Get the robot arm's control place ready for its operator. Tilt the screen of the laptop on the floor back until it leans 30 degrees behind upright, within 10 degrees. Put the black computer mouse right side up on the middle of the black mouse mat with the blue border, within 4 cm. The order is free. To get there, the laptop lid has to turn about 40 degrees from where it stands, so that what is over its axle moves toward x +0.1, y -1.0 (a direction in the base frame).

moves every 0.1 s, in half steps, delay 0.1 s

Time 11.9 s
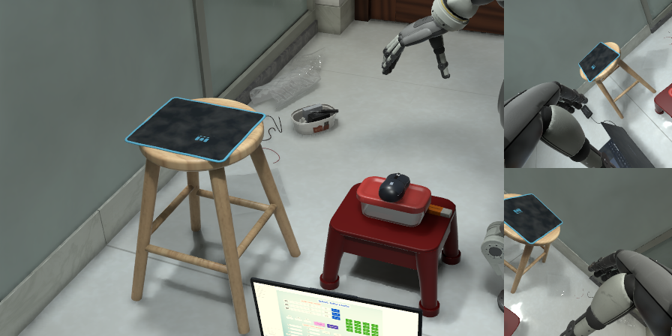C533 R560657668500600500411500545081t513490603i518589604m503590605r489590602l476588586e638666670 L563659567500600500589500455081t513510603i518411604m503410605r489410602l476412586e639567530

hold
R500504500e490506524 L500502500
R500510500e474518562 L500510500e496502504
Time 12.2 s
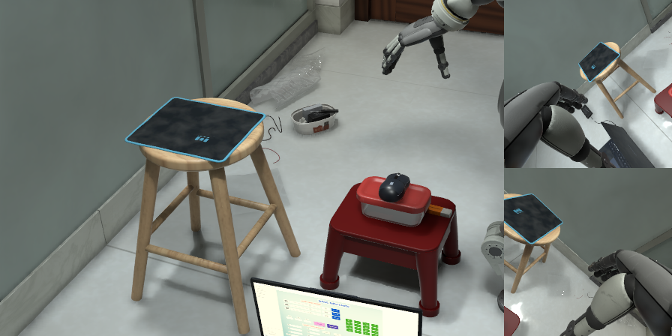C533 R560657667500600500411500545081t513490603i518589604m503590605r489590602l476588586e637667672 L563659567500600500589500455081t513510603i518411604m503410605r489410602l476412586e639567531

R500520500e462526584 L500518500500500498500e492506506
R500524500498500498500e458526582 L500522500e490506508
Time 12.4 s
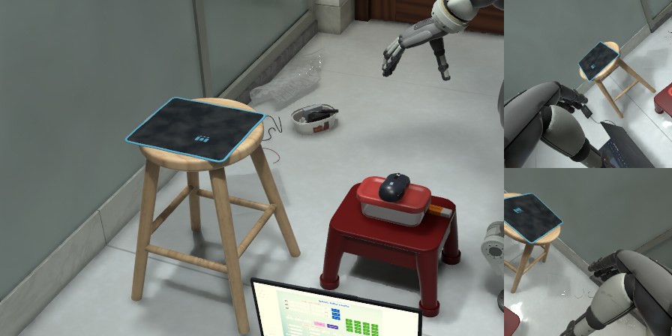C533 R560659667500600500411500546081t513490603i518589604m503590605r489590602l476588586e633670681 L564662567501600500589499455081t513510603i518411604m503410605r489410602l476412586e638568531

R500522500e470524552 L500522500e488504510
R500520500500500500500e488522520 L500522500e488504508
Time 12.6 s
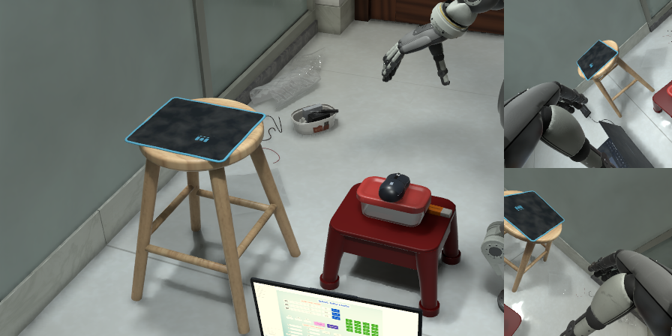C533 R560662667501600499411501546081t513490603i518589604m503590605r489590602l476588586e630672687 L564664567501600500589499454081t513510603i518411604m503410605r489410602l476412586e637569532

R500516500e498518502 L500518500e488502506
R500510502e498512500 L500512500500500502500e490500504
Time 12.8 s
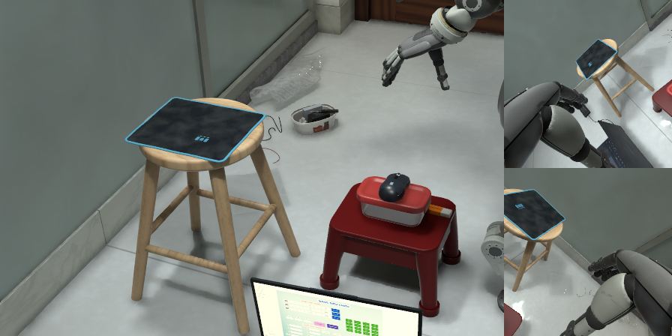C533 R560664667501600500411501546081t513490603i518589604m503590605r489590602l476588586e629674688 L564666567501600500589499455081t513510603i518411604m503410605r489410602l476412586e636569533

R500502502
L500500500
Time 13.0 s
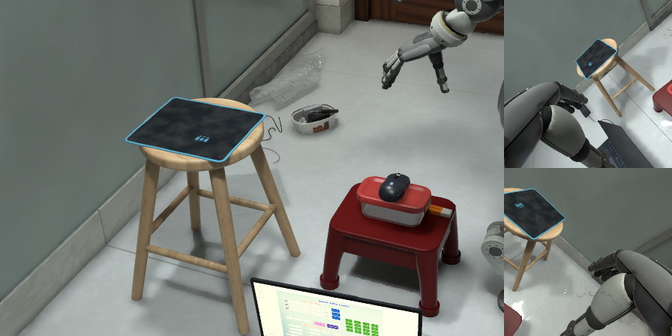C533 R560664668501600500411501546081t513490603i518589604m503590605r489590602l476588586e629675688 L563667567500600500589500455081t513510603i518411604m503410605r489410602l476412586e635569533

hold
hold
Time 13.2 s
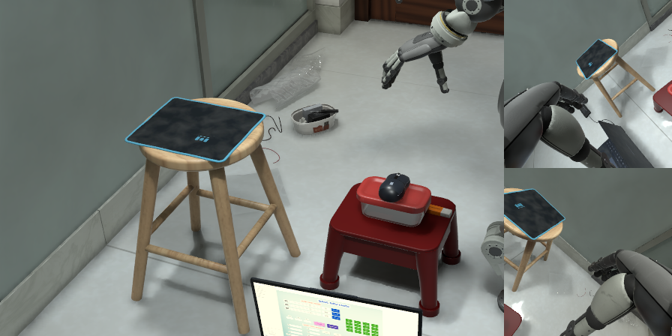C533 R560664668500600500411501546081t513490603i518589604m503590605r489590602l476588586e629675688 L564667567500600500589500455081t513510603i518411604m503410605r489410602l476412586e635569533

hold
Le508508500
Le522522502
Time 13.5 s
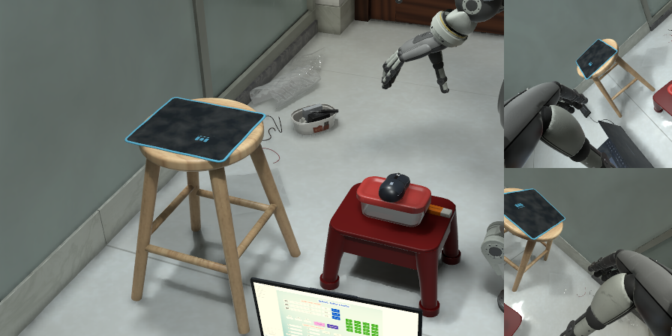C533 R560664668501600500411501546081t513490603i518589604m503590605r489590602l476588586e629675688 L563667567500600500589500454081t513510603i518411604m503410605r489410602l476412586e636569533

Le534534504
Le540544506
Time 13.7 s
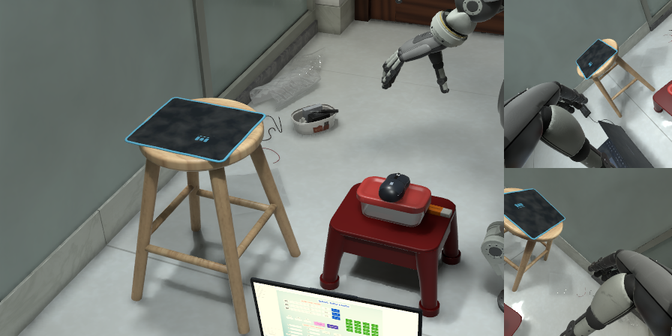C533 R560664668501600500411501546081t513490603i518589604m503590605r489590602l476588586e629675688 L564667567500600500589500455081t513510603i518411604m503410605r489410602l476412586e639573534

Le544552510
Le546558512
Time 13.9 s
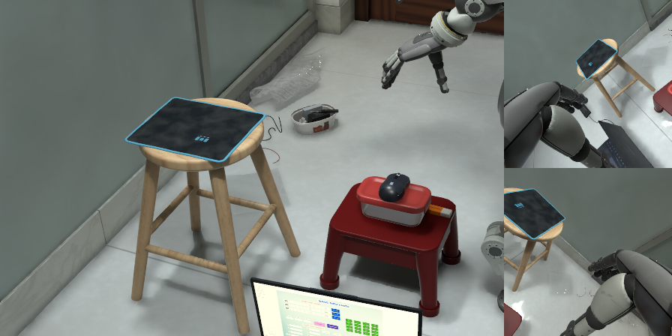C533 R560664668501600500411501546081t513490603i518589604m503590605r489590602l476588586e629675688 L563667567500600500589500455081t513510603i518411604m503410605r489410602l476412586e644578535

Le546566516
Le544572520
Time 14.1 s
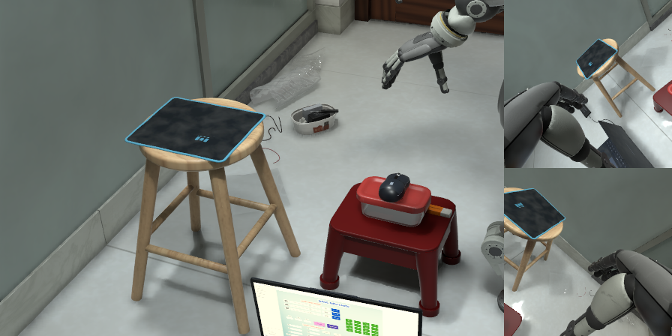C533 R560664668501600500411501546081t513490603i518589604m503590605r489590602l476588586e629675688 L563667567500600500589500455081t513510603i518411604m503410605r489410602l476412586e649585536

Le540578524
L500504502500504500500t500497501i500503501m500503500r500503500l500502501e526564518
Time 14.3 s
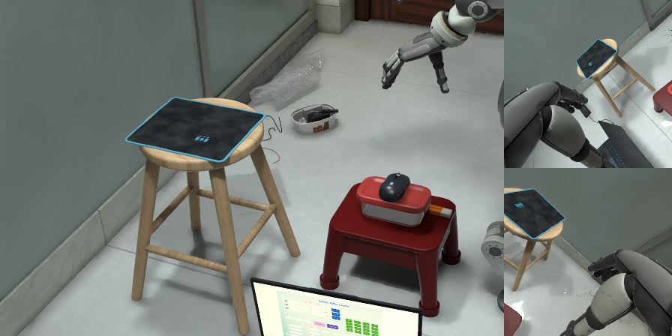C533 R560664668501600500411501546081t513490603i518589604m503590605r489590602l476588586e629675687 L564667567500600500589500455081t513510603i518411604m503410605r489410602l476412586e654594539

L500510508500510500500t500491502i500505501r500504500e504530502
L500520516500520500500t500499500i500501500m500501500r500501500l500499500e482510488
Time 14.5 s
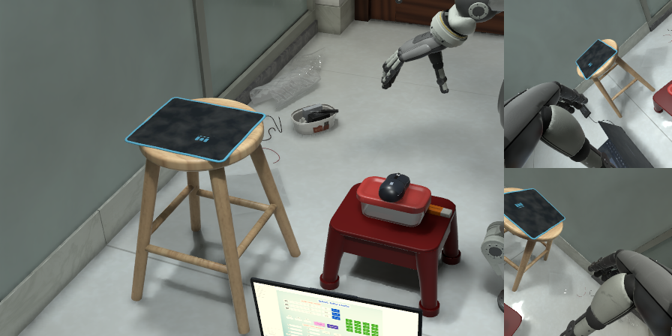C533 R560664668500600500411501546081t513490603i518589604m503590605r489590602l476588586e629675688 L564667568500600500588500453081t513509604i518413605m503412605r489412602l476414586e655598539

L500530524500530498500t500501500i499500500m500501500r500501500l500501500
L502536528502534498500i500499500m500501500e466514478
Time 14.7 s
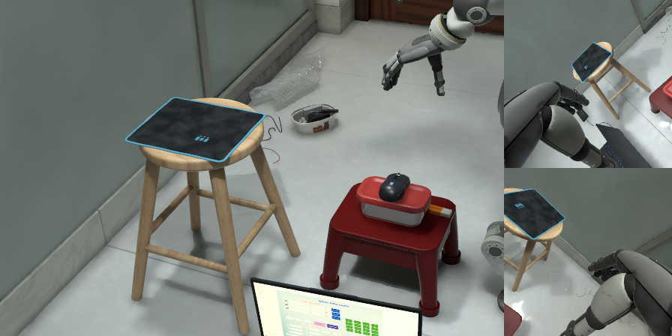C533 R560664668501600500411501546081t513490603i518589604m503590605r489590602l476588586e629675688 L564669569500600500585500447078t513505605i518415605m503413605r490413602l476413586e653598538

L502538528502536500500e466524482
L502538530500538500500e462524480
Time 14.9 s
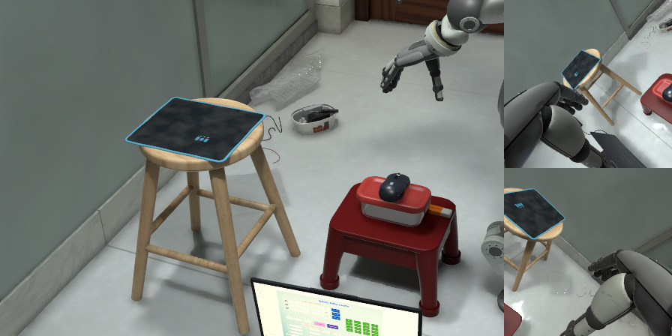C533 R560664668501600500411501546081t513490603i518589604m503590605r489590602l476588586e629675688 L564674573501600501576500434081t513508604i517414605m503414605r490414602l477417588e648601535

L502538530500540498500t500499500e452520476
L502538532502540498500
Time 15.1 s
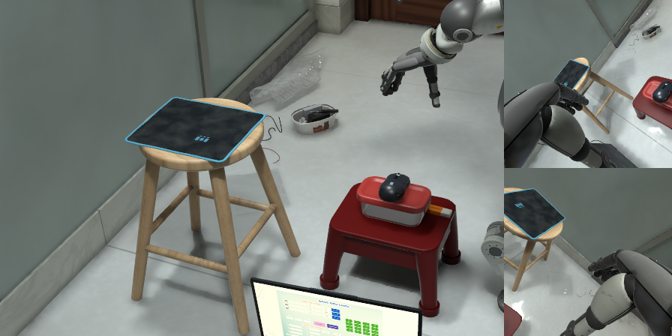C533 R560664668500600500411501546081t513490603i518589604m503590605r489590602l476588586e629675688 L564678576501600501565500424081t513508604i518414605m503414605r490414602l477417589e642603533

L500538530502538500500
L502536530500538500500
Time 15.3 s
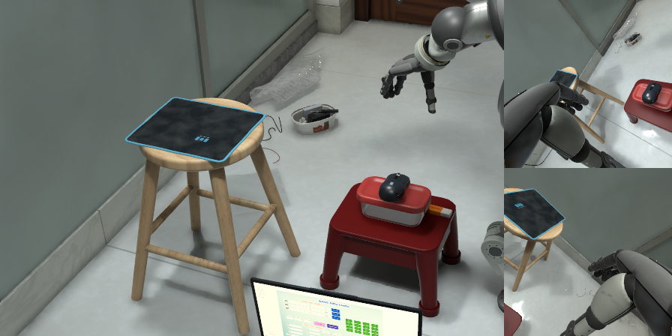C533 R560664668501600500411501546081t513490603i518589604m503590605r489590602l476588586e629675688 L564681579502600501556500417081t513507604i518414605m503414605r490414602l477417589e640604531

L502536530500538498500
L502538530502538498500
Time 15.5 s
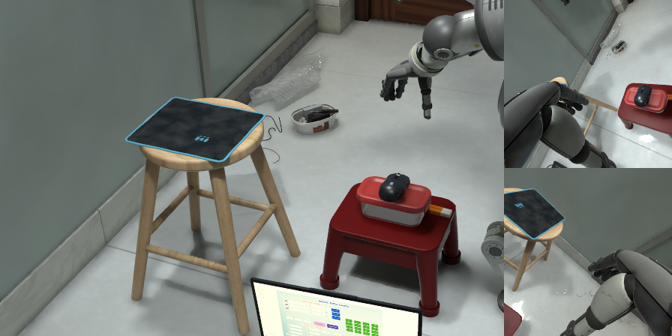C533 R560664668501600500411501546081t513490603i518589604m503590605r489590602l476588586e629675688 L565686583502600501540500408081t513507604i518414605m503414605r490414602l477417589e630608528

L502538530502538500500
L502538532502538500500
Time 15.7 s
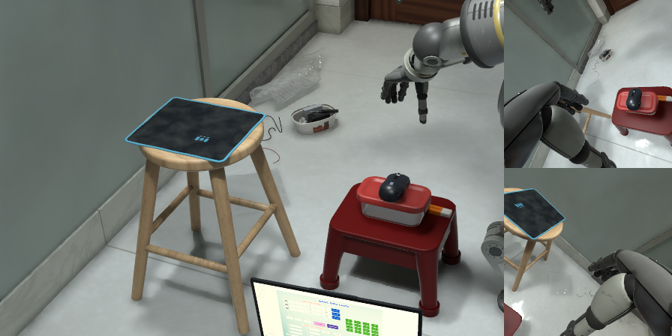C533 R560664668501600500411501546081t513490603i518589604m503590605r489590602l476588586e629675688 L565691586503600501526501404081t513507604i518414605m503414605r490414602l477417588e624610527

L502538532500538498500
L502538530500538498500
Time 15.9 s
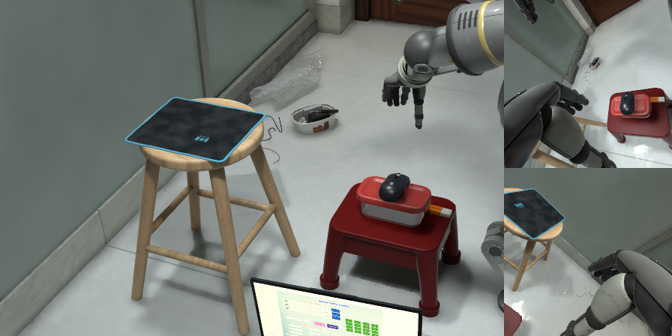C533 R560664668501600500411501546081t513490603i518589604m503590605r489590602l476588586e629675688 L565695590503600501512501401081t513507604i518414605m503414605r490414602l477417588e616612526

L502538530502538500500
L502538532502538500500
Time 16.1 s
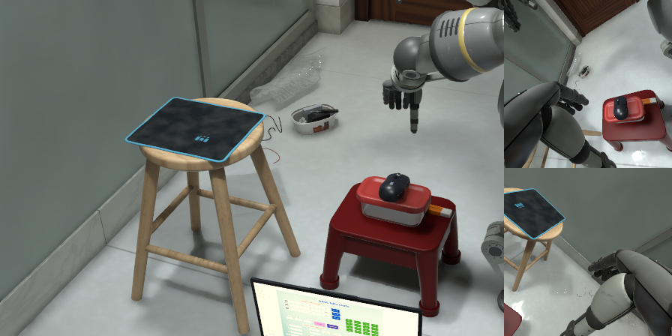C533 R560664668501600500411501546081t513490603i518589604m503590605r489590602l476588586e629675688 L565699593504600501498501400081t513507604i518414605m503414605r490414602l477417588e608615526

L502538532500538498500
L502538530500538498500
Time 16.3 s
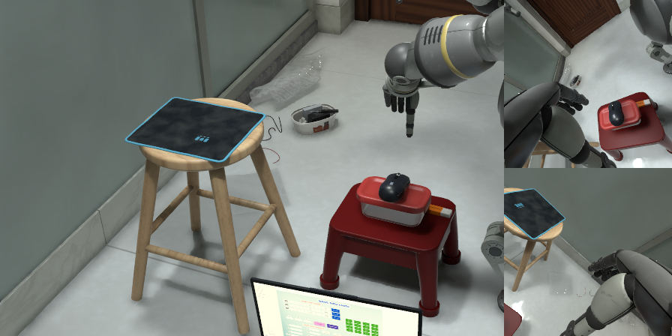C533 R560664668501600500411501546081t513490603i518589604m503590605r489590602l476588586e629675688 L565702596504600501487502401081t513507604i518414605m503414605r490414602l477417588e603616526

L500538530502538500500
L500536530502538500500
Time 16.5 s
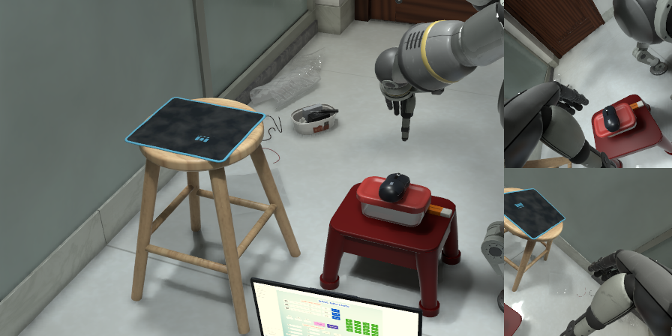C533 R560664668501600500411501546081t513490603i518589604m503590605r489590602l476588586e629675688 L566707600505600500469502405081t513507604i518414605m503414605r490414602l477417588e591620529

L502536530500538500500
L504538532500538500500
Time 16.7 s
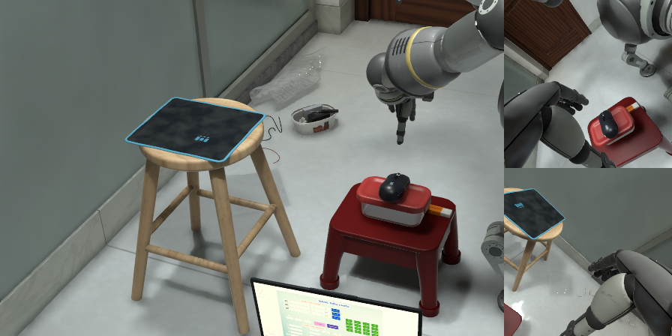C533 R560664668501600500411501546081t513490603i518589604m503590605r489590602l476588586e629675688 L566711603505600500456502410081t513507604i518414605m503414605r490414602l477416588e587625532

L502538532500538500500
L502538532500538500500
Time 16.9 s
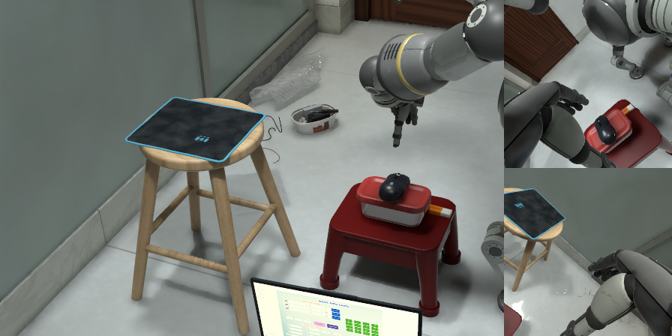C533 R560664668501600500411501546081t513490603i518589604m503590605r489590602l476588586e629675688 L566716606505600499443502418081t513507604i518414605m503414605r490414602l477416588e585633536

L502538532500538500500
L502538532500538500500
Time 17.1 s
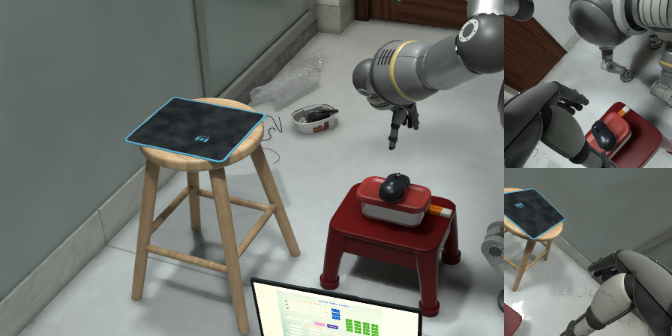C533 R560664668501600500411501546081t513490603i518589604m503590605r489590602l476588586e629675688 L566720610504600498432502427081t513507604i518414605m503414605r490414602l477416588e583640541

L502538530500538500500
L502538530500538500500
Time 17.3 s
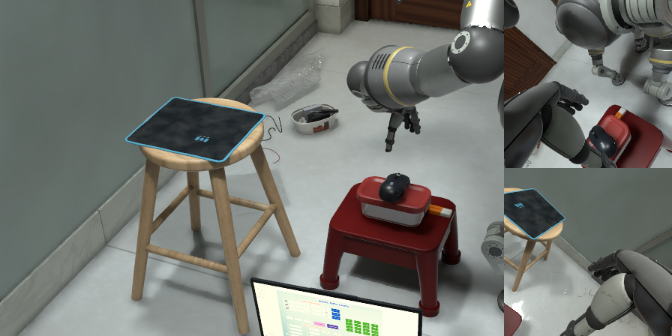C533 R560664668501600500411501546081t513490603i518589604m503590605r489590602l476588586e629675688 L566723612504600498424502434081t513507604i518414605m503414605r490414602l477416588e583643544

L502536530500538500500
L502536532500538500500
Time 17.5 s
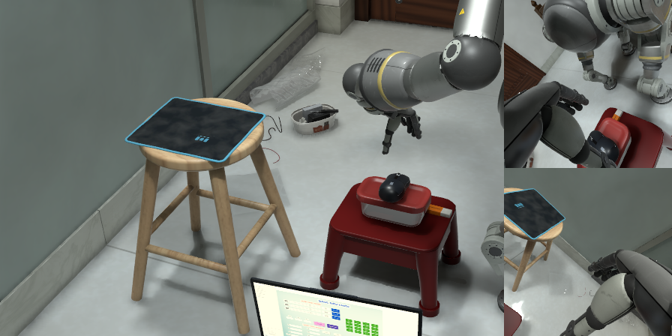C533 R560664668501600500411501546081t513490603i518589604m503590605r489590602l476588586e629675688 L567728616504600497414502449081t513507604i518414605m503414605r490414602l477416588e580651552

L502538532500538500500
L502538532500538500500
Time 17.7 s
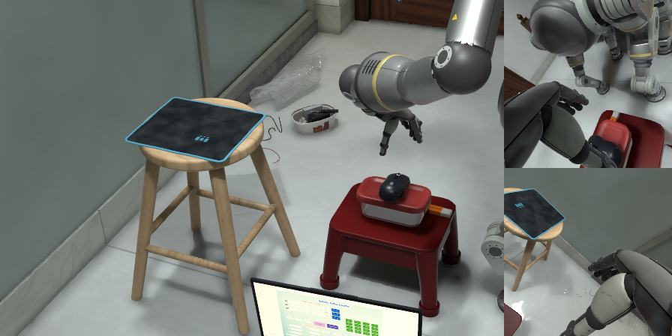C533 R560664668501600500411501546081t513490603i518589604m503590605r489590602l476588586e629675688 L567732620504600497407502462081t513507604i518414605m503414605r490414602l477416588e578655558

L502538530500538500500
L502538530500538500500
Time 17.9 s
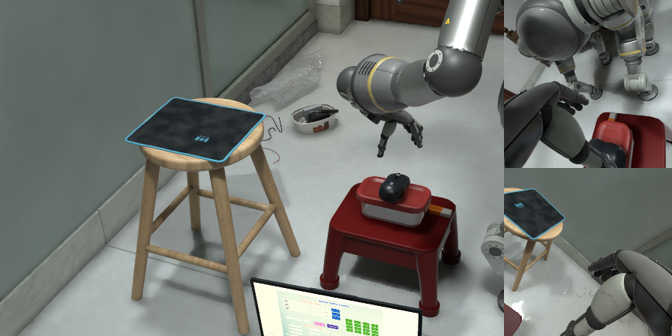C533 R560664668501600500411501546081t513490603i518589604m503590605r489590602l476588586e629675688 L567736623503600496403502476081t513507604i518414605m503414605r490414602l477416588e576659564

L502538530500538500500
L502538532500538500500
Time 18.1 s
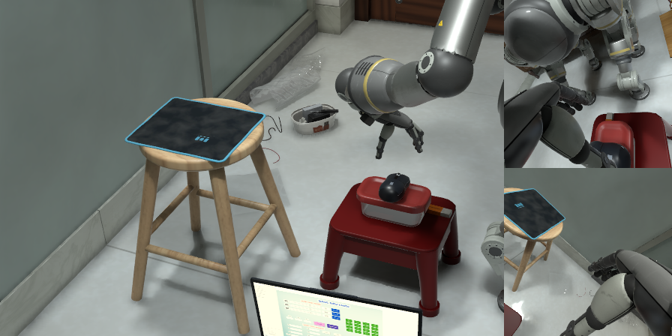C533 R560664668501600500411501546081t513490603i518589604m503590605r489590602l476588586e629675688 L567740625503600496401503487081t513507604i518414605m503414605r490414602l477416588e575661567

L502538532500538500500
L502536532500538502500
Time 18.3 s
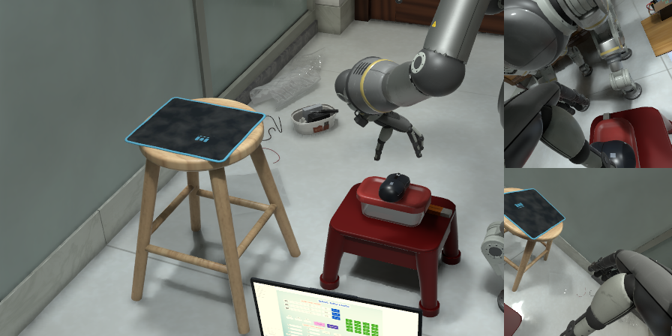C533 R560664668501600500411501546081t513490603i518589604m503590605r489590602l476588586e629675688 L567745630503600496400503505081t513507604i518414605m503414605r490414602l477416588e573665577

L504536530500538502500
L504538530500536500500e484512562
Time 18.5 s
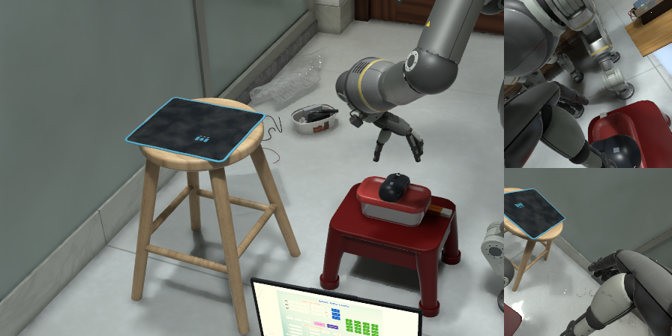C533 R560664668501600500411501546081t513490603i518589604m503590605r489590602l476588586e629675688 L568749633501600495402502519081t513507604i518414605m503414605r490414602l477416588e572667584

L502536528500536500500
L500530524500530500500
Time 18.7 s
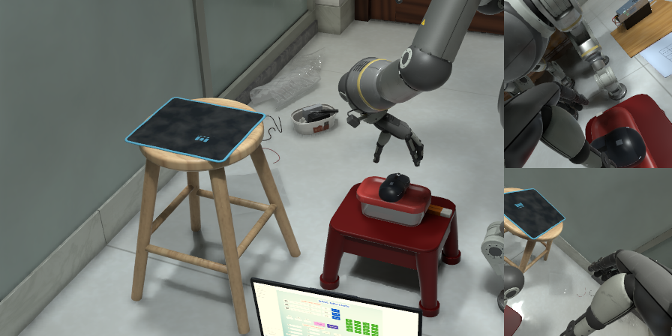C533 R560664668501600500411501546081t513490603i518589604m503590605r489590602l476588586e629675688 L568753636501600495405502532081t513507604i518414605m503414605r490414602l477416588e570668591

L502522518500522500500
L502512512500514500500
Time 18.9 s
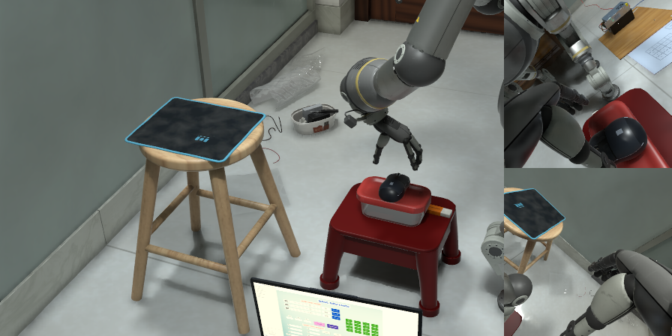C533 R560664668501600500411501546081t513490603i518589604m503590605r489590602l476588586e629675688 L568756639501600495409503542081t513507604i518414605m503414605r490414602l477416588e570669596

hold
hold
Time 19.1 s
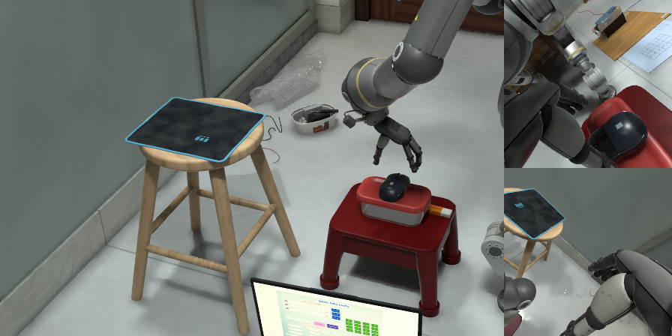C533 R560664668501600500411501546081t513490603i518589604m503590605r489590602l476588586e629675688 L568757640500600495411503546081t513507604i518414605m503414605r490414602l477416588e570669597

hold
L502522496
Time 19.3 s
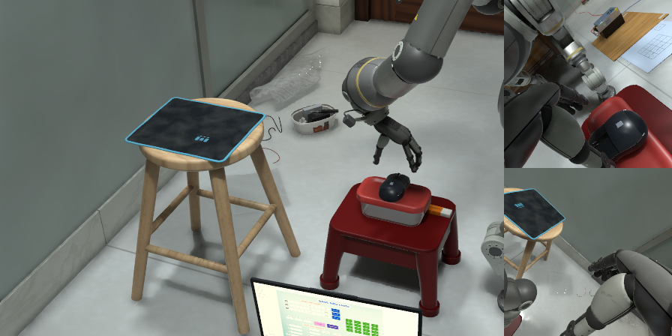C533 R560664668501600500411501546081t513490603i518589604m503590605r489590602l476588586e629675688 L568757640500600495411502546081t513507604i518414605m503414605r490414602l477416588e570669597

L502546494
L502558496
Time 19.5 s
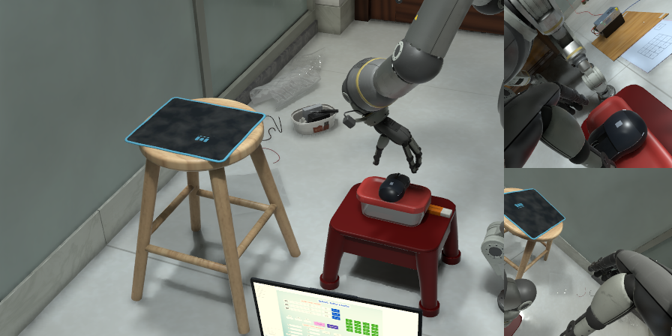C533 R560664668501600500411501546081t513490603i518589604m503590605r489590602l476588586e629675688 L568760639500600495411503546081t513507604i518414605m503414605r490414602l477416588e571670600

L500558498
L502548498
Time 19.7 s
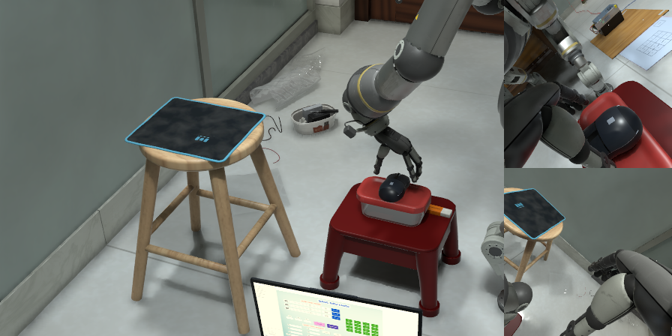C533 R560664668501600500411501546081t513490603i518589604m503590605r489590602l476588586e629675688 L569767639501600495411503546081t513507604i518414605m503414605r490414602l477416588e572671606

L502536498
L500528500
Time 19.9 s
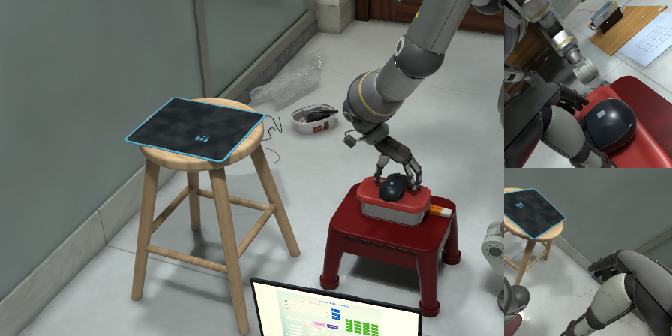C533 R560664668501600500411501546081t513490603i518589604m503590605r489590602l476588586e629675688 L569771638501600495411503546081t513507604i518414605m503414605r490414602l477416588e573671610

L498520502
L498510502
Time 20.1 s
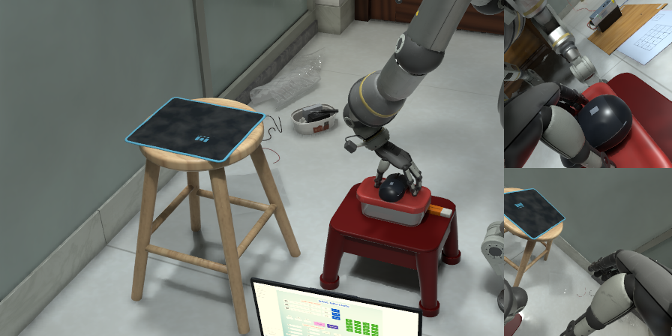C533 R560664668501600500411501546081t513490603i518589604m503590605r489590602l476588586e629675688 L569774639501600495411503546081t513507604i518414605m504413605r490414602l477416588e574671613

L500508500
R498502500 Lm500502501
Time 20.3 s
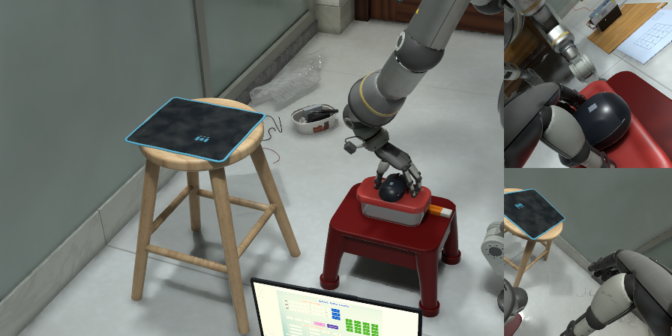C533 R560664668500600500411500546081t513490603i518589604m503590605r489590602l476588586e629675688 L569774639500600495411502546080t513506604i518414605m504413605r490414602l477416588e574671613

Lt499502500
hold
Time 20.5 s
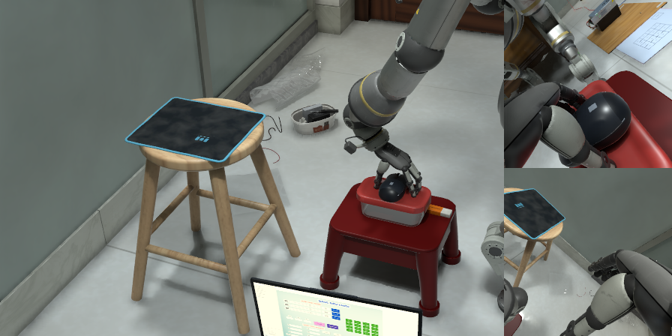C533 R560664668501600500411501546081t513490603i518589604m503590605r489590602l476588586e629675688 L569774639500600495411502546080t513506604i518414605m504413605r490414602l477416588e574671613

L500498500m499503501
L500488500t499502499
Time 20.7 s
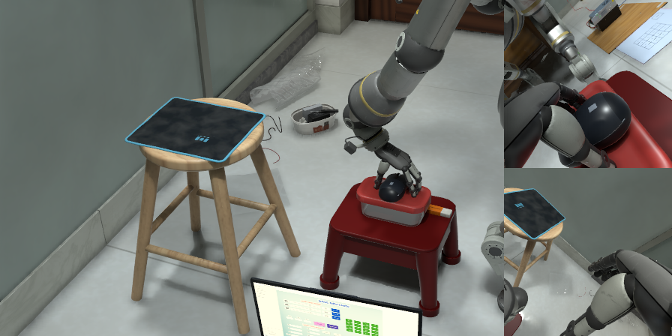C533 R560664668501600500411501546081t513490603i518589604m503590605r489590602l476588586e629675687 L569774639500600495411502546081t513507604i518414605m504413605r490414602l477416588e574671612

L500488500
Lm500499500
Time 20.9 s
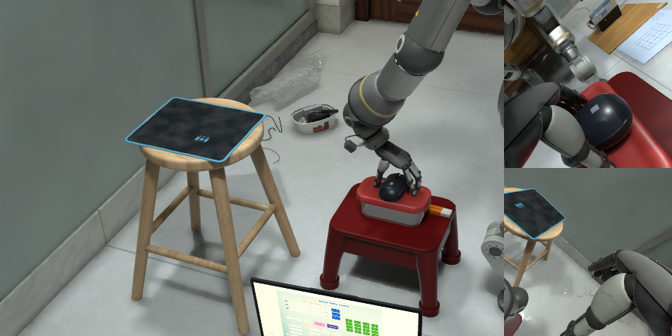C533 R560664668501600500411501546081t513490603i518589604m503590605r489590602l476588586e629675687 L569772639500600495411502546081t512508604i518414605m503415606r490414602l477416588e573671610

Lt500500501
hold
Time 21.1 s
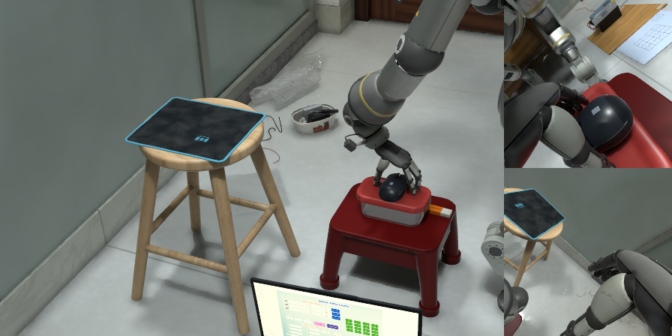C533 R560664668501600500411501546081t513490603i518589604m503590605r489590602l476588586e629675687 L569772639500600495411502546081t512508604i518414605m503414606r490414602l477416588e573671610

Lt500495501i500502500m500501500r500502500l500502501
Lt500492500i500505500m500505499r500505500l500505502
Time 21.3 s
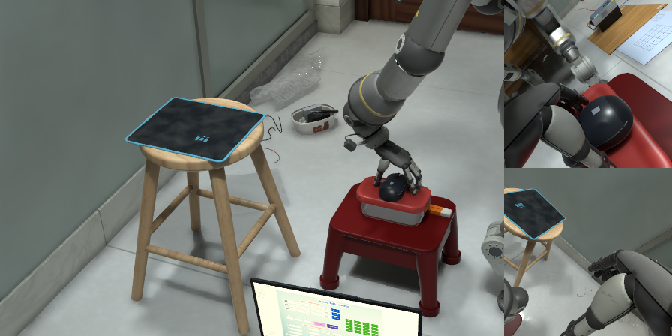C533 R560664668500600500411501546081t513490603i518589604m503590605r489590602l476588586e629675687 L569772639500600495411502546080t512507604i518415605m503414606r490414602l477416588e573671610

Lt500490500i500508500m500508500r500508500l500507503
Lt500490500i500509500m500510500r500510500l500507502
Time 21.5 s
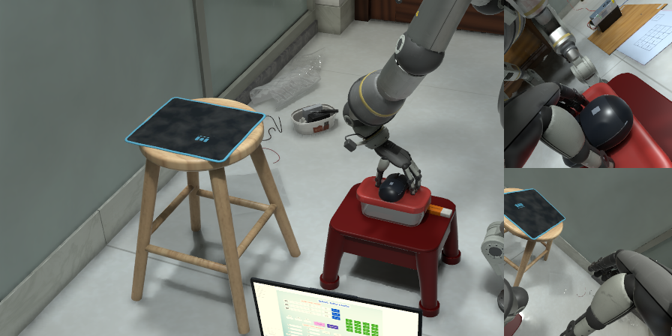C533 R560664668501600500411501546081t513490603i518589604m503590605r489590602l476588586e629675687 L569772639500600495411503546068t512500604i518420605m503419605r490419602l477422591e573671610

Lt500495500i500510500m500510500r500510500l500505501
Lt500495500i500505500m500505500r500505500l500503500
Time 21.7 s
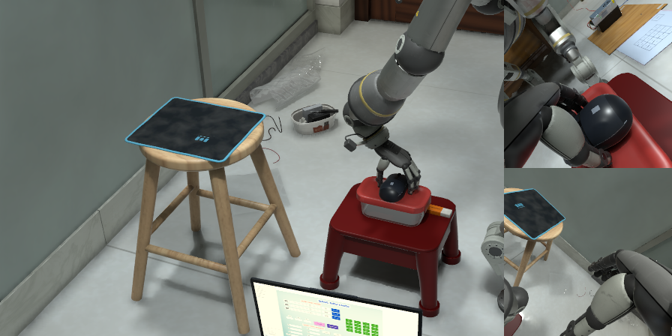C533 R560664668501600500411501546081t513490603i518589604m503590605r489590602l476588586e629675687 L569772639500600495411502546059t512496605i518424605m503424605r490424602l478427592e573671610

Lt500499500i501500500m500505500r500505500l499501499
Lt500495500i500501500m501500500r500504500l499500499
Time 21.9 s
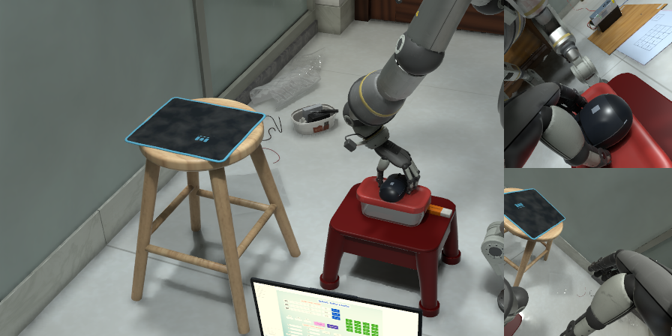C533 R560664668501600500411501546081t513490603i518589604m503590605r489590602l476588586e629675687 L569772639500600495411502546057t513496604i518427605m503427605r490428602l478431593e573671610

L500498500t500493500i500503500l499499499
L500486500r500501500l499498498
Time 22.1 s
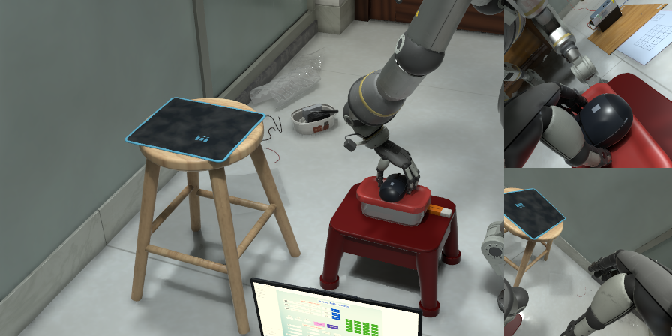C533 R560664668501600500411501546081t513490603i518589604m503590605r489590602l476588586e629675687 L569772639500600495411502546056t513495604i518427605m504427605r490429602l478432594e573671610

L500474498t500493500i500504500m500502500l499499498
L500472498
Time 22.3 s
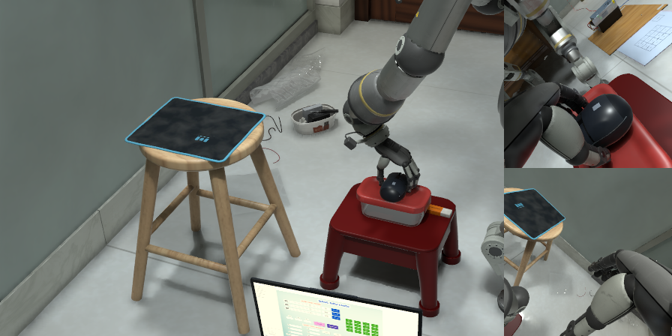C533 R560664668501600500411501546081t513490603i518589604m503590605r489590602l476588586e629675687 L569769639500600495411502546054t513494604i518427605m504427605r490429602l477432592e573671607

L500476500t500494500i500505500m500503500
L500484500
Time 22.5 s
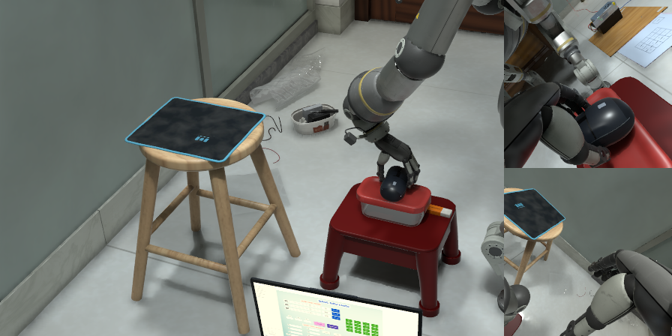C533 R560664668501600500411501546081t513490603i518589604m503590605r489590602l476588586e629675687 L569767639500600495411502546053t513493605i518428605m504428605r490429602l477431592e572671604

Lt499494500l500501500
hold
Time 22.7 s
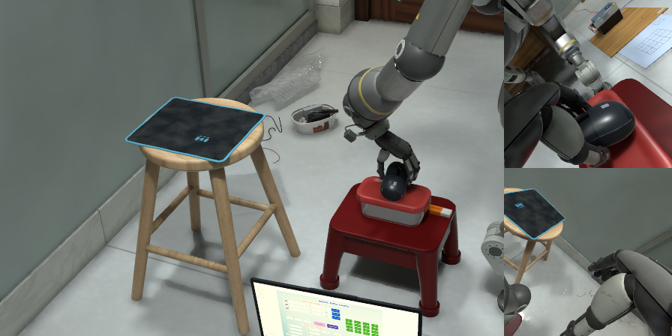C533 R560664668501600500411501546081t513490603i518589604m503590605r489590602l476588586e629675687 L569766639500600495411502546052t513493605i518429605m504428605r490429602l477431592e572670603

hold
L500512500
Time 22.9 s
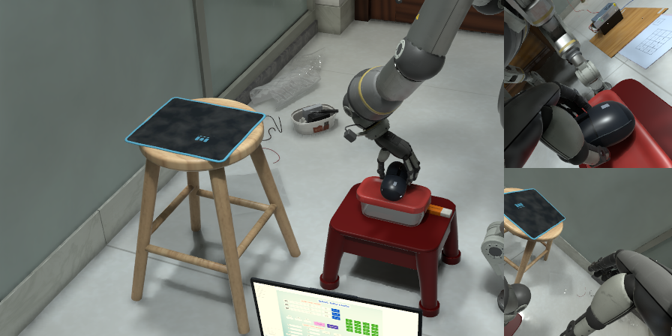C533 R560664668501600500411501546081t513490603i518589604m503590605r489590602l476588586e629675687 L569766639500600495411502546052t512493605i518429605m504428605r490429602l477432592e572670603

L500524500
L500528500
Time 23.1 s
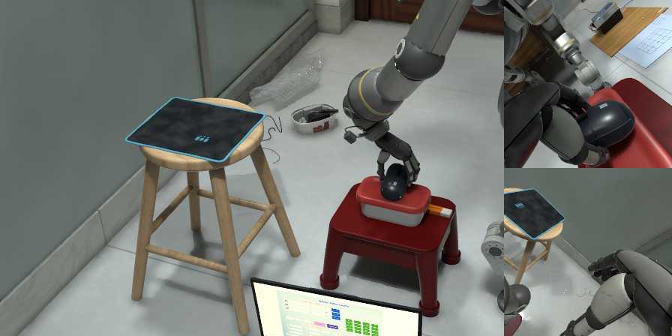C533 R560664668501600500411501546081t513490603i518589604m503590605r489590602l476588586e629675687 L569768639500600495411503546052t512493605i518429605m504429605r489429602l477432592e572671606

L500524500
L500514500t501493500
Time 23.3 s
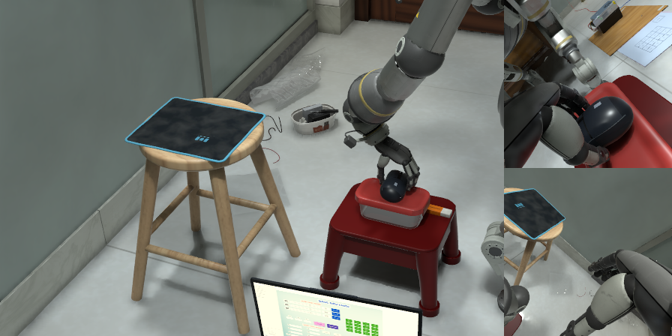C533 R560664668501600500411501546081t513490603i518589604m503590605r489590602l476588586e629675687 L569771639500600495411503546052t512493605i518428605m504429605r489429602l477432592e573671609

hold
Li500504500m500502500l500501500
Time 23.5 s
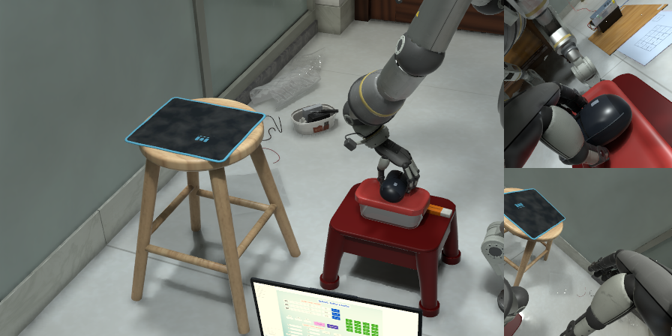C533 R560664668501600500411501546081t513490603i518589604m503590605r489590602l476588586e629675687 L569772639500600495411503546051t512492605i518428605m504429605r490430602l477432592e573671610

hold
Lt501496500i500503500
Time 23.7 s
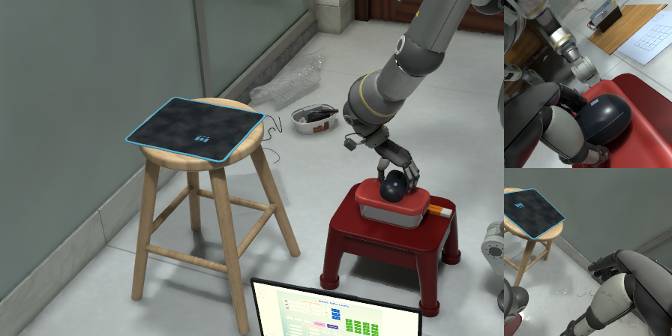C533 R560664668501600500411501546081t513490603i518589604m503590605r489590602l476588586e629675687 L569772639500600495411503546051t512492605i518428605m504429605r490430602l477433592e573671610

L500502498t500499500i500501500m500501500l500499500
L500504498t500501500i500499500m500499500
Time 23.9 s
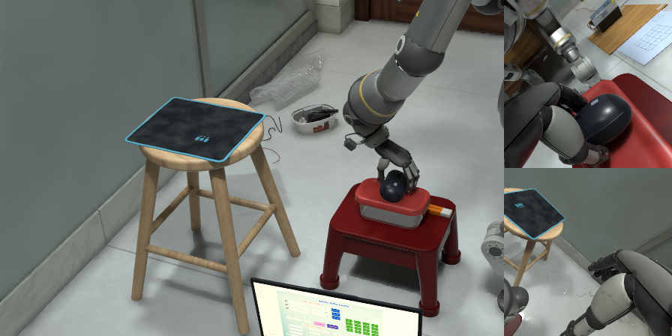C533 R560664668501600500411501546081t513490603i518589604m503590605r489590602l476588586e629675687 L569772638500600495411503546051t512492605i518428605m504429606r490430602l477433592e573671610

L500504500r500499500l500498500
L500504502t500501500i500498500m500498500r500498500
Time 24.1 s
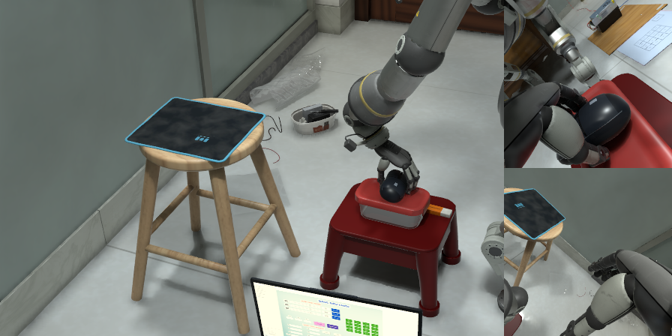C533 R560664668501600500411501546081t513490603i518589604m503590605r489590602l476588586e629675687 L569772638500600495411503546052t512493605i518428605m504428605r490430602l477432592e573671610

Lt500501500m500498500l500498500
Lt500503500i500497500m500496500r500496500l500497500
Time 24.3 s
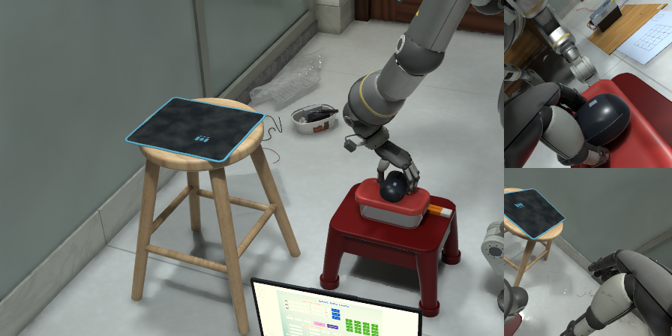C533 R560664668501600500411501546081t513490603i518589604m503590605r489590602l476588586e629675687 L569773639500600495411503546054t512493605i518427605m504427605r489428602l477431592e573671611

Lt500508500i500494500m500494500r500492500l501494500
Lt500510500i500492500m500492500r500491500l500491498
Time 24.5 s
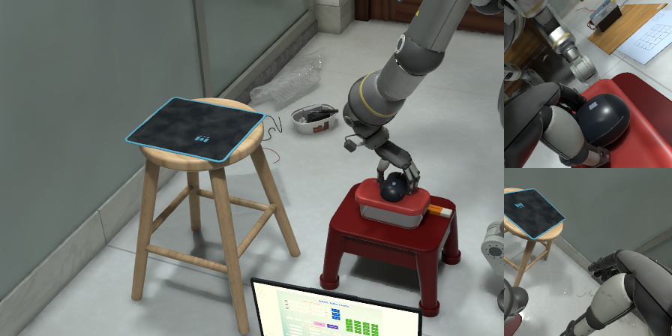C533 R560664668501600500411501546081t513490603i518589604m503590605r489590602l476588586e629675687 L569773639500600495411503546061t512497605i518424605m504424606r489424602l477427592e573671611

Li500495500l500493498
Lt500503500l500494498
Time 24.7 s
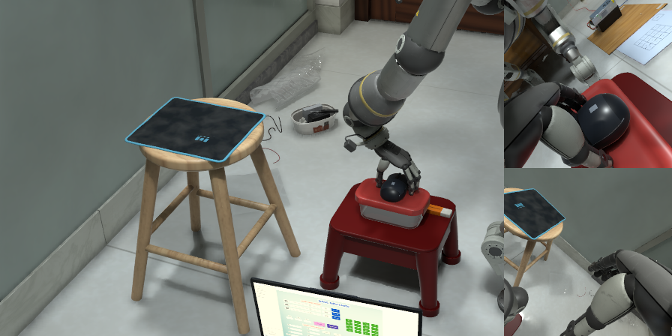C533 R560664668501600500411501546081t513490603i518589604m503590605r489590602l476588586e629675687 L569773639500600495411502546072t512503605i518419605m504419606r489419602l477423591e573671611

Lr500499500
L502502500500498500500t501499500
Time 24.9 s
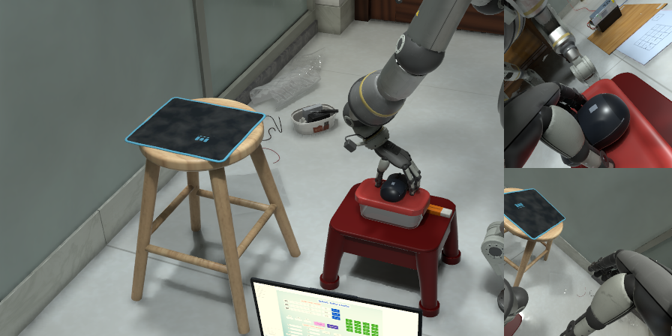C533 R560664668501600500411501546081t513490603i518589604m503590605r489590602l476588586e629675687 L569773639500600495411502546073t512504605i518419605m504418606r489418602l477419589e573671611

L504502498500496500500
L504502498500494500500
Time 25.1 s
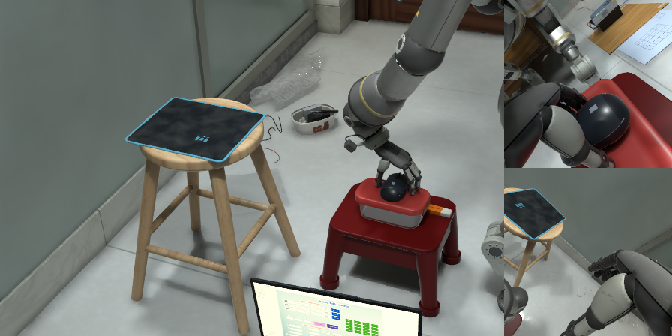C533 R560664668501600500411501546081t513490603i518589604m503590605r489590602l476588586e629675687 L569773638500600495411502545072t513503605i518419605m504418606r489418602l477418589e574671611

L504502498
L502502500500498500500
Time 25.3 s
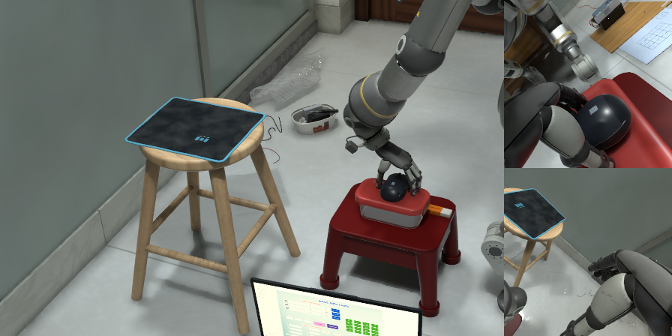C533 R560664668501600500411501546081t513490603i518589604m503590605r489590602l476588586e629675687 L569773638500600495410502543072t513503605i518419605m504418606r489418602l477418589e574671610

hold
hold
hold
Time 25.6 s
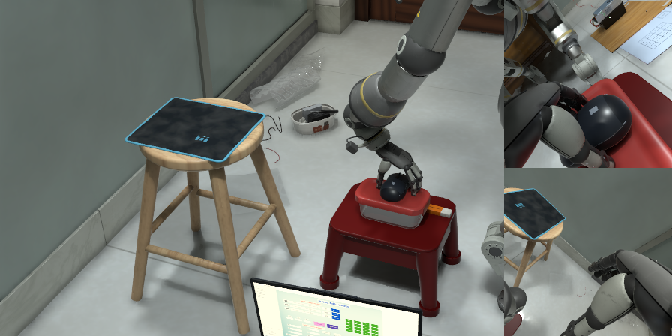C533 R560664668501600500411501546081t513490603i518589604m503590605r489590602l476588586e629675687 L569773638500600495410502543072t513503605i518419605m504418606r489418602l477418589e574671610

Lt500497500i500503500m500503500r500503500
Lt500494500i500507500m500506500r500506500l500503501
Lt500491500i500509500m500509500r500509500l500506503
Lt500491500i500505500r500505500l500507503
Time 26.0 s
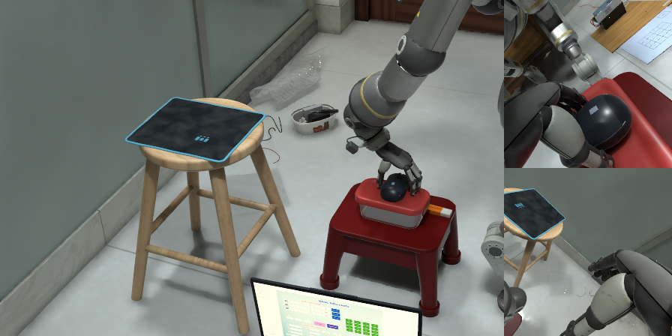C533 R560664668501600500411501546081t513490603i518589604m503590605r489590602l476588586e629675687 L569773638500600495410502543063t513498605i518424605m504423606r489423602l477420589e574671610

Lt500497500i500505500m500505500r500505500l500508502
Lt500501500i500501500m499500500r500505500l500507501
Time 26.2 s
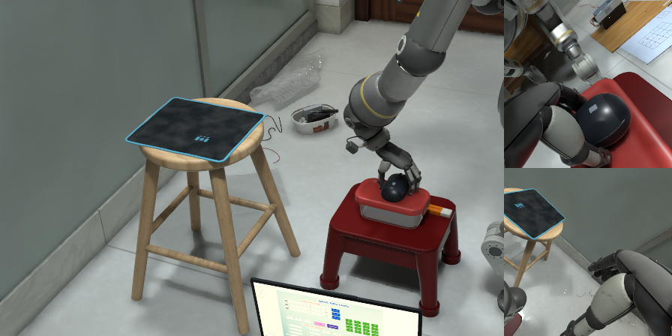C533 R560664668501600500411501546081t513490603i518589604m503590605r489590602l476588586e629675687 L569773638500600495410502543055t513494605i518427605m504427606r489426602l477424591e574671610

Lt500496500i500503500m500501500r500505500l500505500
Lt500494500r500499500
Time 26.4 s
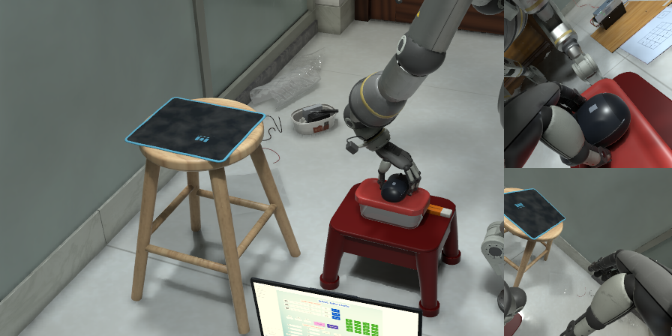C533 R560664668501600500411501546081t513490603i518589604m503590605r489590602l476588586e629675687 L569773638500600495410502543056t513496605i518428605m503428606r489429602l477430592e574671610

L500492500i500503500r500501500
L500478500t500494500i500504500m500502500l500501500
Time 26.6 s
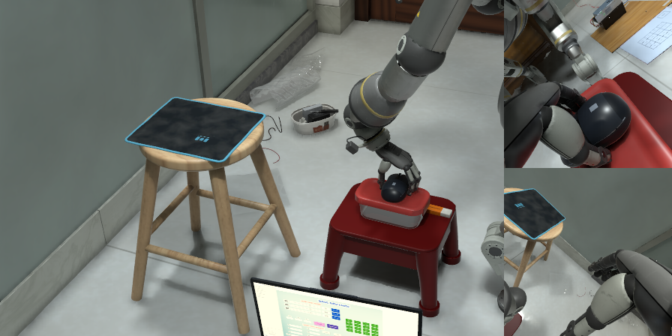C533 R560664668501600500411501546081t513490603i518589604m503590605r489590602l476588586e629675687 L569773638500600495410502543054t513494605i518428605m504428606r489428602l477431592e574671610

L500472500r500501500
L500472498i499505500l500501500
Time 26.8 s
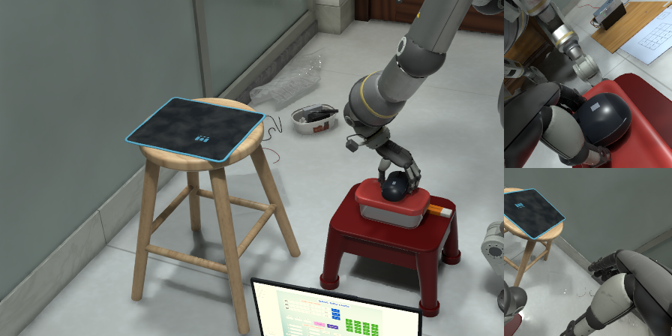C533 R560664668501600500411501546081t513490603i518589604m503590605r489590602l476588586e629675687 L569770638500600495410502543053t513494605i518428605m504429606r489429602l477431592e573671606

L500478500t500494500r500501500l500501500
hold
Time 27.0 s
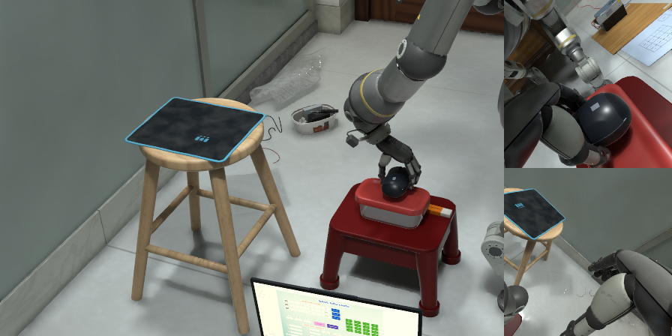C533 R560664668501600500411501546081t513490603i518589604m503590605r489590602l476588586e629675687 L569767638500600495410502543053t513494605i518429605m504429606r489429602l477432592e573671603

hold
hold
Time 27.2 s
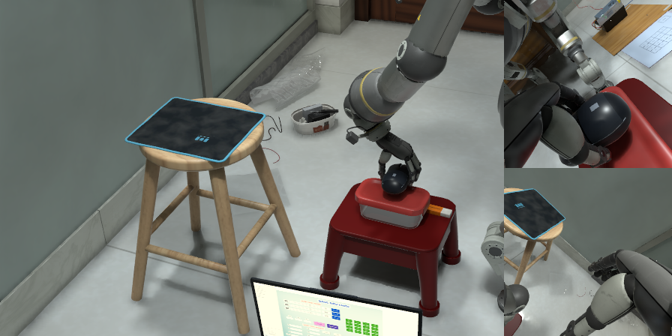C533 R560664668501600500411501546081t513490603i518589604m503590605r489590602l476588586e629675687 L570767638500600495410502543052t513494605i517429605m504429606r489429602l477432592e573671603

L498480500500496500500
L492462500500492500500
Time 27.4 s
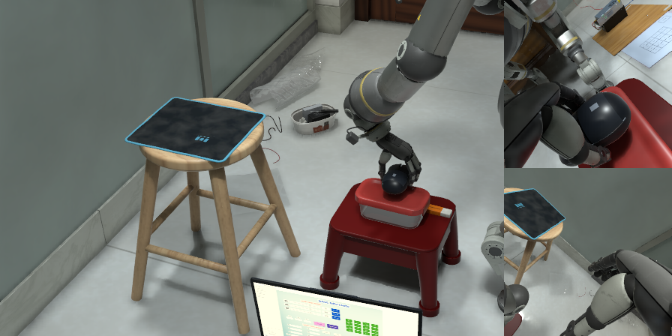C533 R560664668501600500411501546081t513490603i518589604m503590605r489590602l476588586e629675687 L570766638500600495410502543052t513494605i517429605m504429606r489429602l477432592e572671601

L482454500500482500500
R500500500 L474452502500472500500
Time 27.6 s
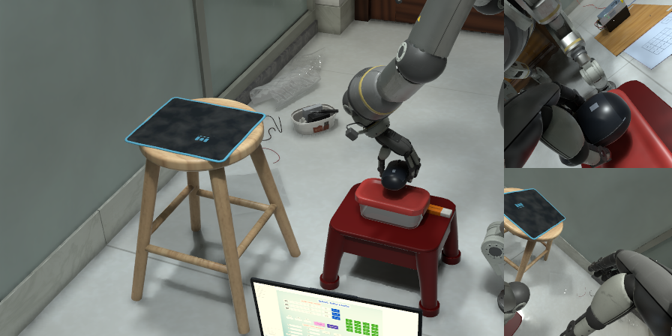C533 R560664668501600500411501546081t513490603i518589604m503590605r489590602l476588586e629675687 L568762638500600495408502539052t513494605i517429605m504429606r489429602l477432592e571670597

L468450500500466500500
L466448502500464498500
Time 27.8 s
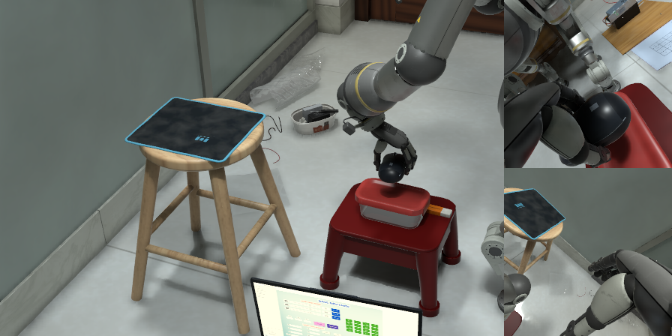C533 R560664668501600500411501546081t513490603i518589604m503590605r489590602l476588586e629675687 L565756639501600495404502528052t513494605i517429605m504429606r489429602l477432592e570668593

L464446502500462498500e482484462
L464444502500462500500
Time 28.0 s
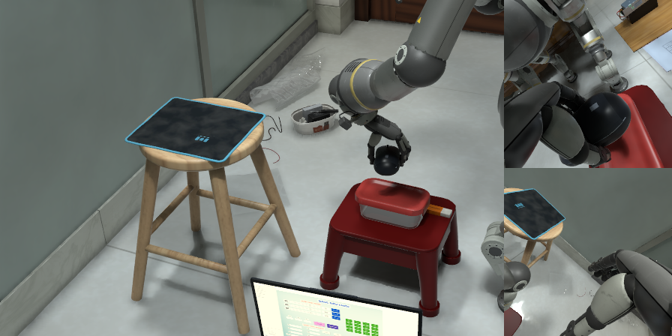C533 R560664668501600500411501546081t513490603i518589604m503590605r489590602l476588586e629675687 L562750639502600496401503514052t513494605i517429605m504429606r489429602l477432592e568667589

L464444502500462500500
L466446502500462500500
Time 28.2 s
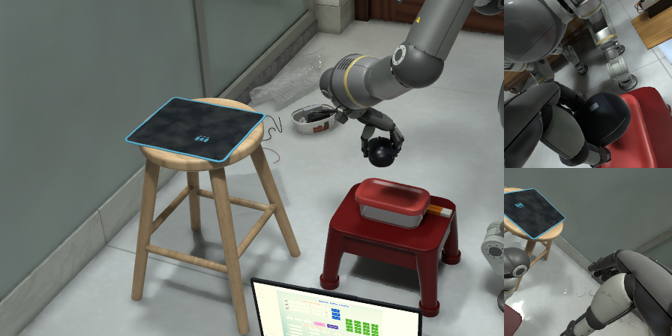C533 R560664668501600500411501546081t513490603i518589604m503590605r489590602l476588586e629675687 L558744639502600496400502500052t513494605i517429605m504429606r489429602l477432592e567665584

L466448502500462500500
L464446502500462500500
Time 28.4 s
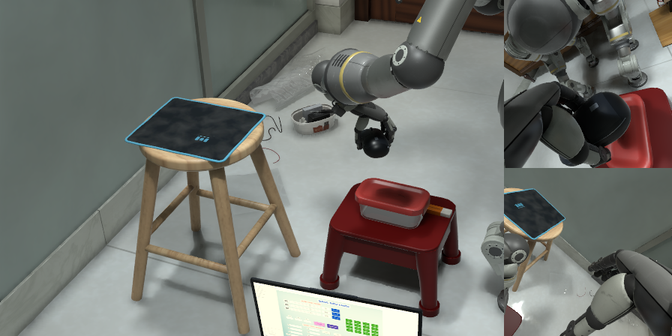C533 R560664668501600500411501546081t513490603i518589604m503590605r489590602l476588586e629675687 L554739639503600496401502485052t513494605i517429605m504429606r489429602l477432592e567663581

L464444502500462500500
L464446500500464500500
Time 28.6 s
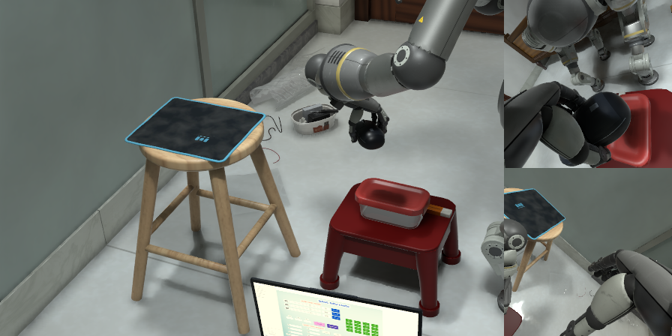C533 R560664668501600500411501546081t513490603i518589604m503590605r489590602l476588586e629675687 L550733640503600497404502471052t513494605i517429605m504429606r489429602l477432592e566662577

L466446500500464498500
L466446502500462498500
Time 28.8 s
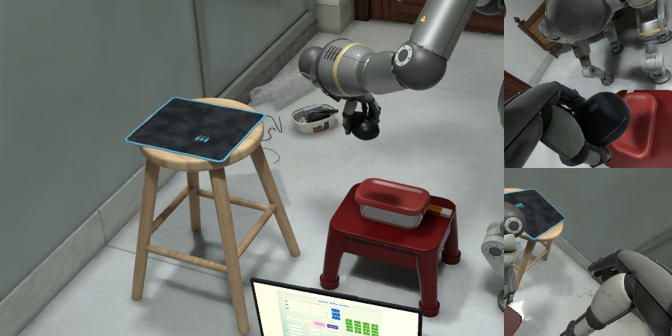C533 R560664668501600500411501546081t513490603i518589604m503590605r489590602l476588586e629675687 L546727640504600497409502458052t513494605i517429605m504429606r489429602l477432592e566660575

L464448502500462500500
L462452502500462500500
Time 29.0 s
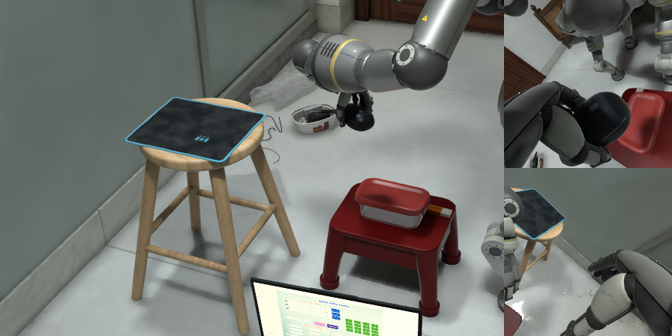C533 R560664668501600500411501546081t513490603i518589604m503590605r489590602l476588586e629675687 L542721640505600498416503446052t513494605i517429605m504429606r489429602l477432592e566659572

L460460502500462500500
L458466502500462500500
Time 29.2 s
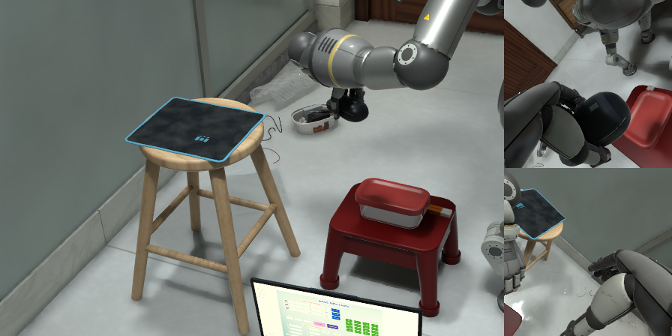C533 R560664668501600500411501546081t513490603i518589604m503590605r489590602l476588586e629675687 L538716640505600498425503434052t513494605i517429605m504429606r489429602l477432592e566658570

L454474502500464500500
L450480502500464500500t499494500i501504500
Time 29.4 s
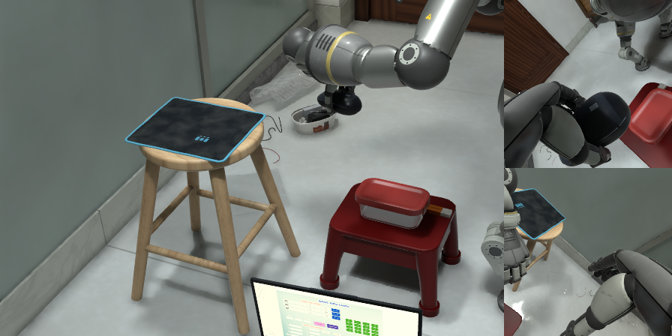C533 R560664668501600500411501546081t513490603i518589604m503590605r489590602l476588586e629675687 L534712640505600499435503424052t513494605i517429605m504429606r489429602l477432592e566657569

L448488504500462500500
L444494504500462500500
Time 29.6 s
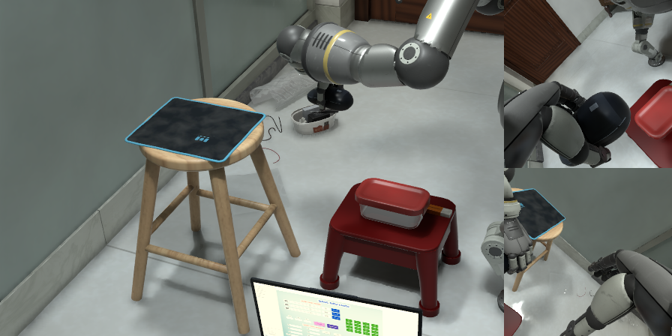C533 R560664668501600500411501546081t513490603i518589604m503590605r489590602l476588586e629675687 L528711641505600500446503416052t513494605i518429605m504429606r489429602l477432592e565657569

L444498504500462500500
L444500502500462500500t500494500m500502500
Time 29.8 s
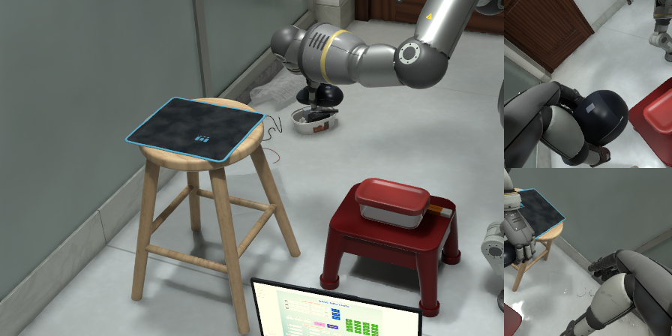C533 R560664668501600500411501546081t513490603i518589604m503590605r489590602l476588586e629675687 L522710641506600500459503409051t513493605i518430605m504430606r489429602l477432592e565657571

L444502502500462502500
L442502504500462502500
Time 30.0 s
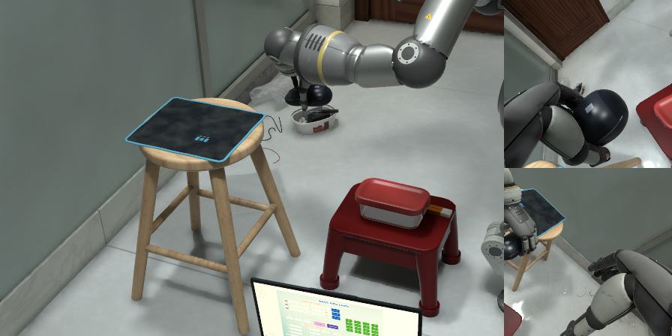C533 R560664668501600500411501546081t513490603i518589604m503590605r489590602l476588586e629675687 L516710641506600501472503404050t513493605i518430605m504430606r489429602l477432592e564658572

L442500504500462500500
L442500502500464500500
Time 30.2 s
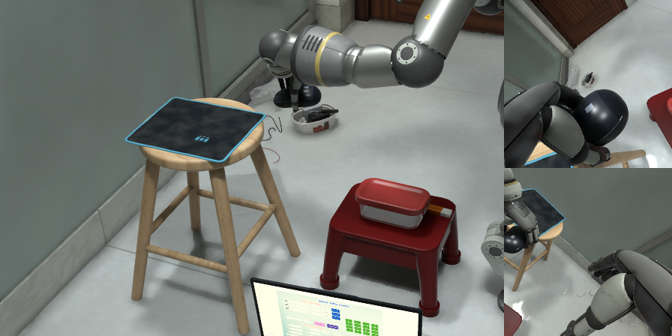C533 R560664668501600500411501546081t513490603i518589604m503590605r489590602l476588586e629675687 L509711642505600502487503401050t513493605i518430605m504430606r489429602l477432592e563658574

L444502504500464502500
L444502504500462502500
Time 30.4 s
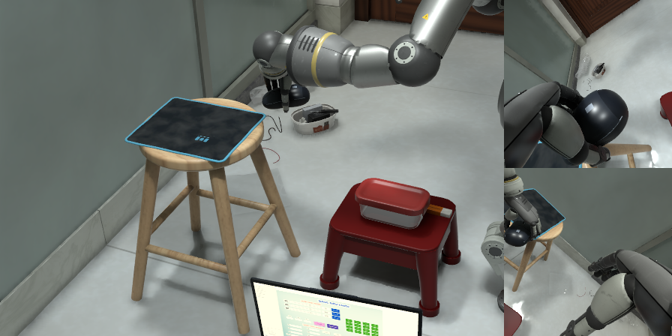C533 R560664668501600500411501546081t513490603i518589604m503590605r489590602l476588586e629675687 L503711642505600503500503400050t513493605i518430605m504430606r489429602l477432592e562658576

L444502502500462500500
L442500502500462500500
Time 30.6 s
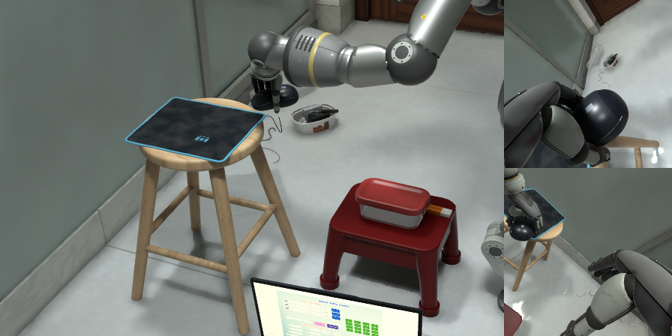C533 R560664668501600500411501546081t513490603i518589604m503590605r489590602l476588586e629675687 L497711643504600503515503401050t513493605i518430605m504430606r489429602l477432592e561659578

L442500504500462500500
L444502504500462500500
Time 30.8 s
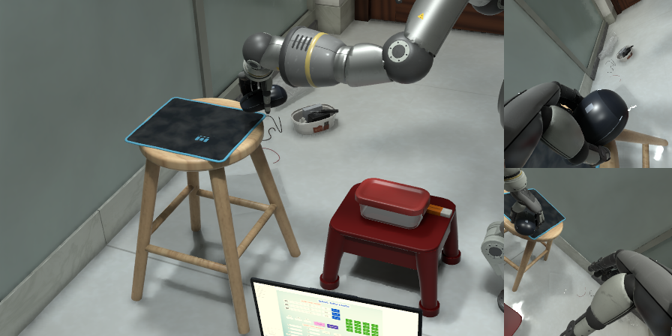C533 R560664668501600500411501546081t513490603i518589604m503590605r489590602l476588586e629675687 L491711643504600504529503404050t513493605i518430605m504430606r489429602l477432592e560659581

L444502504500462502500
L442500504500462502500
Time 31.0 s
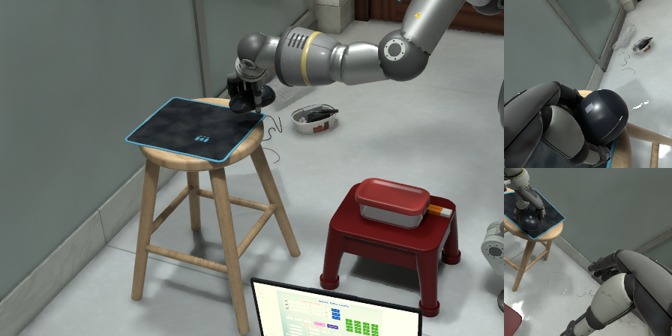C533 R560664668501600500411501546081t513490603i518589604m503590605r489590602l476588586e629675687 L485712643504600504542503409050t513493605i518430605m504430606r489429602l477432592e558659584

L444500504500464500500
L442500502498462500500
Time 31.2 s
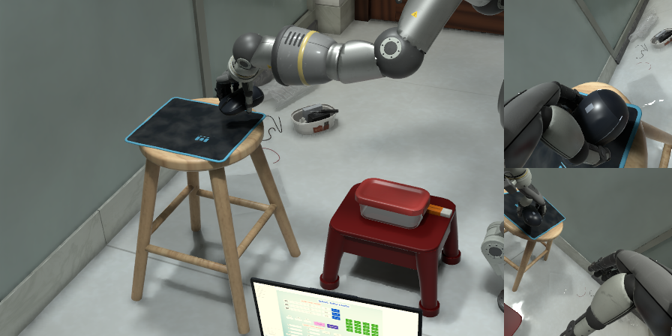C533 R560664668501600500411501546081t513490603i518589604m503590605r489590602l476588586e629675687 L478712644503600505554503416050t513493605i518430605m504430606r489429602l477432592e556658587

L444502502498462502500
L444500504500462502500
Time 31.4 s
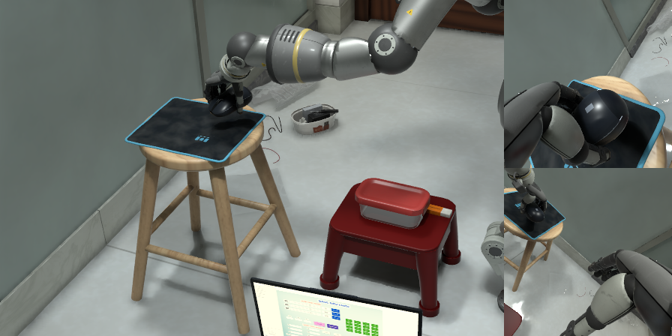C533 R560664668501600500411501546081t513490603i518589604m503590605r489590602l476588586e629675687 L472712644502600505566502425050t513493605i518430605m504430606r489429602l477432592e554658591

L444502504500462500500
L444504504500464500500
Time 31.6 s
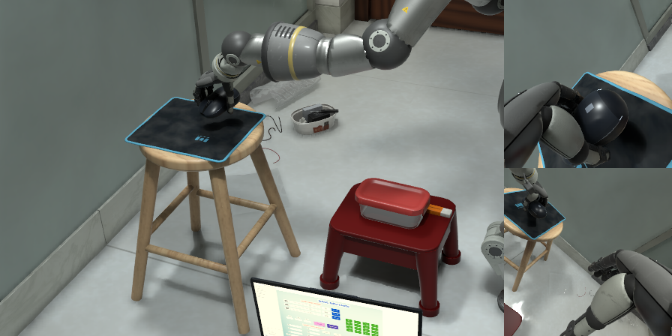C533 R560664668501600500411501546081t513490603i518589604m503590605r489590602l476588586e629675687 L466712644501600505576503435050t513493605i518430605m504430606r489429602l477432592e551657596

L450518504500468502500t501494500m500501499
L458532504500472502500
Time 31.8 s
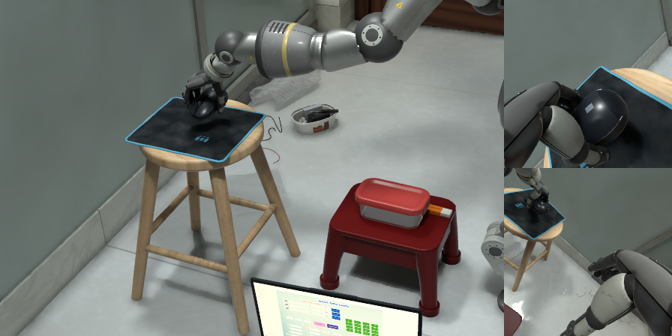C533 R560664668501600500411501546081t513490603i518589604m503590605r489590602l476588586e629675687 L460713645501600506584502446050t513493605i518430605m504430606r489429602l477432592e548655601

L474540502498482500500
L490540500
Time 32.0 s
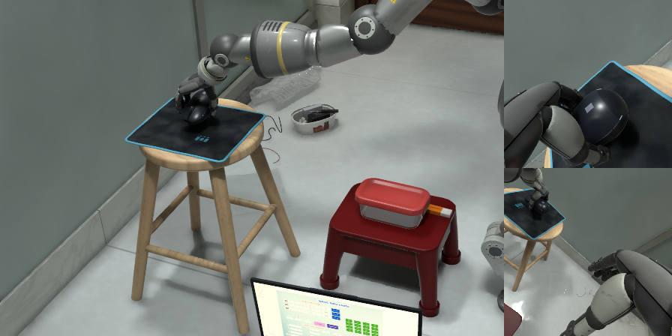C533 R560664668501600500411501546081t513490603i518589604m503590605r489590602l476588586e629675687 L456717645500600506589503454050t513493605i518430605m504430605r489429602l477432592e546653606

L498532498
L500522500
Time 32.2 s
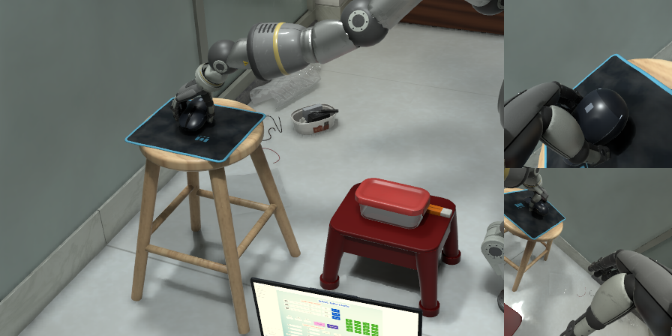C533 R560664668501600500411501546081t513490603i518589604m503590605r489590602l476588586e629675687 L455721645500600505589502455050t514493605i518430605m504430605r489429602l477432592e545651609

L500512500
hold
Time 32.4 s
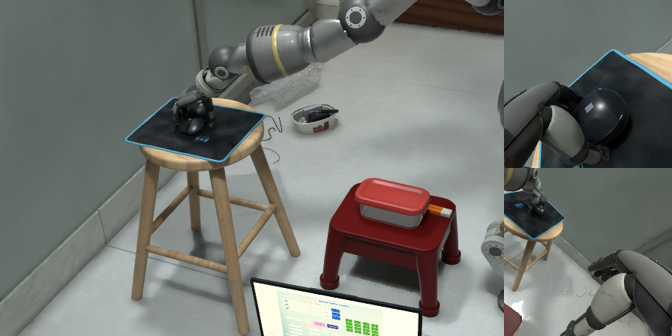C533 R560664668500600500411501546081t513490603i518589604m503590605r489590602l476588586e629675687 L455723645500600505589502455050t513493605i518430605m504430605r489430602l477432592e544651610

hold
hold
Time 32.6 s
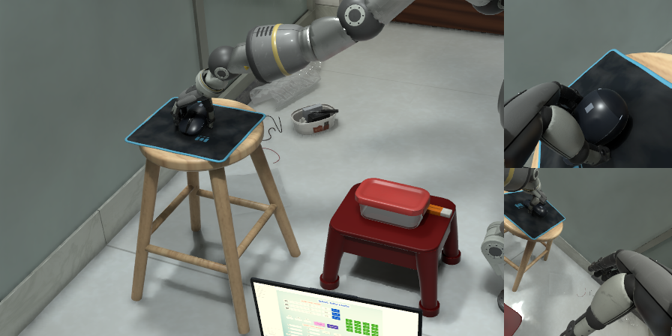C533 R560664668500600500411501546081t513490603i518589604m503590605r489590602l476588586e629675687 L455723645500600505589502455050t514493605i518430605m504430605r489430602l477432592e544650610

L502504500t500495500
Lt500498500i500501500m500501500
L502502498t500501500i500499500m500499500r500499500l500499500
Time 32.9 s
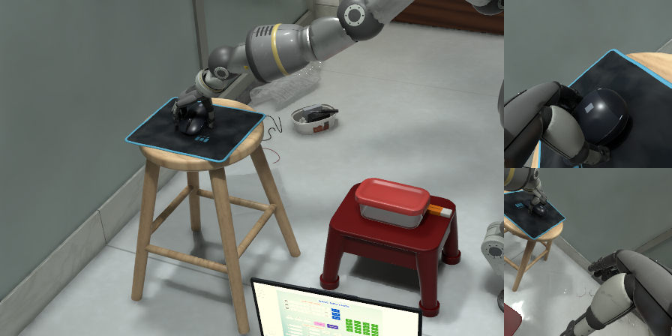C533 R560664668501600500411501546081t513490603i518589604m503590605r489590602l476588586e629675687 L455723645500600505589502455050t513493605i518430605m504430605r489430602l477432592e544651610

L502500498
L502492498t500501500i500499500m500499500r500498500l500498500
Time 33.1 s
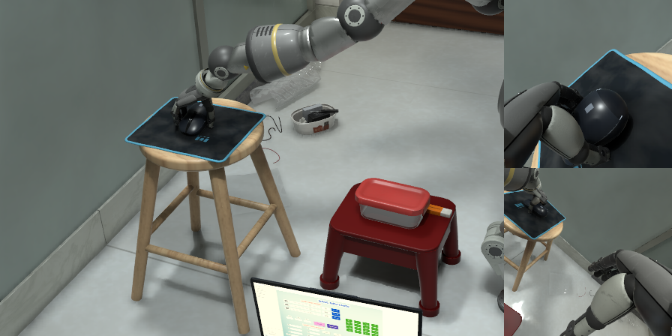C533 R560664668501600500411501546081t513490603i518589604m503590605r489590602l476588586e629675687 L455723645500600505589502455052t513494605i518430605m504430605r489429602l477431592e544651610

L500482500t500501500i500499500m500498500
L498466500t500503500i500497500m500497500r500497500l500497500
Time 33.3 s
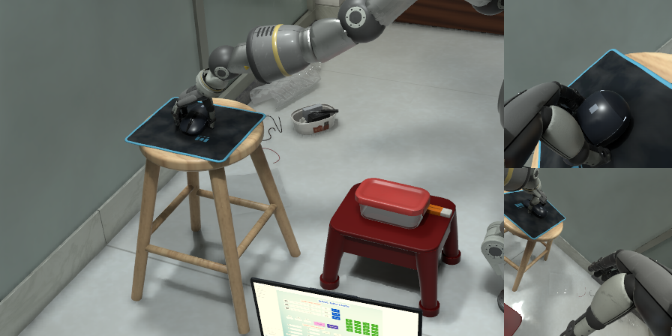C533 R560664668501600500411501546081t513490603i518589604m503590605r489590602l476588586e629675687 L455722645500600505589502455054t513495605i518428605m504429605r489428602l477430592e545652608

L502452498502498500500t500507500i500492500m500493500r500493500l500493499
L516440482500492500500t500510500i500489500m500490500r500490500l500488497
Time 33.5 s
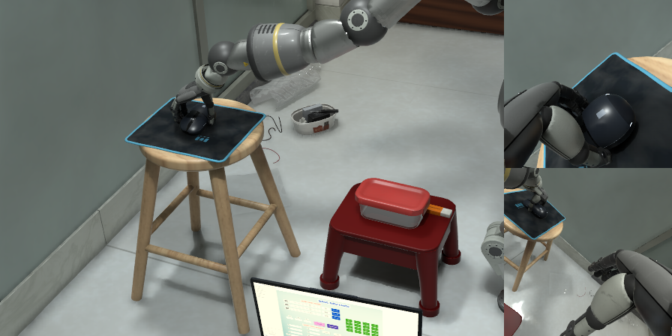C533 R560664668501600500411501546081t513490603i518589604m503590605r489590602l476588586e629675687 L455717645500600505589502455058t513497605i518426605m504427605r489426603l477428592e546653605

L530440462500484498500t500510499i499491500m500489500r500489500l500488496
L548460440500474498500t500507499i499493500m500491500r500491500l500491496
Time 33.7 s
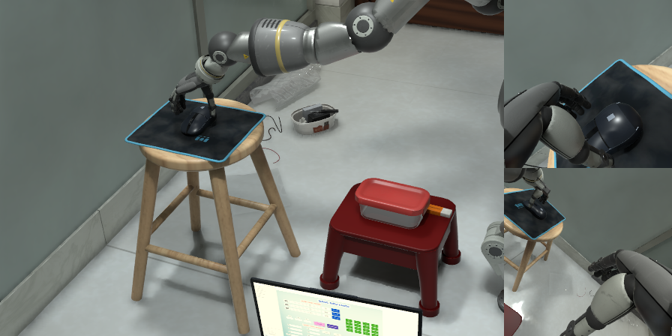C533 R560664668501600500411501546081t513490603i518589604m503590605r489590602l476588586e629675687 L457711642500600505591502459073t513504605i518418606m504420605r489419603l477420590e551657598

L560484426500466498500i500496499
L566498418500464496500
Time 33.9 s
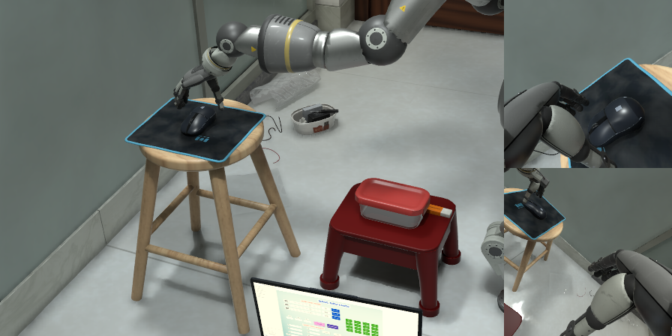C533 R560664668501600500411501546081t513490603i518589604m503590605r489590602l476588586e629675687 L463707635500600505595502469081t513509604i518414605m504414605r489413603l477415587e558661590

L566500418500464496500
L566502418498462496500i500497499
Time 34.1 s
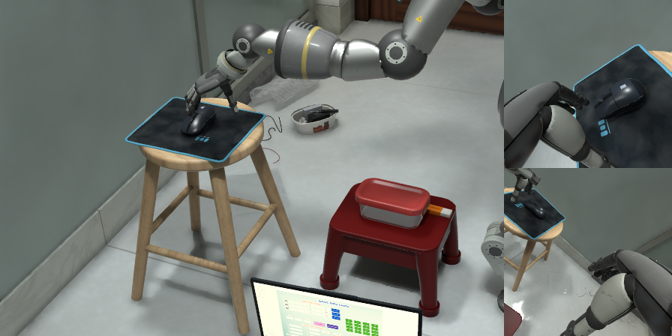C533 R560664668501600500411501546081t513490603i518589604m503590605r489590602l476588586e629675687 L470707626500600505598500482081t513509604i518416606m504413605r489412603l476414587e566664584

L566506418498462496500
L566512418500464496500
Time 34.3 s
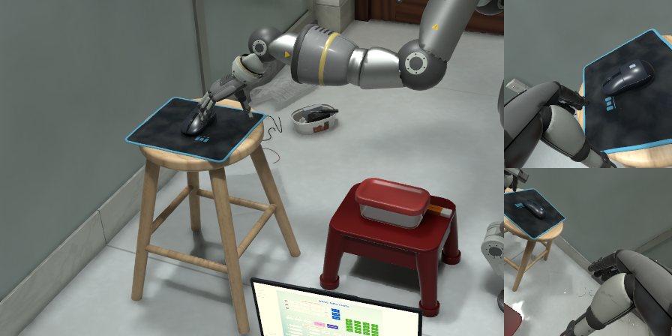C533 R560664668501600500411501546081t513490603i518589604m503590605r489590602l476588586e629675687 L477707617501600505600499497081t513509604i518416606m504413605r489412603l476413587e574666579

L566520418500464496500
L564530420498464496500
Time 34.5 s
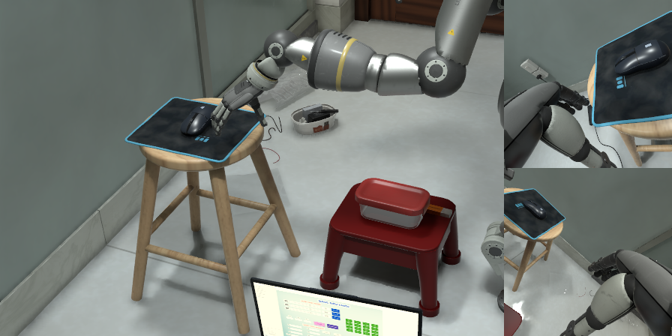C533 R560664668501600500411501546081t513490603i518589604m503590605r489590602l476588586e629675687 L485709608502600505599498510081t513509604i518415606m504413605r489412603l476413587e582668575

L562540422498466498500
L560550426498468498500
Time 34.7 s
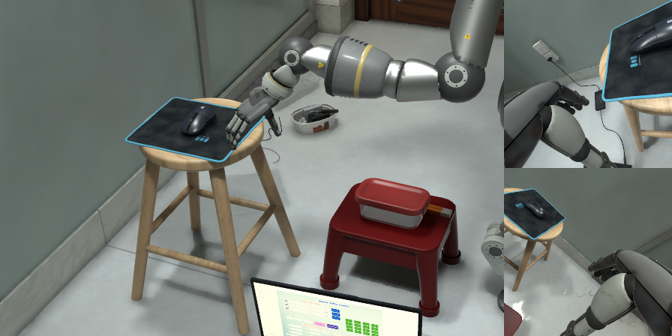C533 R560664668501600500411501546081t513490603i518589604m503590605r489590602l476588586e629675687 L492712600502600505597497524081t513509604i518415606m504413605r489412603l476413587e590669573

L556558430500468496500e558506492
L554566434500470496500
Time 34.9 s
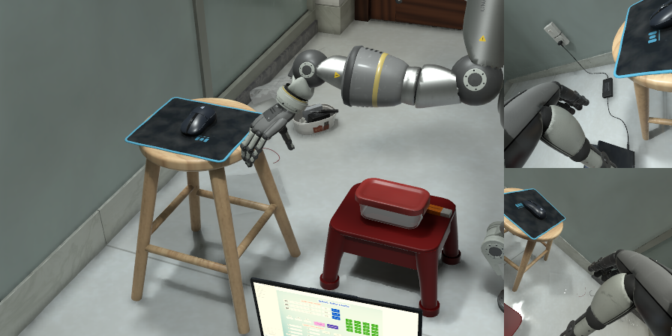C533 R560664668501600500411501546081t513490603i518589604m503590605r489590602l476588586e629675687 L498718592502600505594496535081t513509604i518415606m504413605r489412603l476413587e596670573

L550572436498472498500
L550574440498472498500
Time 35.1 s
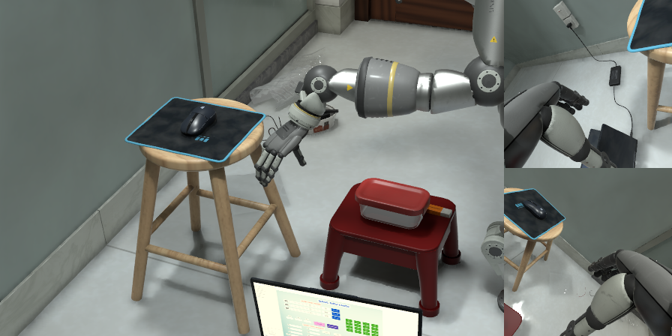C533 R560664668501600500411501546081t513490603i518589604m503590605r489590602l476588586e629675687 L504725585503600505589495545081t513509604i518415606m504413605r489412603l476413587e601671573

L550574440500472498500
L550576440500474498500
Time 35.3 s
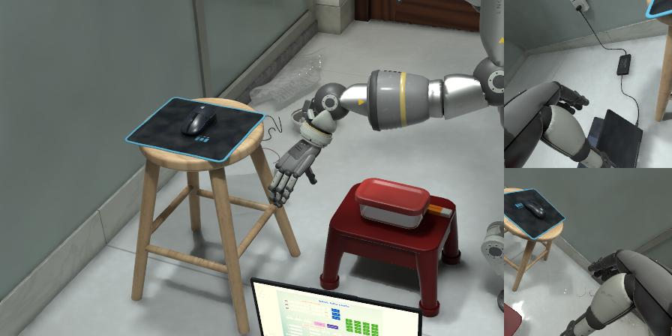C533 R560664668501600500411501546081t513490603i518589604m503590605r489590602l476588586e629675687 L509733578503600505584495555081t513509604i518415606m504413605r489412603l476413587e605671575

L550576438498474498500
L548574440498472498500
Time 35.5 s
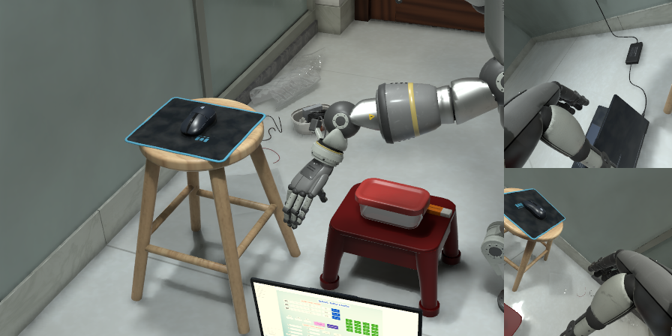C533 R560664668501600500411501546081t513490603i518589604m503590605r489590602l476588586e629675687 L515742571503600506578494562081t513509604i518415606m504413605r489412603l476413587e607672576

L548574440498472498500
L546570444500474498500
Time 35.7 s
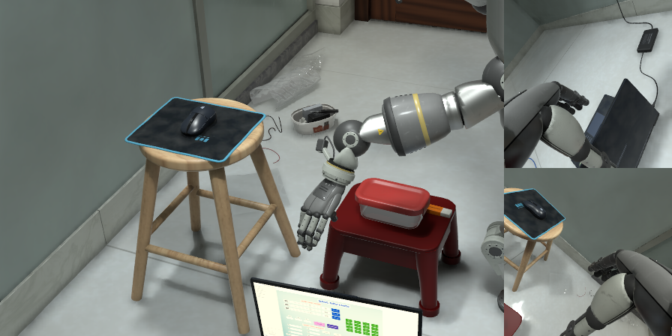C533 R560664668501600500411501546081t513490603i518589604m503590605r489590602l476588586e629675687 L520750565504600506571494571081t513509604i518415606m504413605r489412603l476413587e608673579

L542564448500476498500
L532548460498482498500
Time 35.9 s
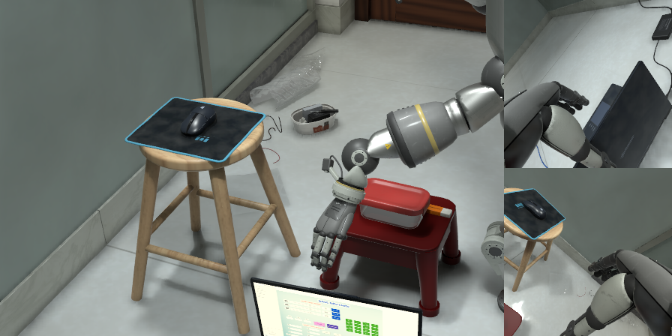C533 R560664668501600500411501546081t513490603i518589604m503590605r489590602l476588586e629675687 L525757559504600506564493577081t513509604i518415606m504413605r489412603l476413587e607673580

L522532474498488500500
L510516486500494500500
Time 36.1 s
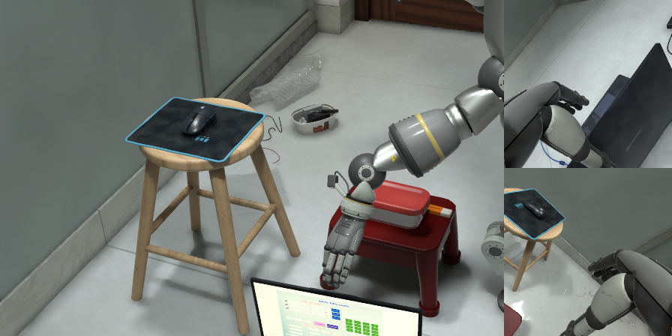C533 R560664668501600500411501546081t513490603i518589604m503590605r489590602l476588586e629675687 L528762555504600506559493581081t513509604i518415606m504413605r489412603l476413587e606674581

hold
hold
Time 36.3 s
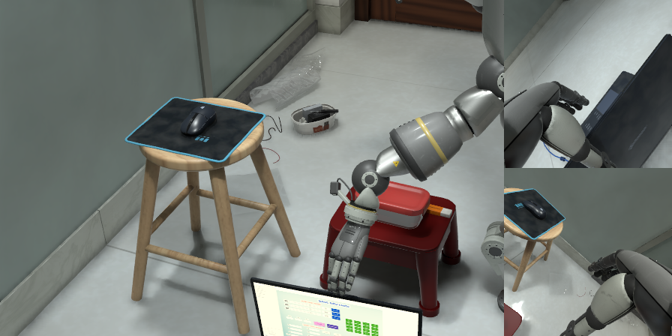C533 R560664668501600500411501546081t513490603i518589604m503590605r489590602l476588586e629675687 L529763554504600506557493582081t513509604i518415606m504413605r489412603l476413587e606674581

hold
Le498494484
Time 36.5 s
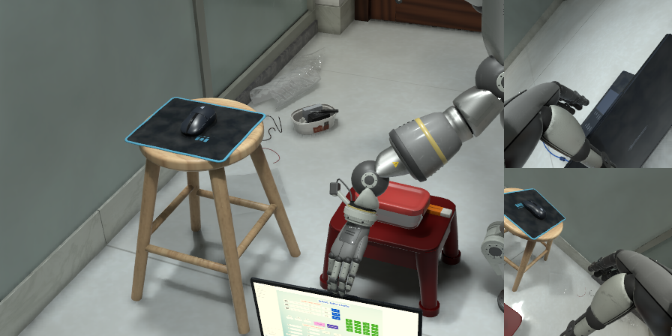C533 R560664668501600500411501546081t513490603i518589604m503590605r489590602l476588586e629675687 L529763554504600506557493582081t513509604i518415606m504413605r489412603l476413587e606674581

Le496486464
Le492482454
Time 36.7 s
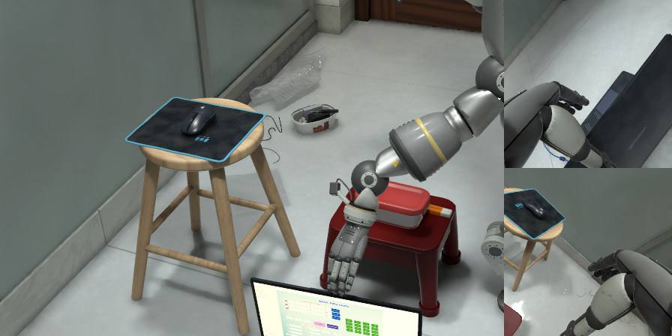C533 R560664668500600500411501546081t513490603i518589604m503590605r489590602l476588586e629675687 L528763554504600506558493582081t513509604i518415606m504413605r489412603l476413587e605672577

Le488480454
Le486478456
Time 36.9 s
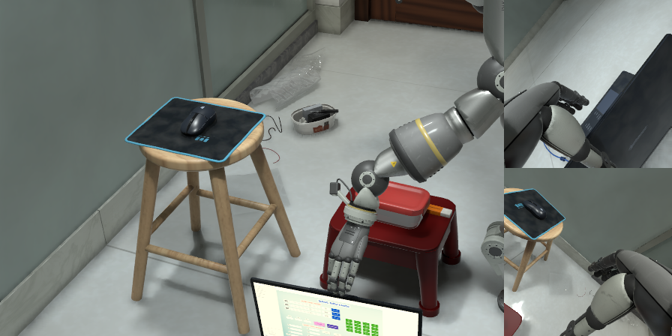C533 R560664668501600500411501546081t513490603i518589604m503590605r489590602l476588586e629675687 L529763554504600506557493582081t513509604i518415606m504413605r489412603l476413587e604670572

Le482478456
Le478476458
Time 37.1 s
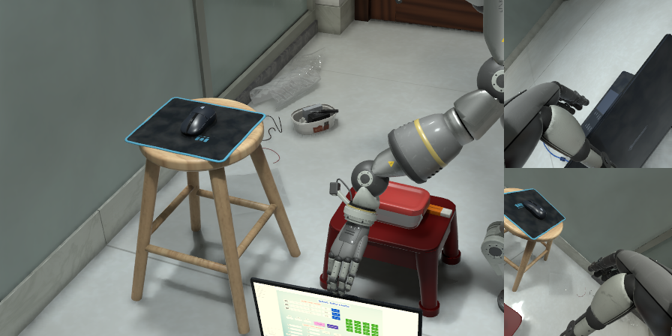C533 R560664668501600500411501546081t513490603i518589604m503590605r489590602l476588586e629675687 L529763554504600506557493582081t513509604i518415606m504413605r489412603l476413587e602668568

L500504500e476480468
L500524500e474496498
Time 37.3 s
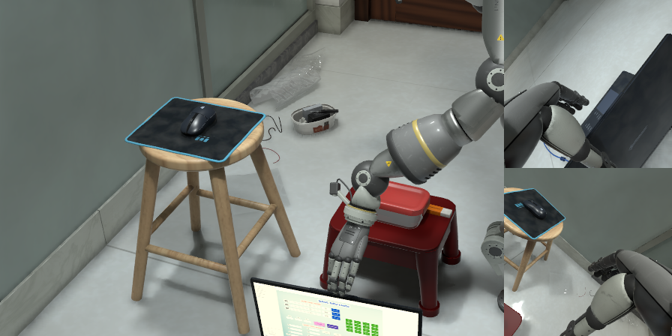C533 R560664668501600500411501546081t513490603i518589604m503590605r489590602l476588586e629675687 L529763554504600506557493582081t513509604i518415606m504413605r489412603l476413587e600665564

L500544502e470512526
L500556504
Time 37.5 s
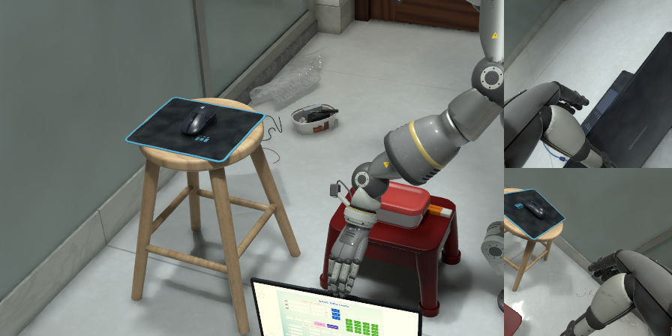C533 R560664668501600500411501546081t513490603i518589604m503590605r489590602l476588586e629675687 L529767554504600506557493582081t513509604i518415606m504413605r489412603l476413587e597667567

L502554508
L510534526502500498500
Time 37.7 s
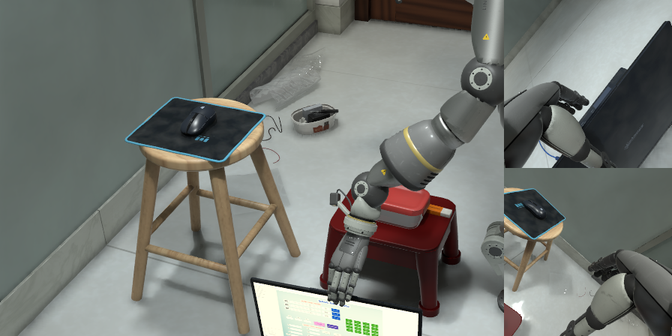C533 R560664668501600500411501546081t513490603i518589604m503590605r489590602l476588586e629675687 L529773554504600506557493582081t513509604i518415606m504413605r489412603l476413587e592669572

L514508542504500496500
L518494548506500496500
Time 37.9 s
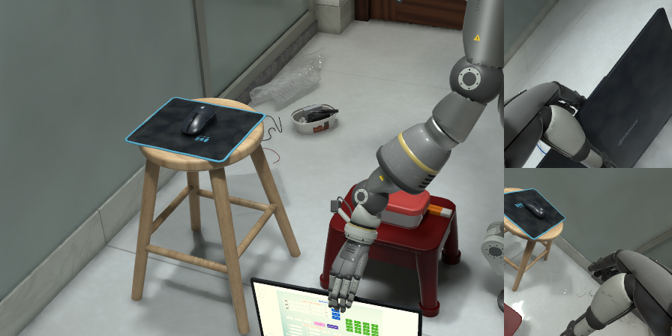C533 R560664668501600500411501546081t513490603i518589604m503590605r489590602l476588586e629675687 L530776557505600507557492582081t513509604i518413605m504413605r489412603l476413587e593670573

L520494554506500496500
L520494554506500496500
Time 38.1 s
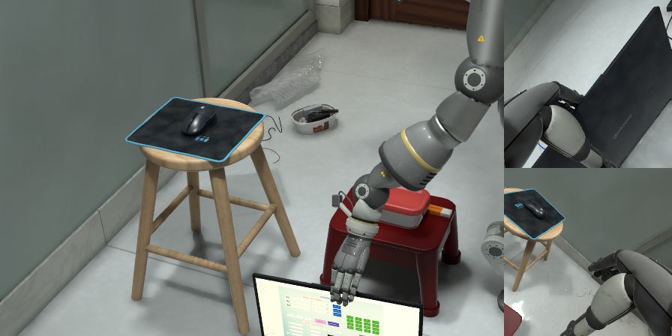C533 R560664668501600500411501546081t513490603i518589604m503590605r489590602l476588586e629675687 L532775562506599509557489581081t513509604i517412605m504413605r489412603l476413587e597670573

L520496554506500496500
L520500554506500496500
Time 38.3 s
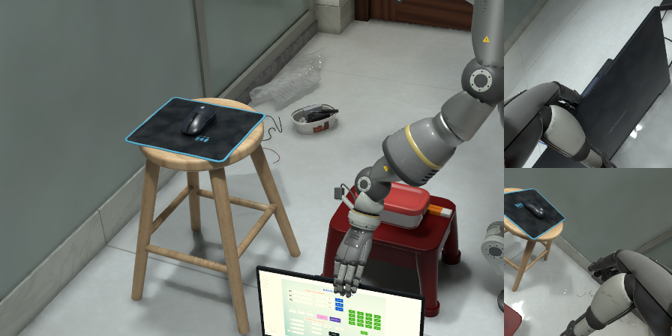C533 R560664668501600500411501546081t513490603i518589604m503590605r489590602l476588586e629675687 L534774568508599511557487581081t513509604i517412605m504413605r489412603l476413587e599671574

L520502554506502496500
L518504552506502496500e510504510
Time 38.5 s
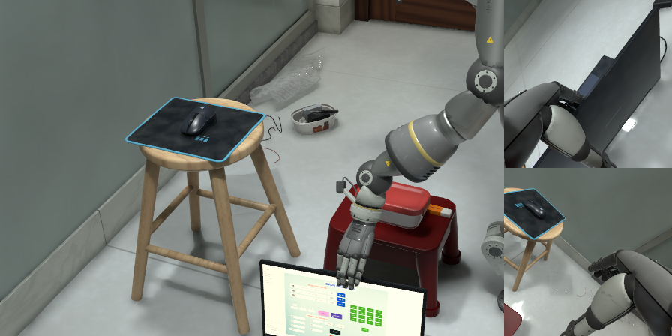C533 R560664668501600500411501546081t513490603i518589604m503590605r489590602l476588586e629675687 L536774574509599513557484581081t513509604i517412605m504413605r489412603l476413587e601671575

L518508552506500496500i501501500e506506512
L518512552506500496500
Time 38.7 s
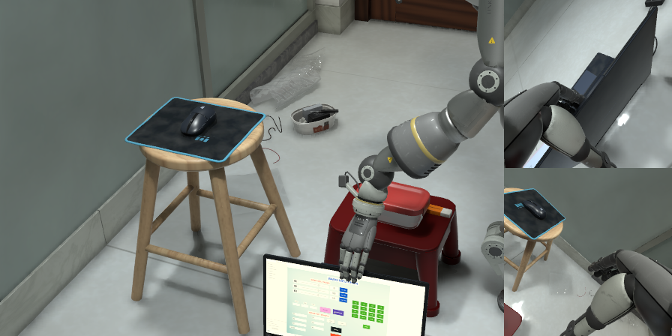C533 R560664668500600500411501546081t513490603i518589604m503590605r489590602l476588586e629675687 L538775579511598515557481580081t513509604i517412605m504413605r489412603l476413587e602672577

L518514552506500496500
L516516550506500496500
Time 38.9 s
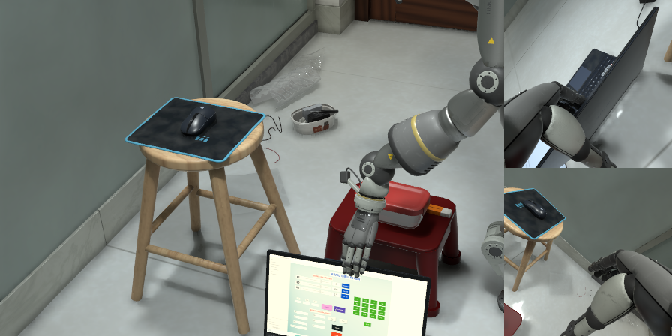C533 R560664668501600500411501546081t513490603i518589604m503590605r489590602l476588586e629675687 L540776584512598517556479580081t513509604i518413605m504413605r489412603l476413587e602673578

L516520548506500496500
L518522546506500496500e492506524
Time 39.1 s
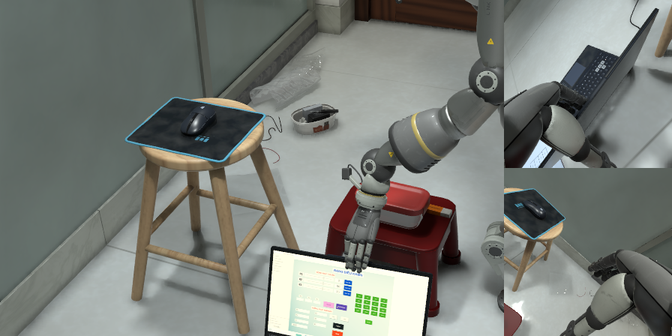C533 R560664668501600500411501546081t513490603i518589604m503590605r489590602l476588586e629675687 L542778590514597520556476580081t513509604i518413605m504413605r489412603l476413587e602674583

L514512542506500496500e500504518
L508470520
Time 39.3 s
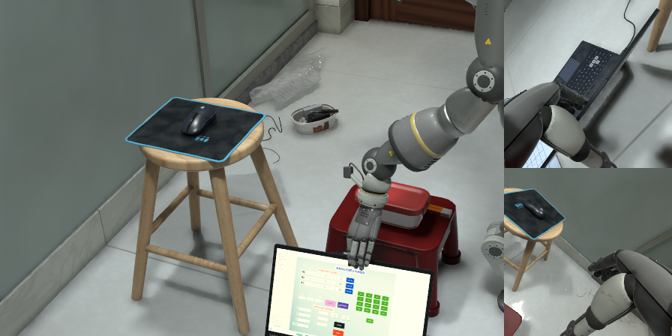C533 R560664668500600500411501546081t513490603i518589604m503590605r489590602l476588586e629675687 L544780595515596522555474579081t513509604i518414605m504413605r489412603l476413587e602675585

L502430500
L496408488i500497499
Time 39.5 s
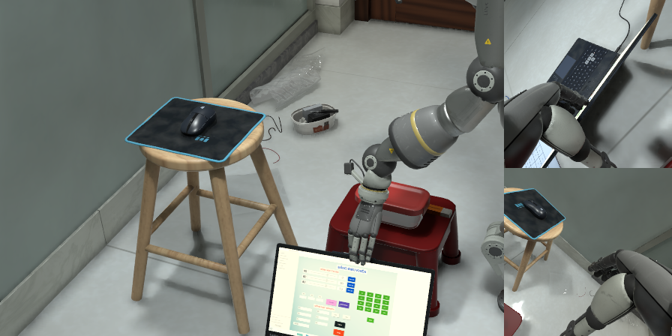C533 R560664668501600500411501546081t513490603i518589604m503590605r489590602l476588586e629675687 L545776597516596523555472579081t513509604i518416606m504413605r489412603l476413587e607673580

L496410488
L496430490
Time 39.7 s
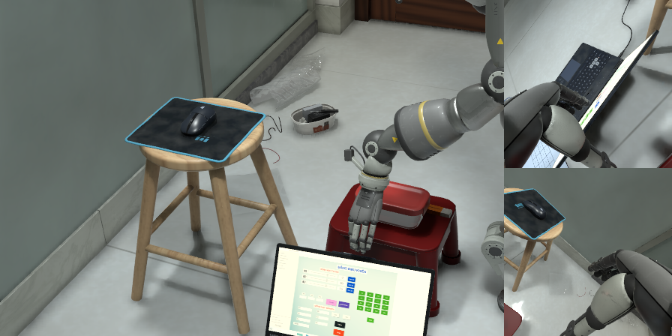C533 R560664668501600500411501546081t513490603i518589604m503590605r489590602l476588586e629675687 L544766596516596523555472579081t513509604i518416606m504413605r489412603l476413587e611671575

L498454492
L498478496
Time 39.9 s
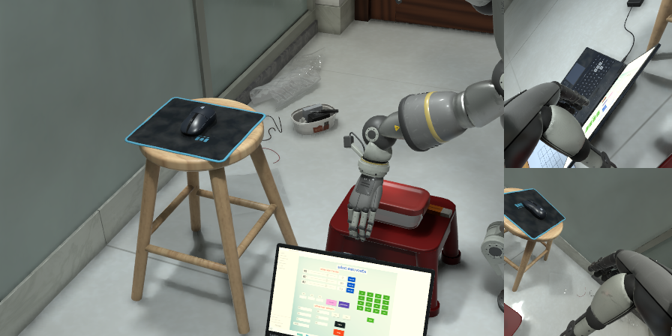C533 R560664668501600500411501546081t513490603i518589604m503590605r489590602l476588586e629675687 L544759595516596523555472579081t513509604i518415606m504413605r489412603l476413587e612670572

hold
hold
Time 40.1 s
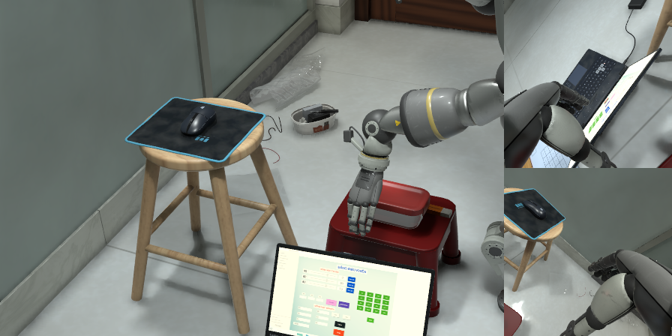C533 R560664668501600500411501546081t513490603i518589604m503590605r489590602l476588586e629675687 L544757595516596523555472579081t513509604i518415605m504413605r489412603l476413587e613670572

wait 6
L500498500
hold
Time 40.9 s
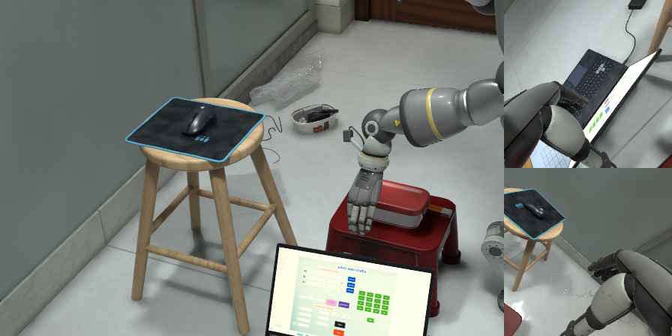C533 R560664668501600500411501546081t513490603i518589604m503590605r489590602l476588586e629675687 L544757595516596523555472579081t513509604i518415605m504413605r489412603l476413587e612670572

L500500498
hold
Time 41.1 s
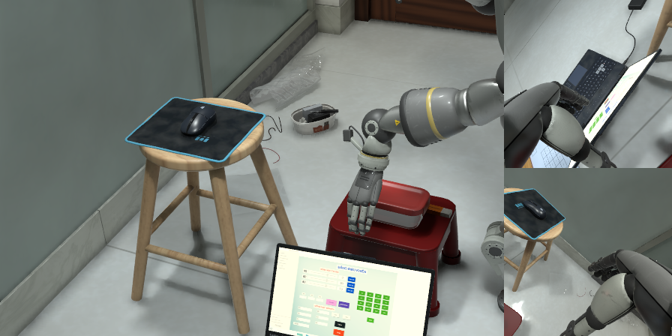C533 R560664668501600500411501546081t513490603i518589604m503590605r489590602l476588586e629675687 L544757595516596523555472579081t513509604i518415605m504413605r489412603l476413587e613670572

hold
hold
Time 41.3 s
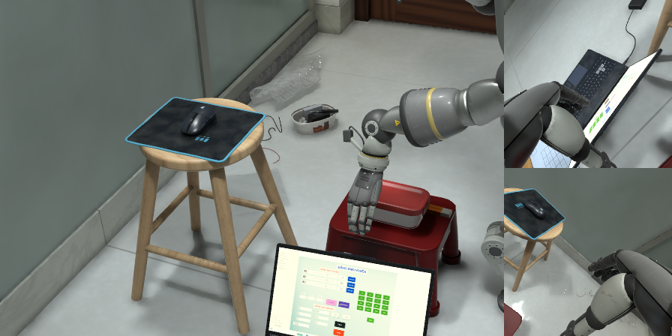C533 R560664668501600500411501546081t513490603i518589604m503590605r489590602l476588586e629675687 L544757595516596523555472579081t513509604i518415605m504413605r489412603l476413587e612670572

hold
hold
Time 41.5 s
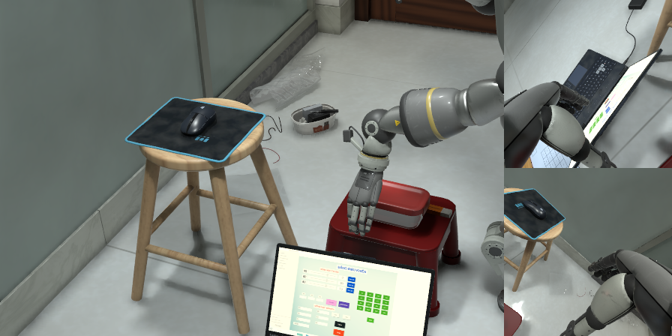C533 R560664668501600500411501546081t513490603i518589604m503590605r489590602l476588586e629675687 L544757595516596523555472579081t513509604i518415605m504413605r489412603l476413587e612670572

done
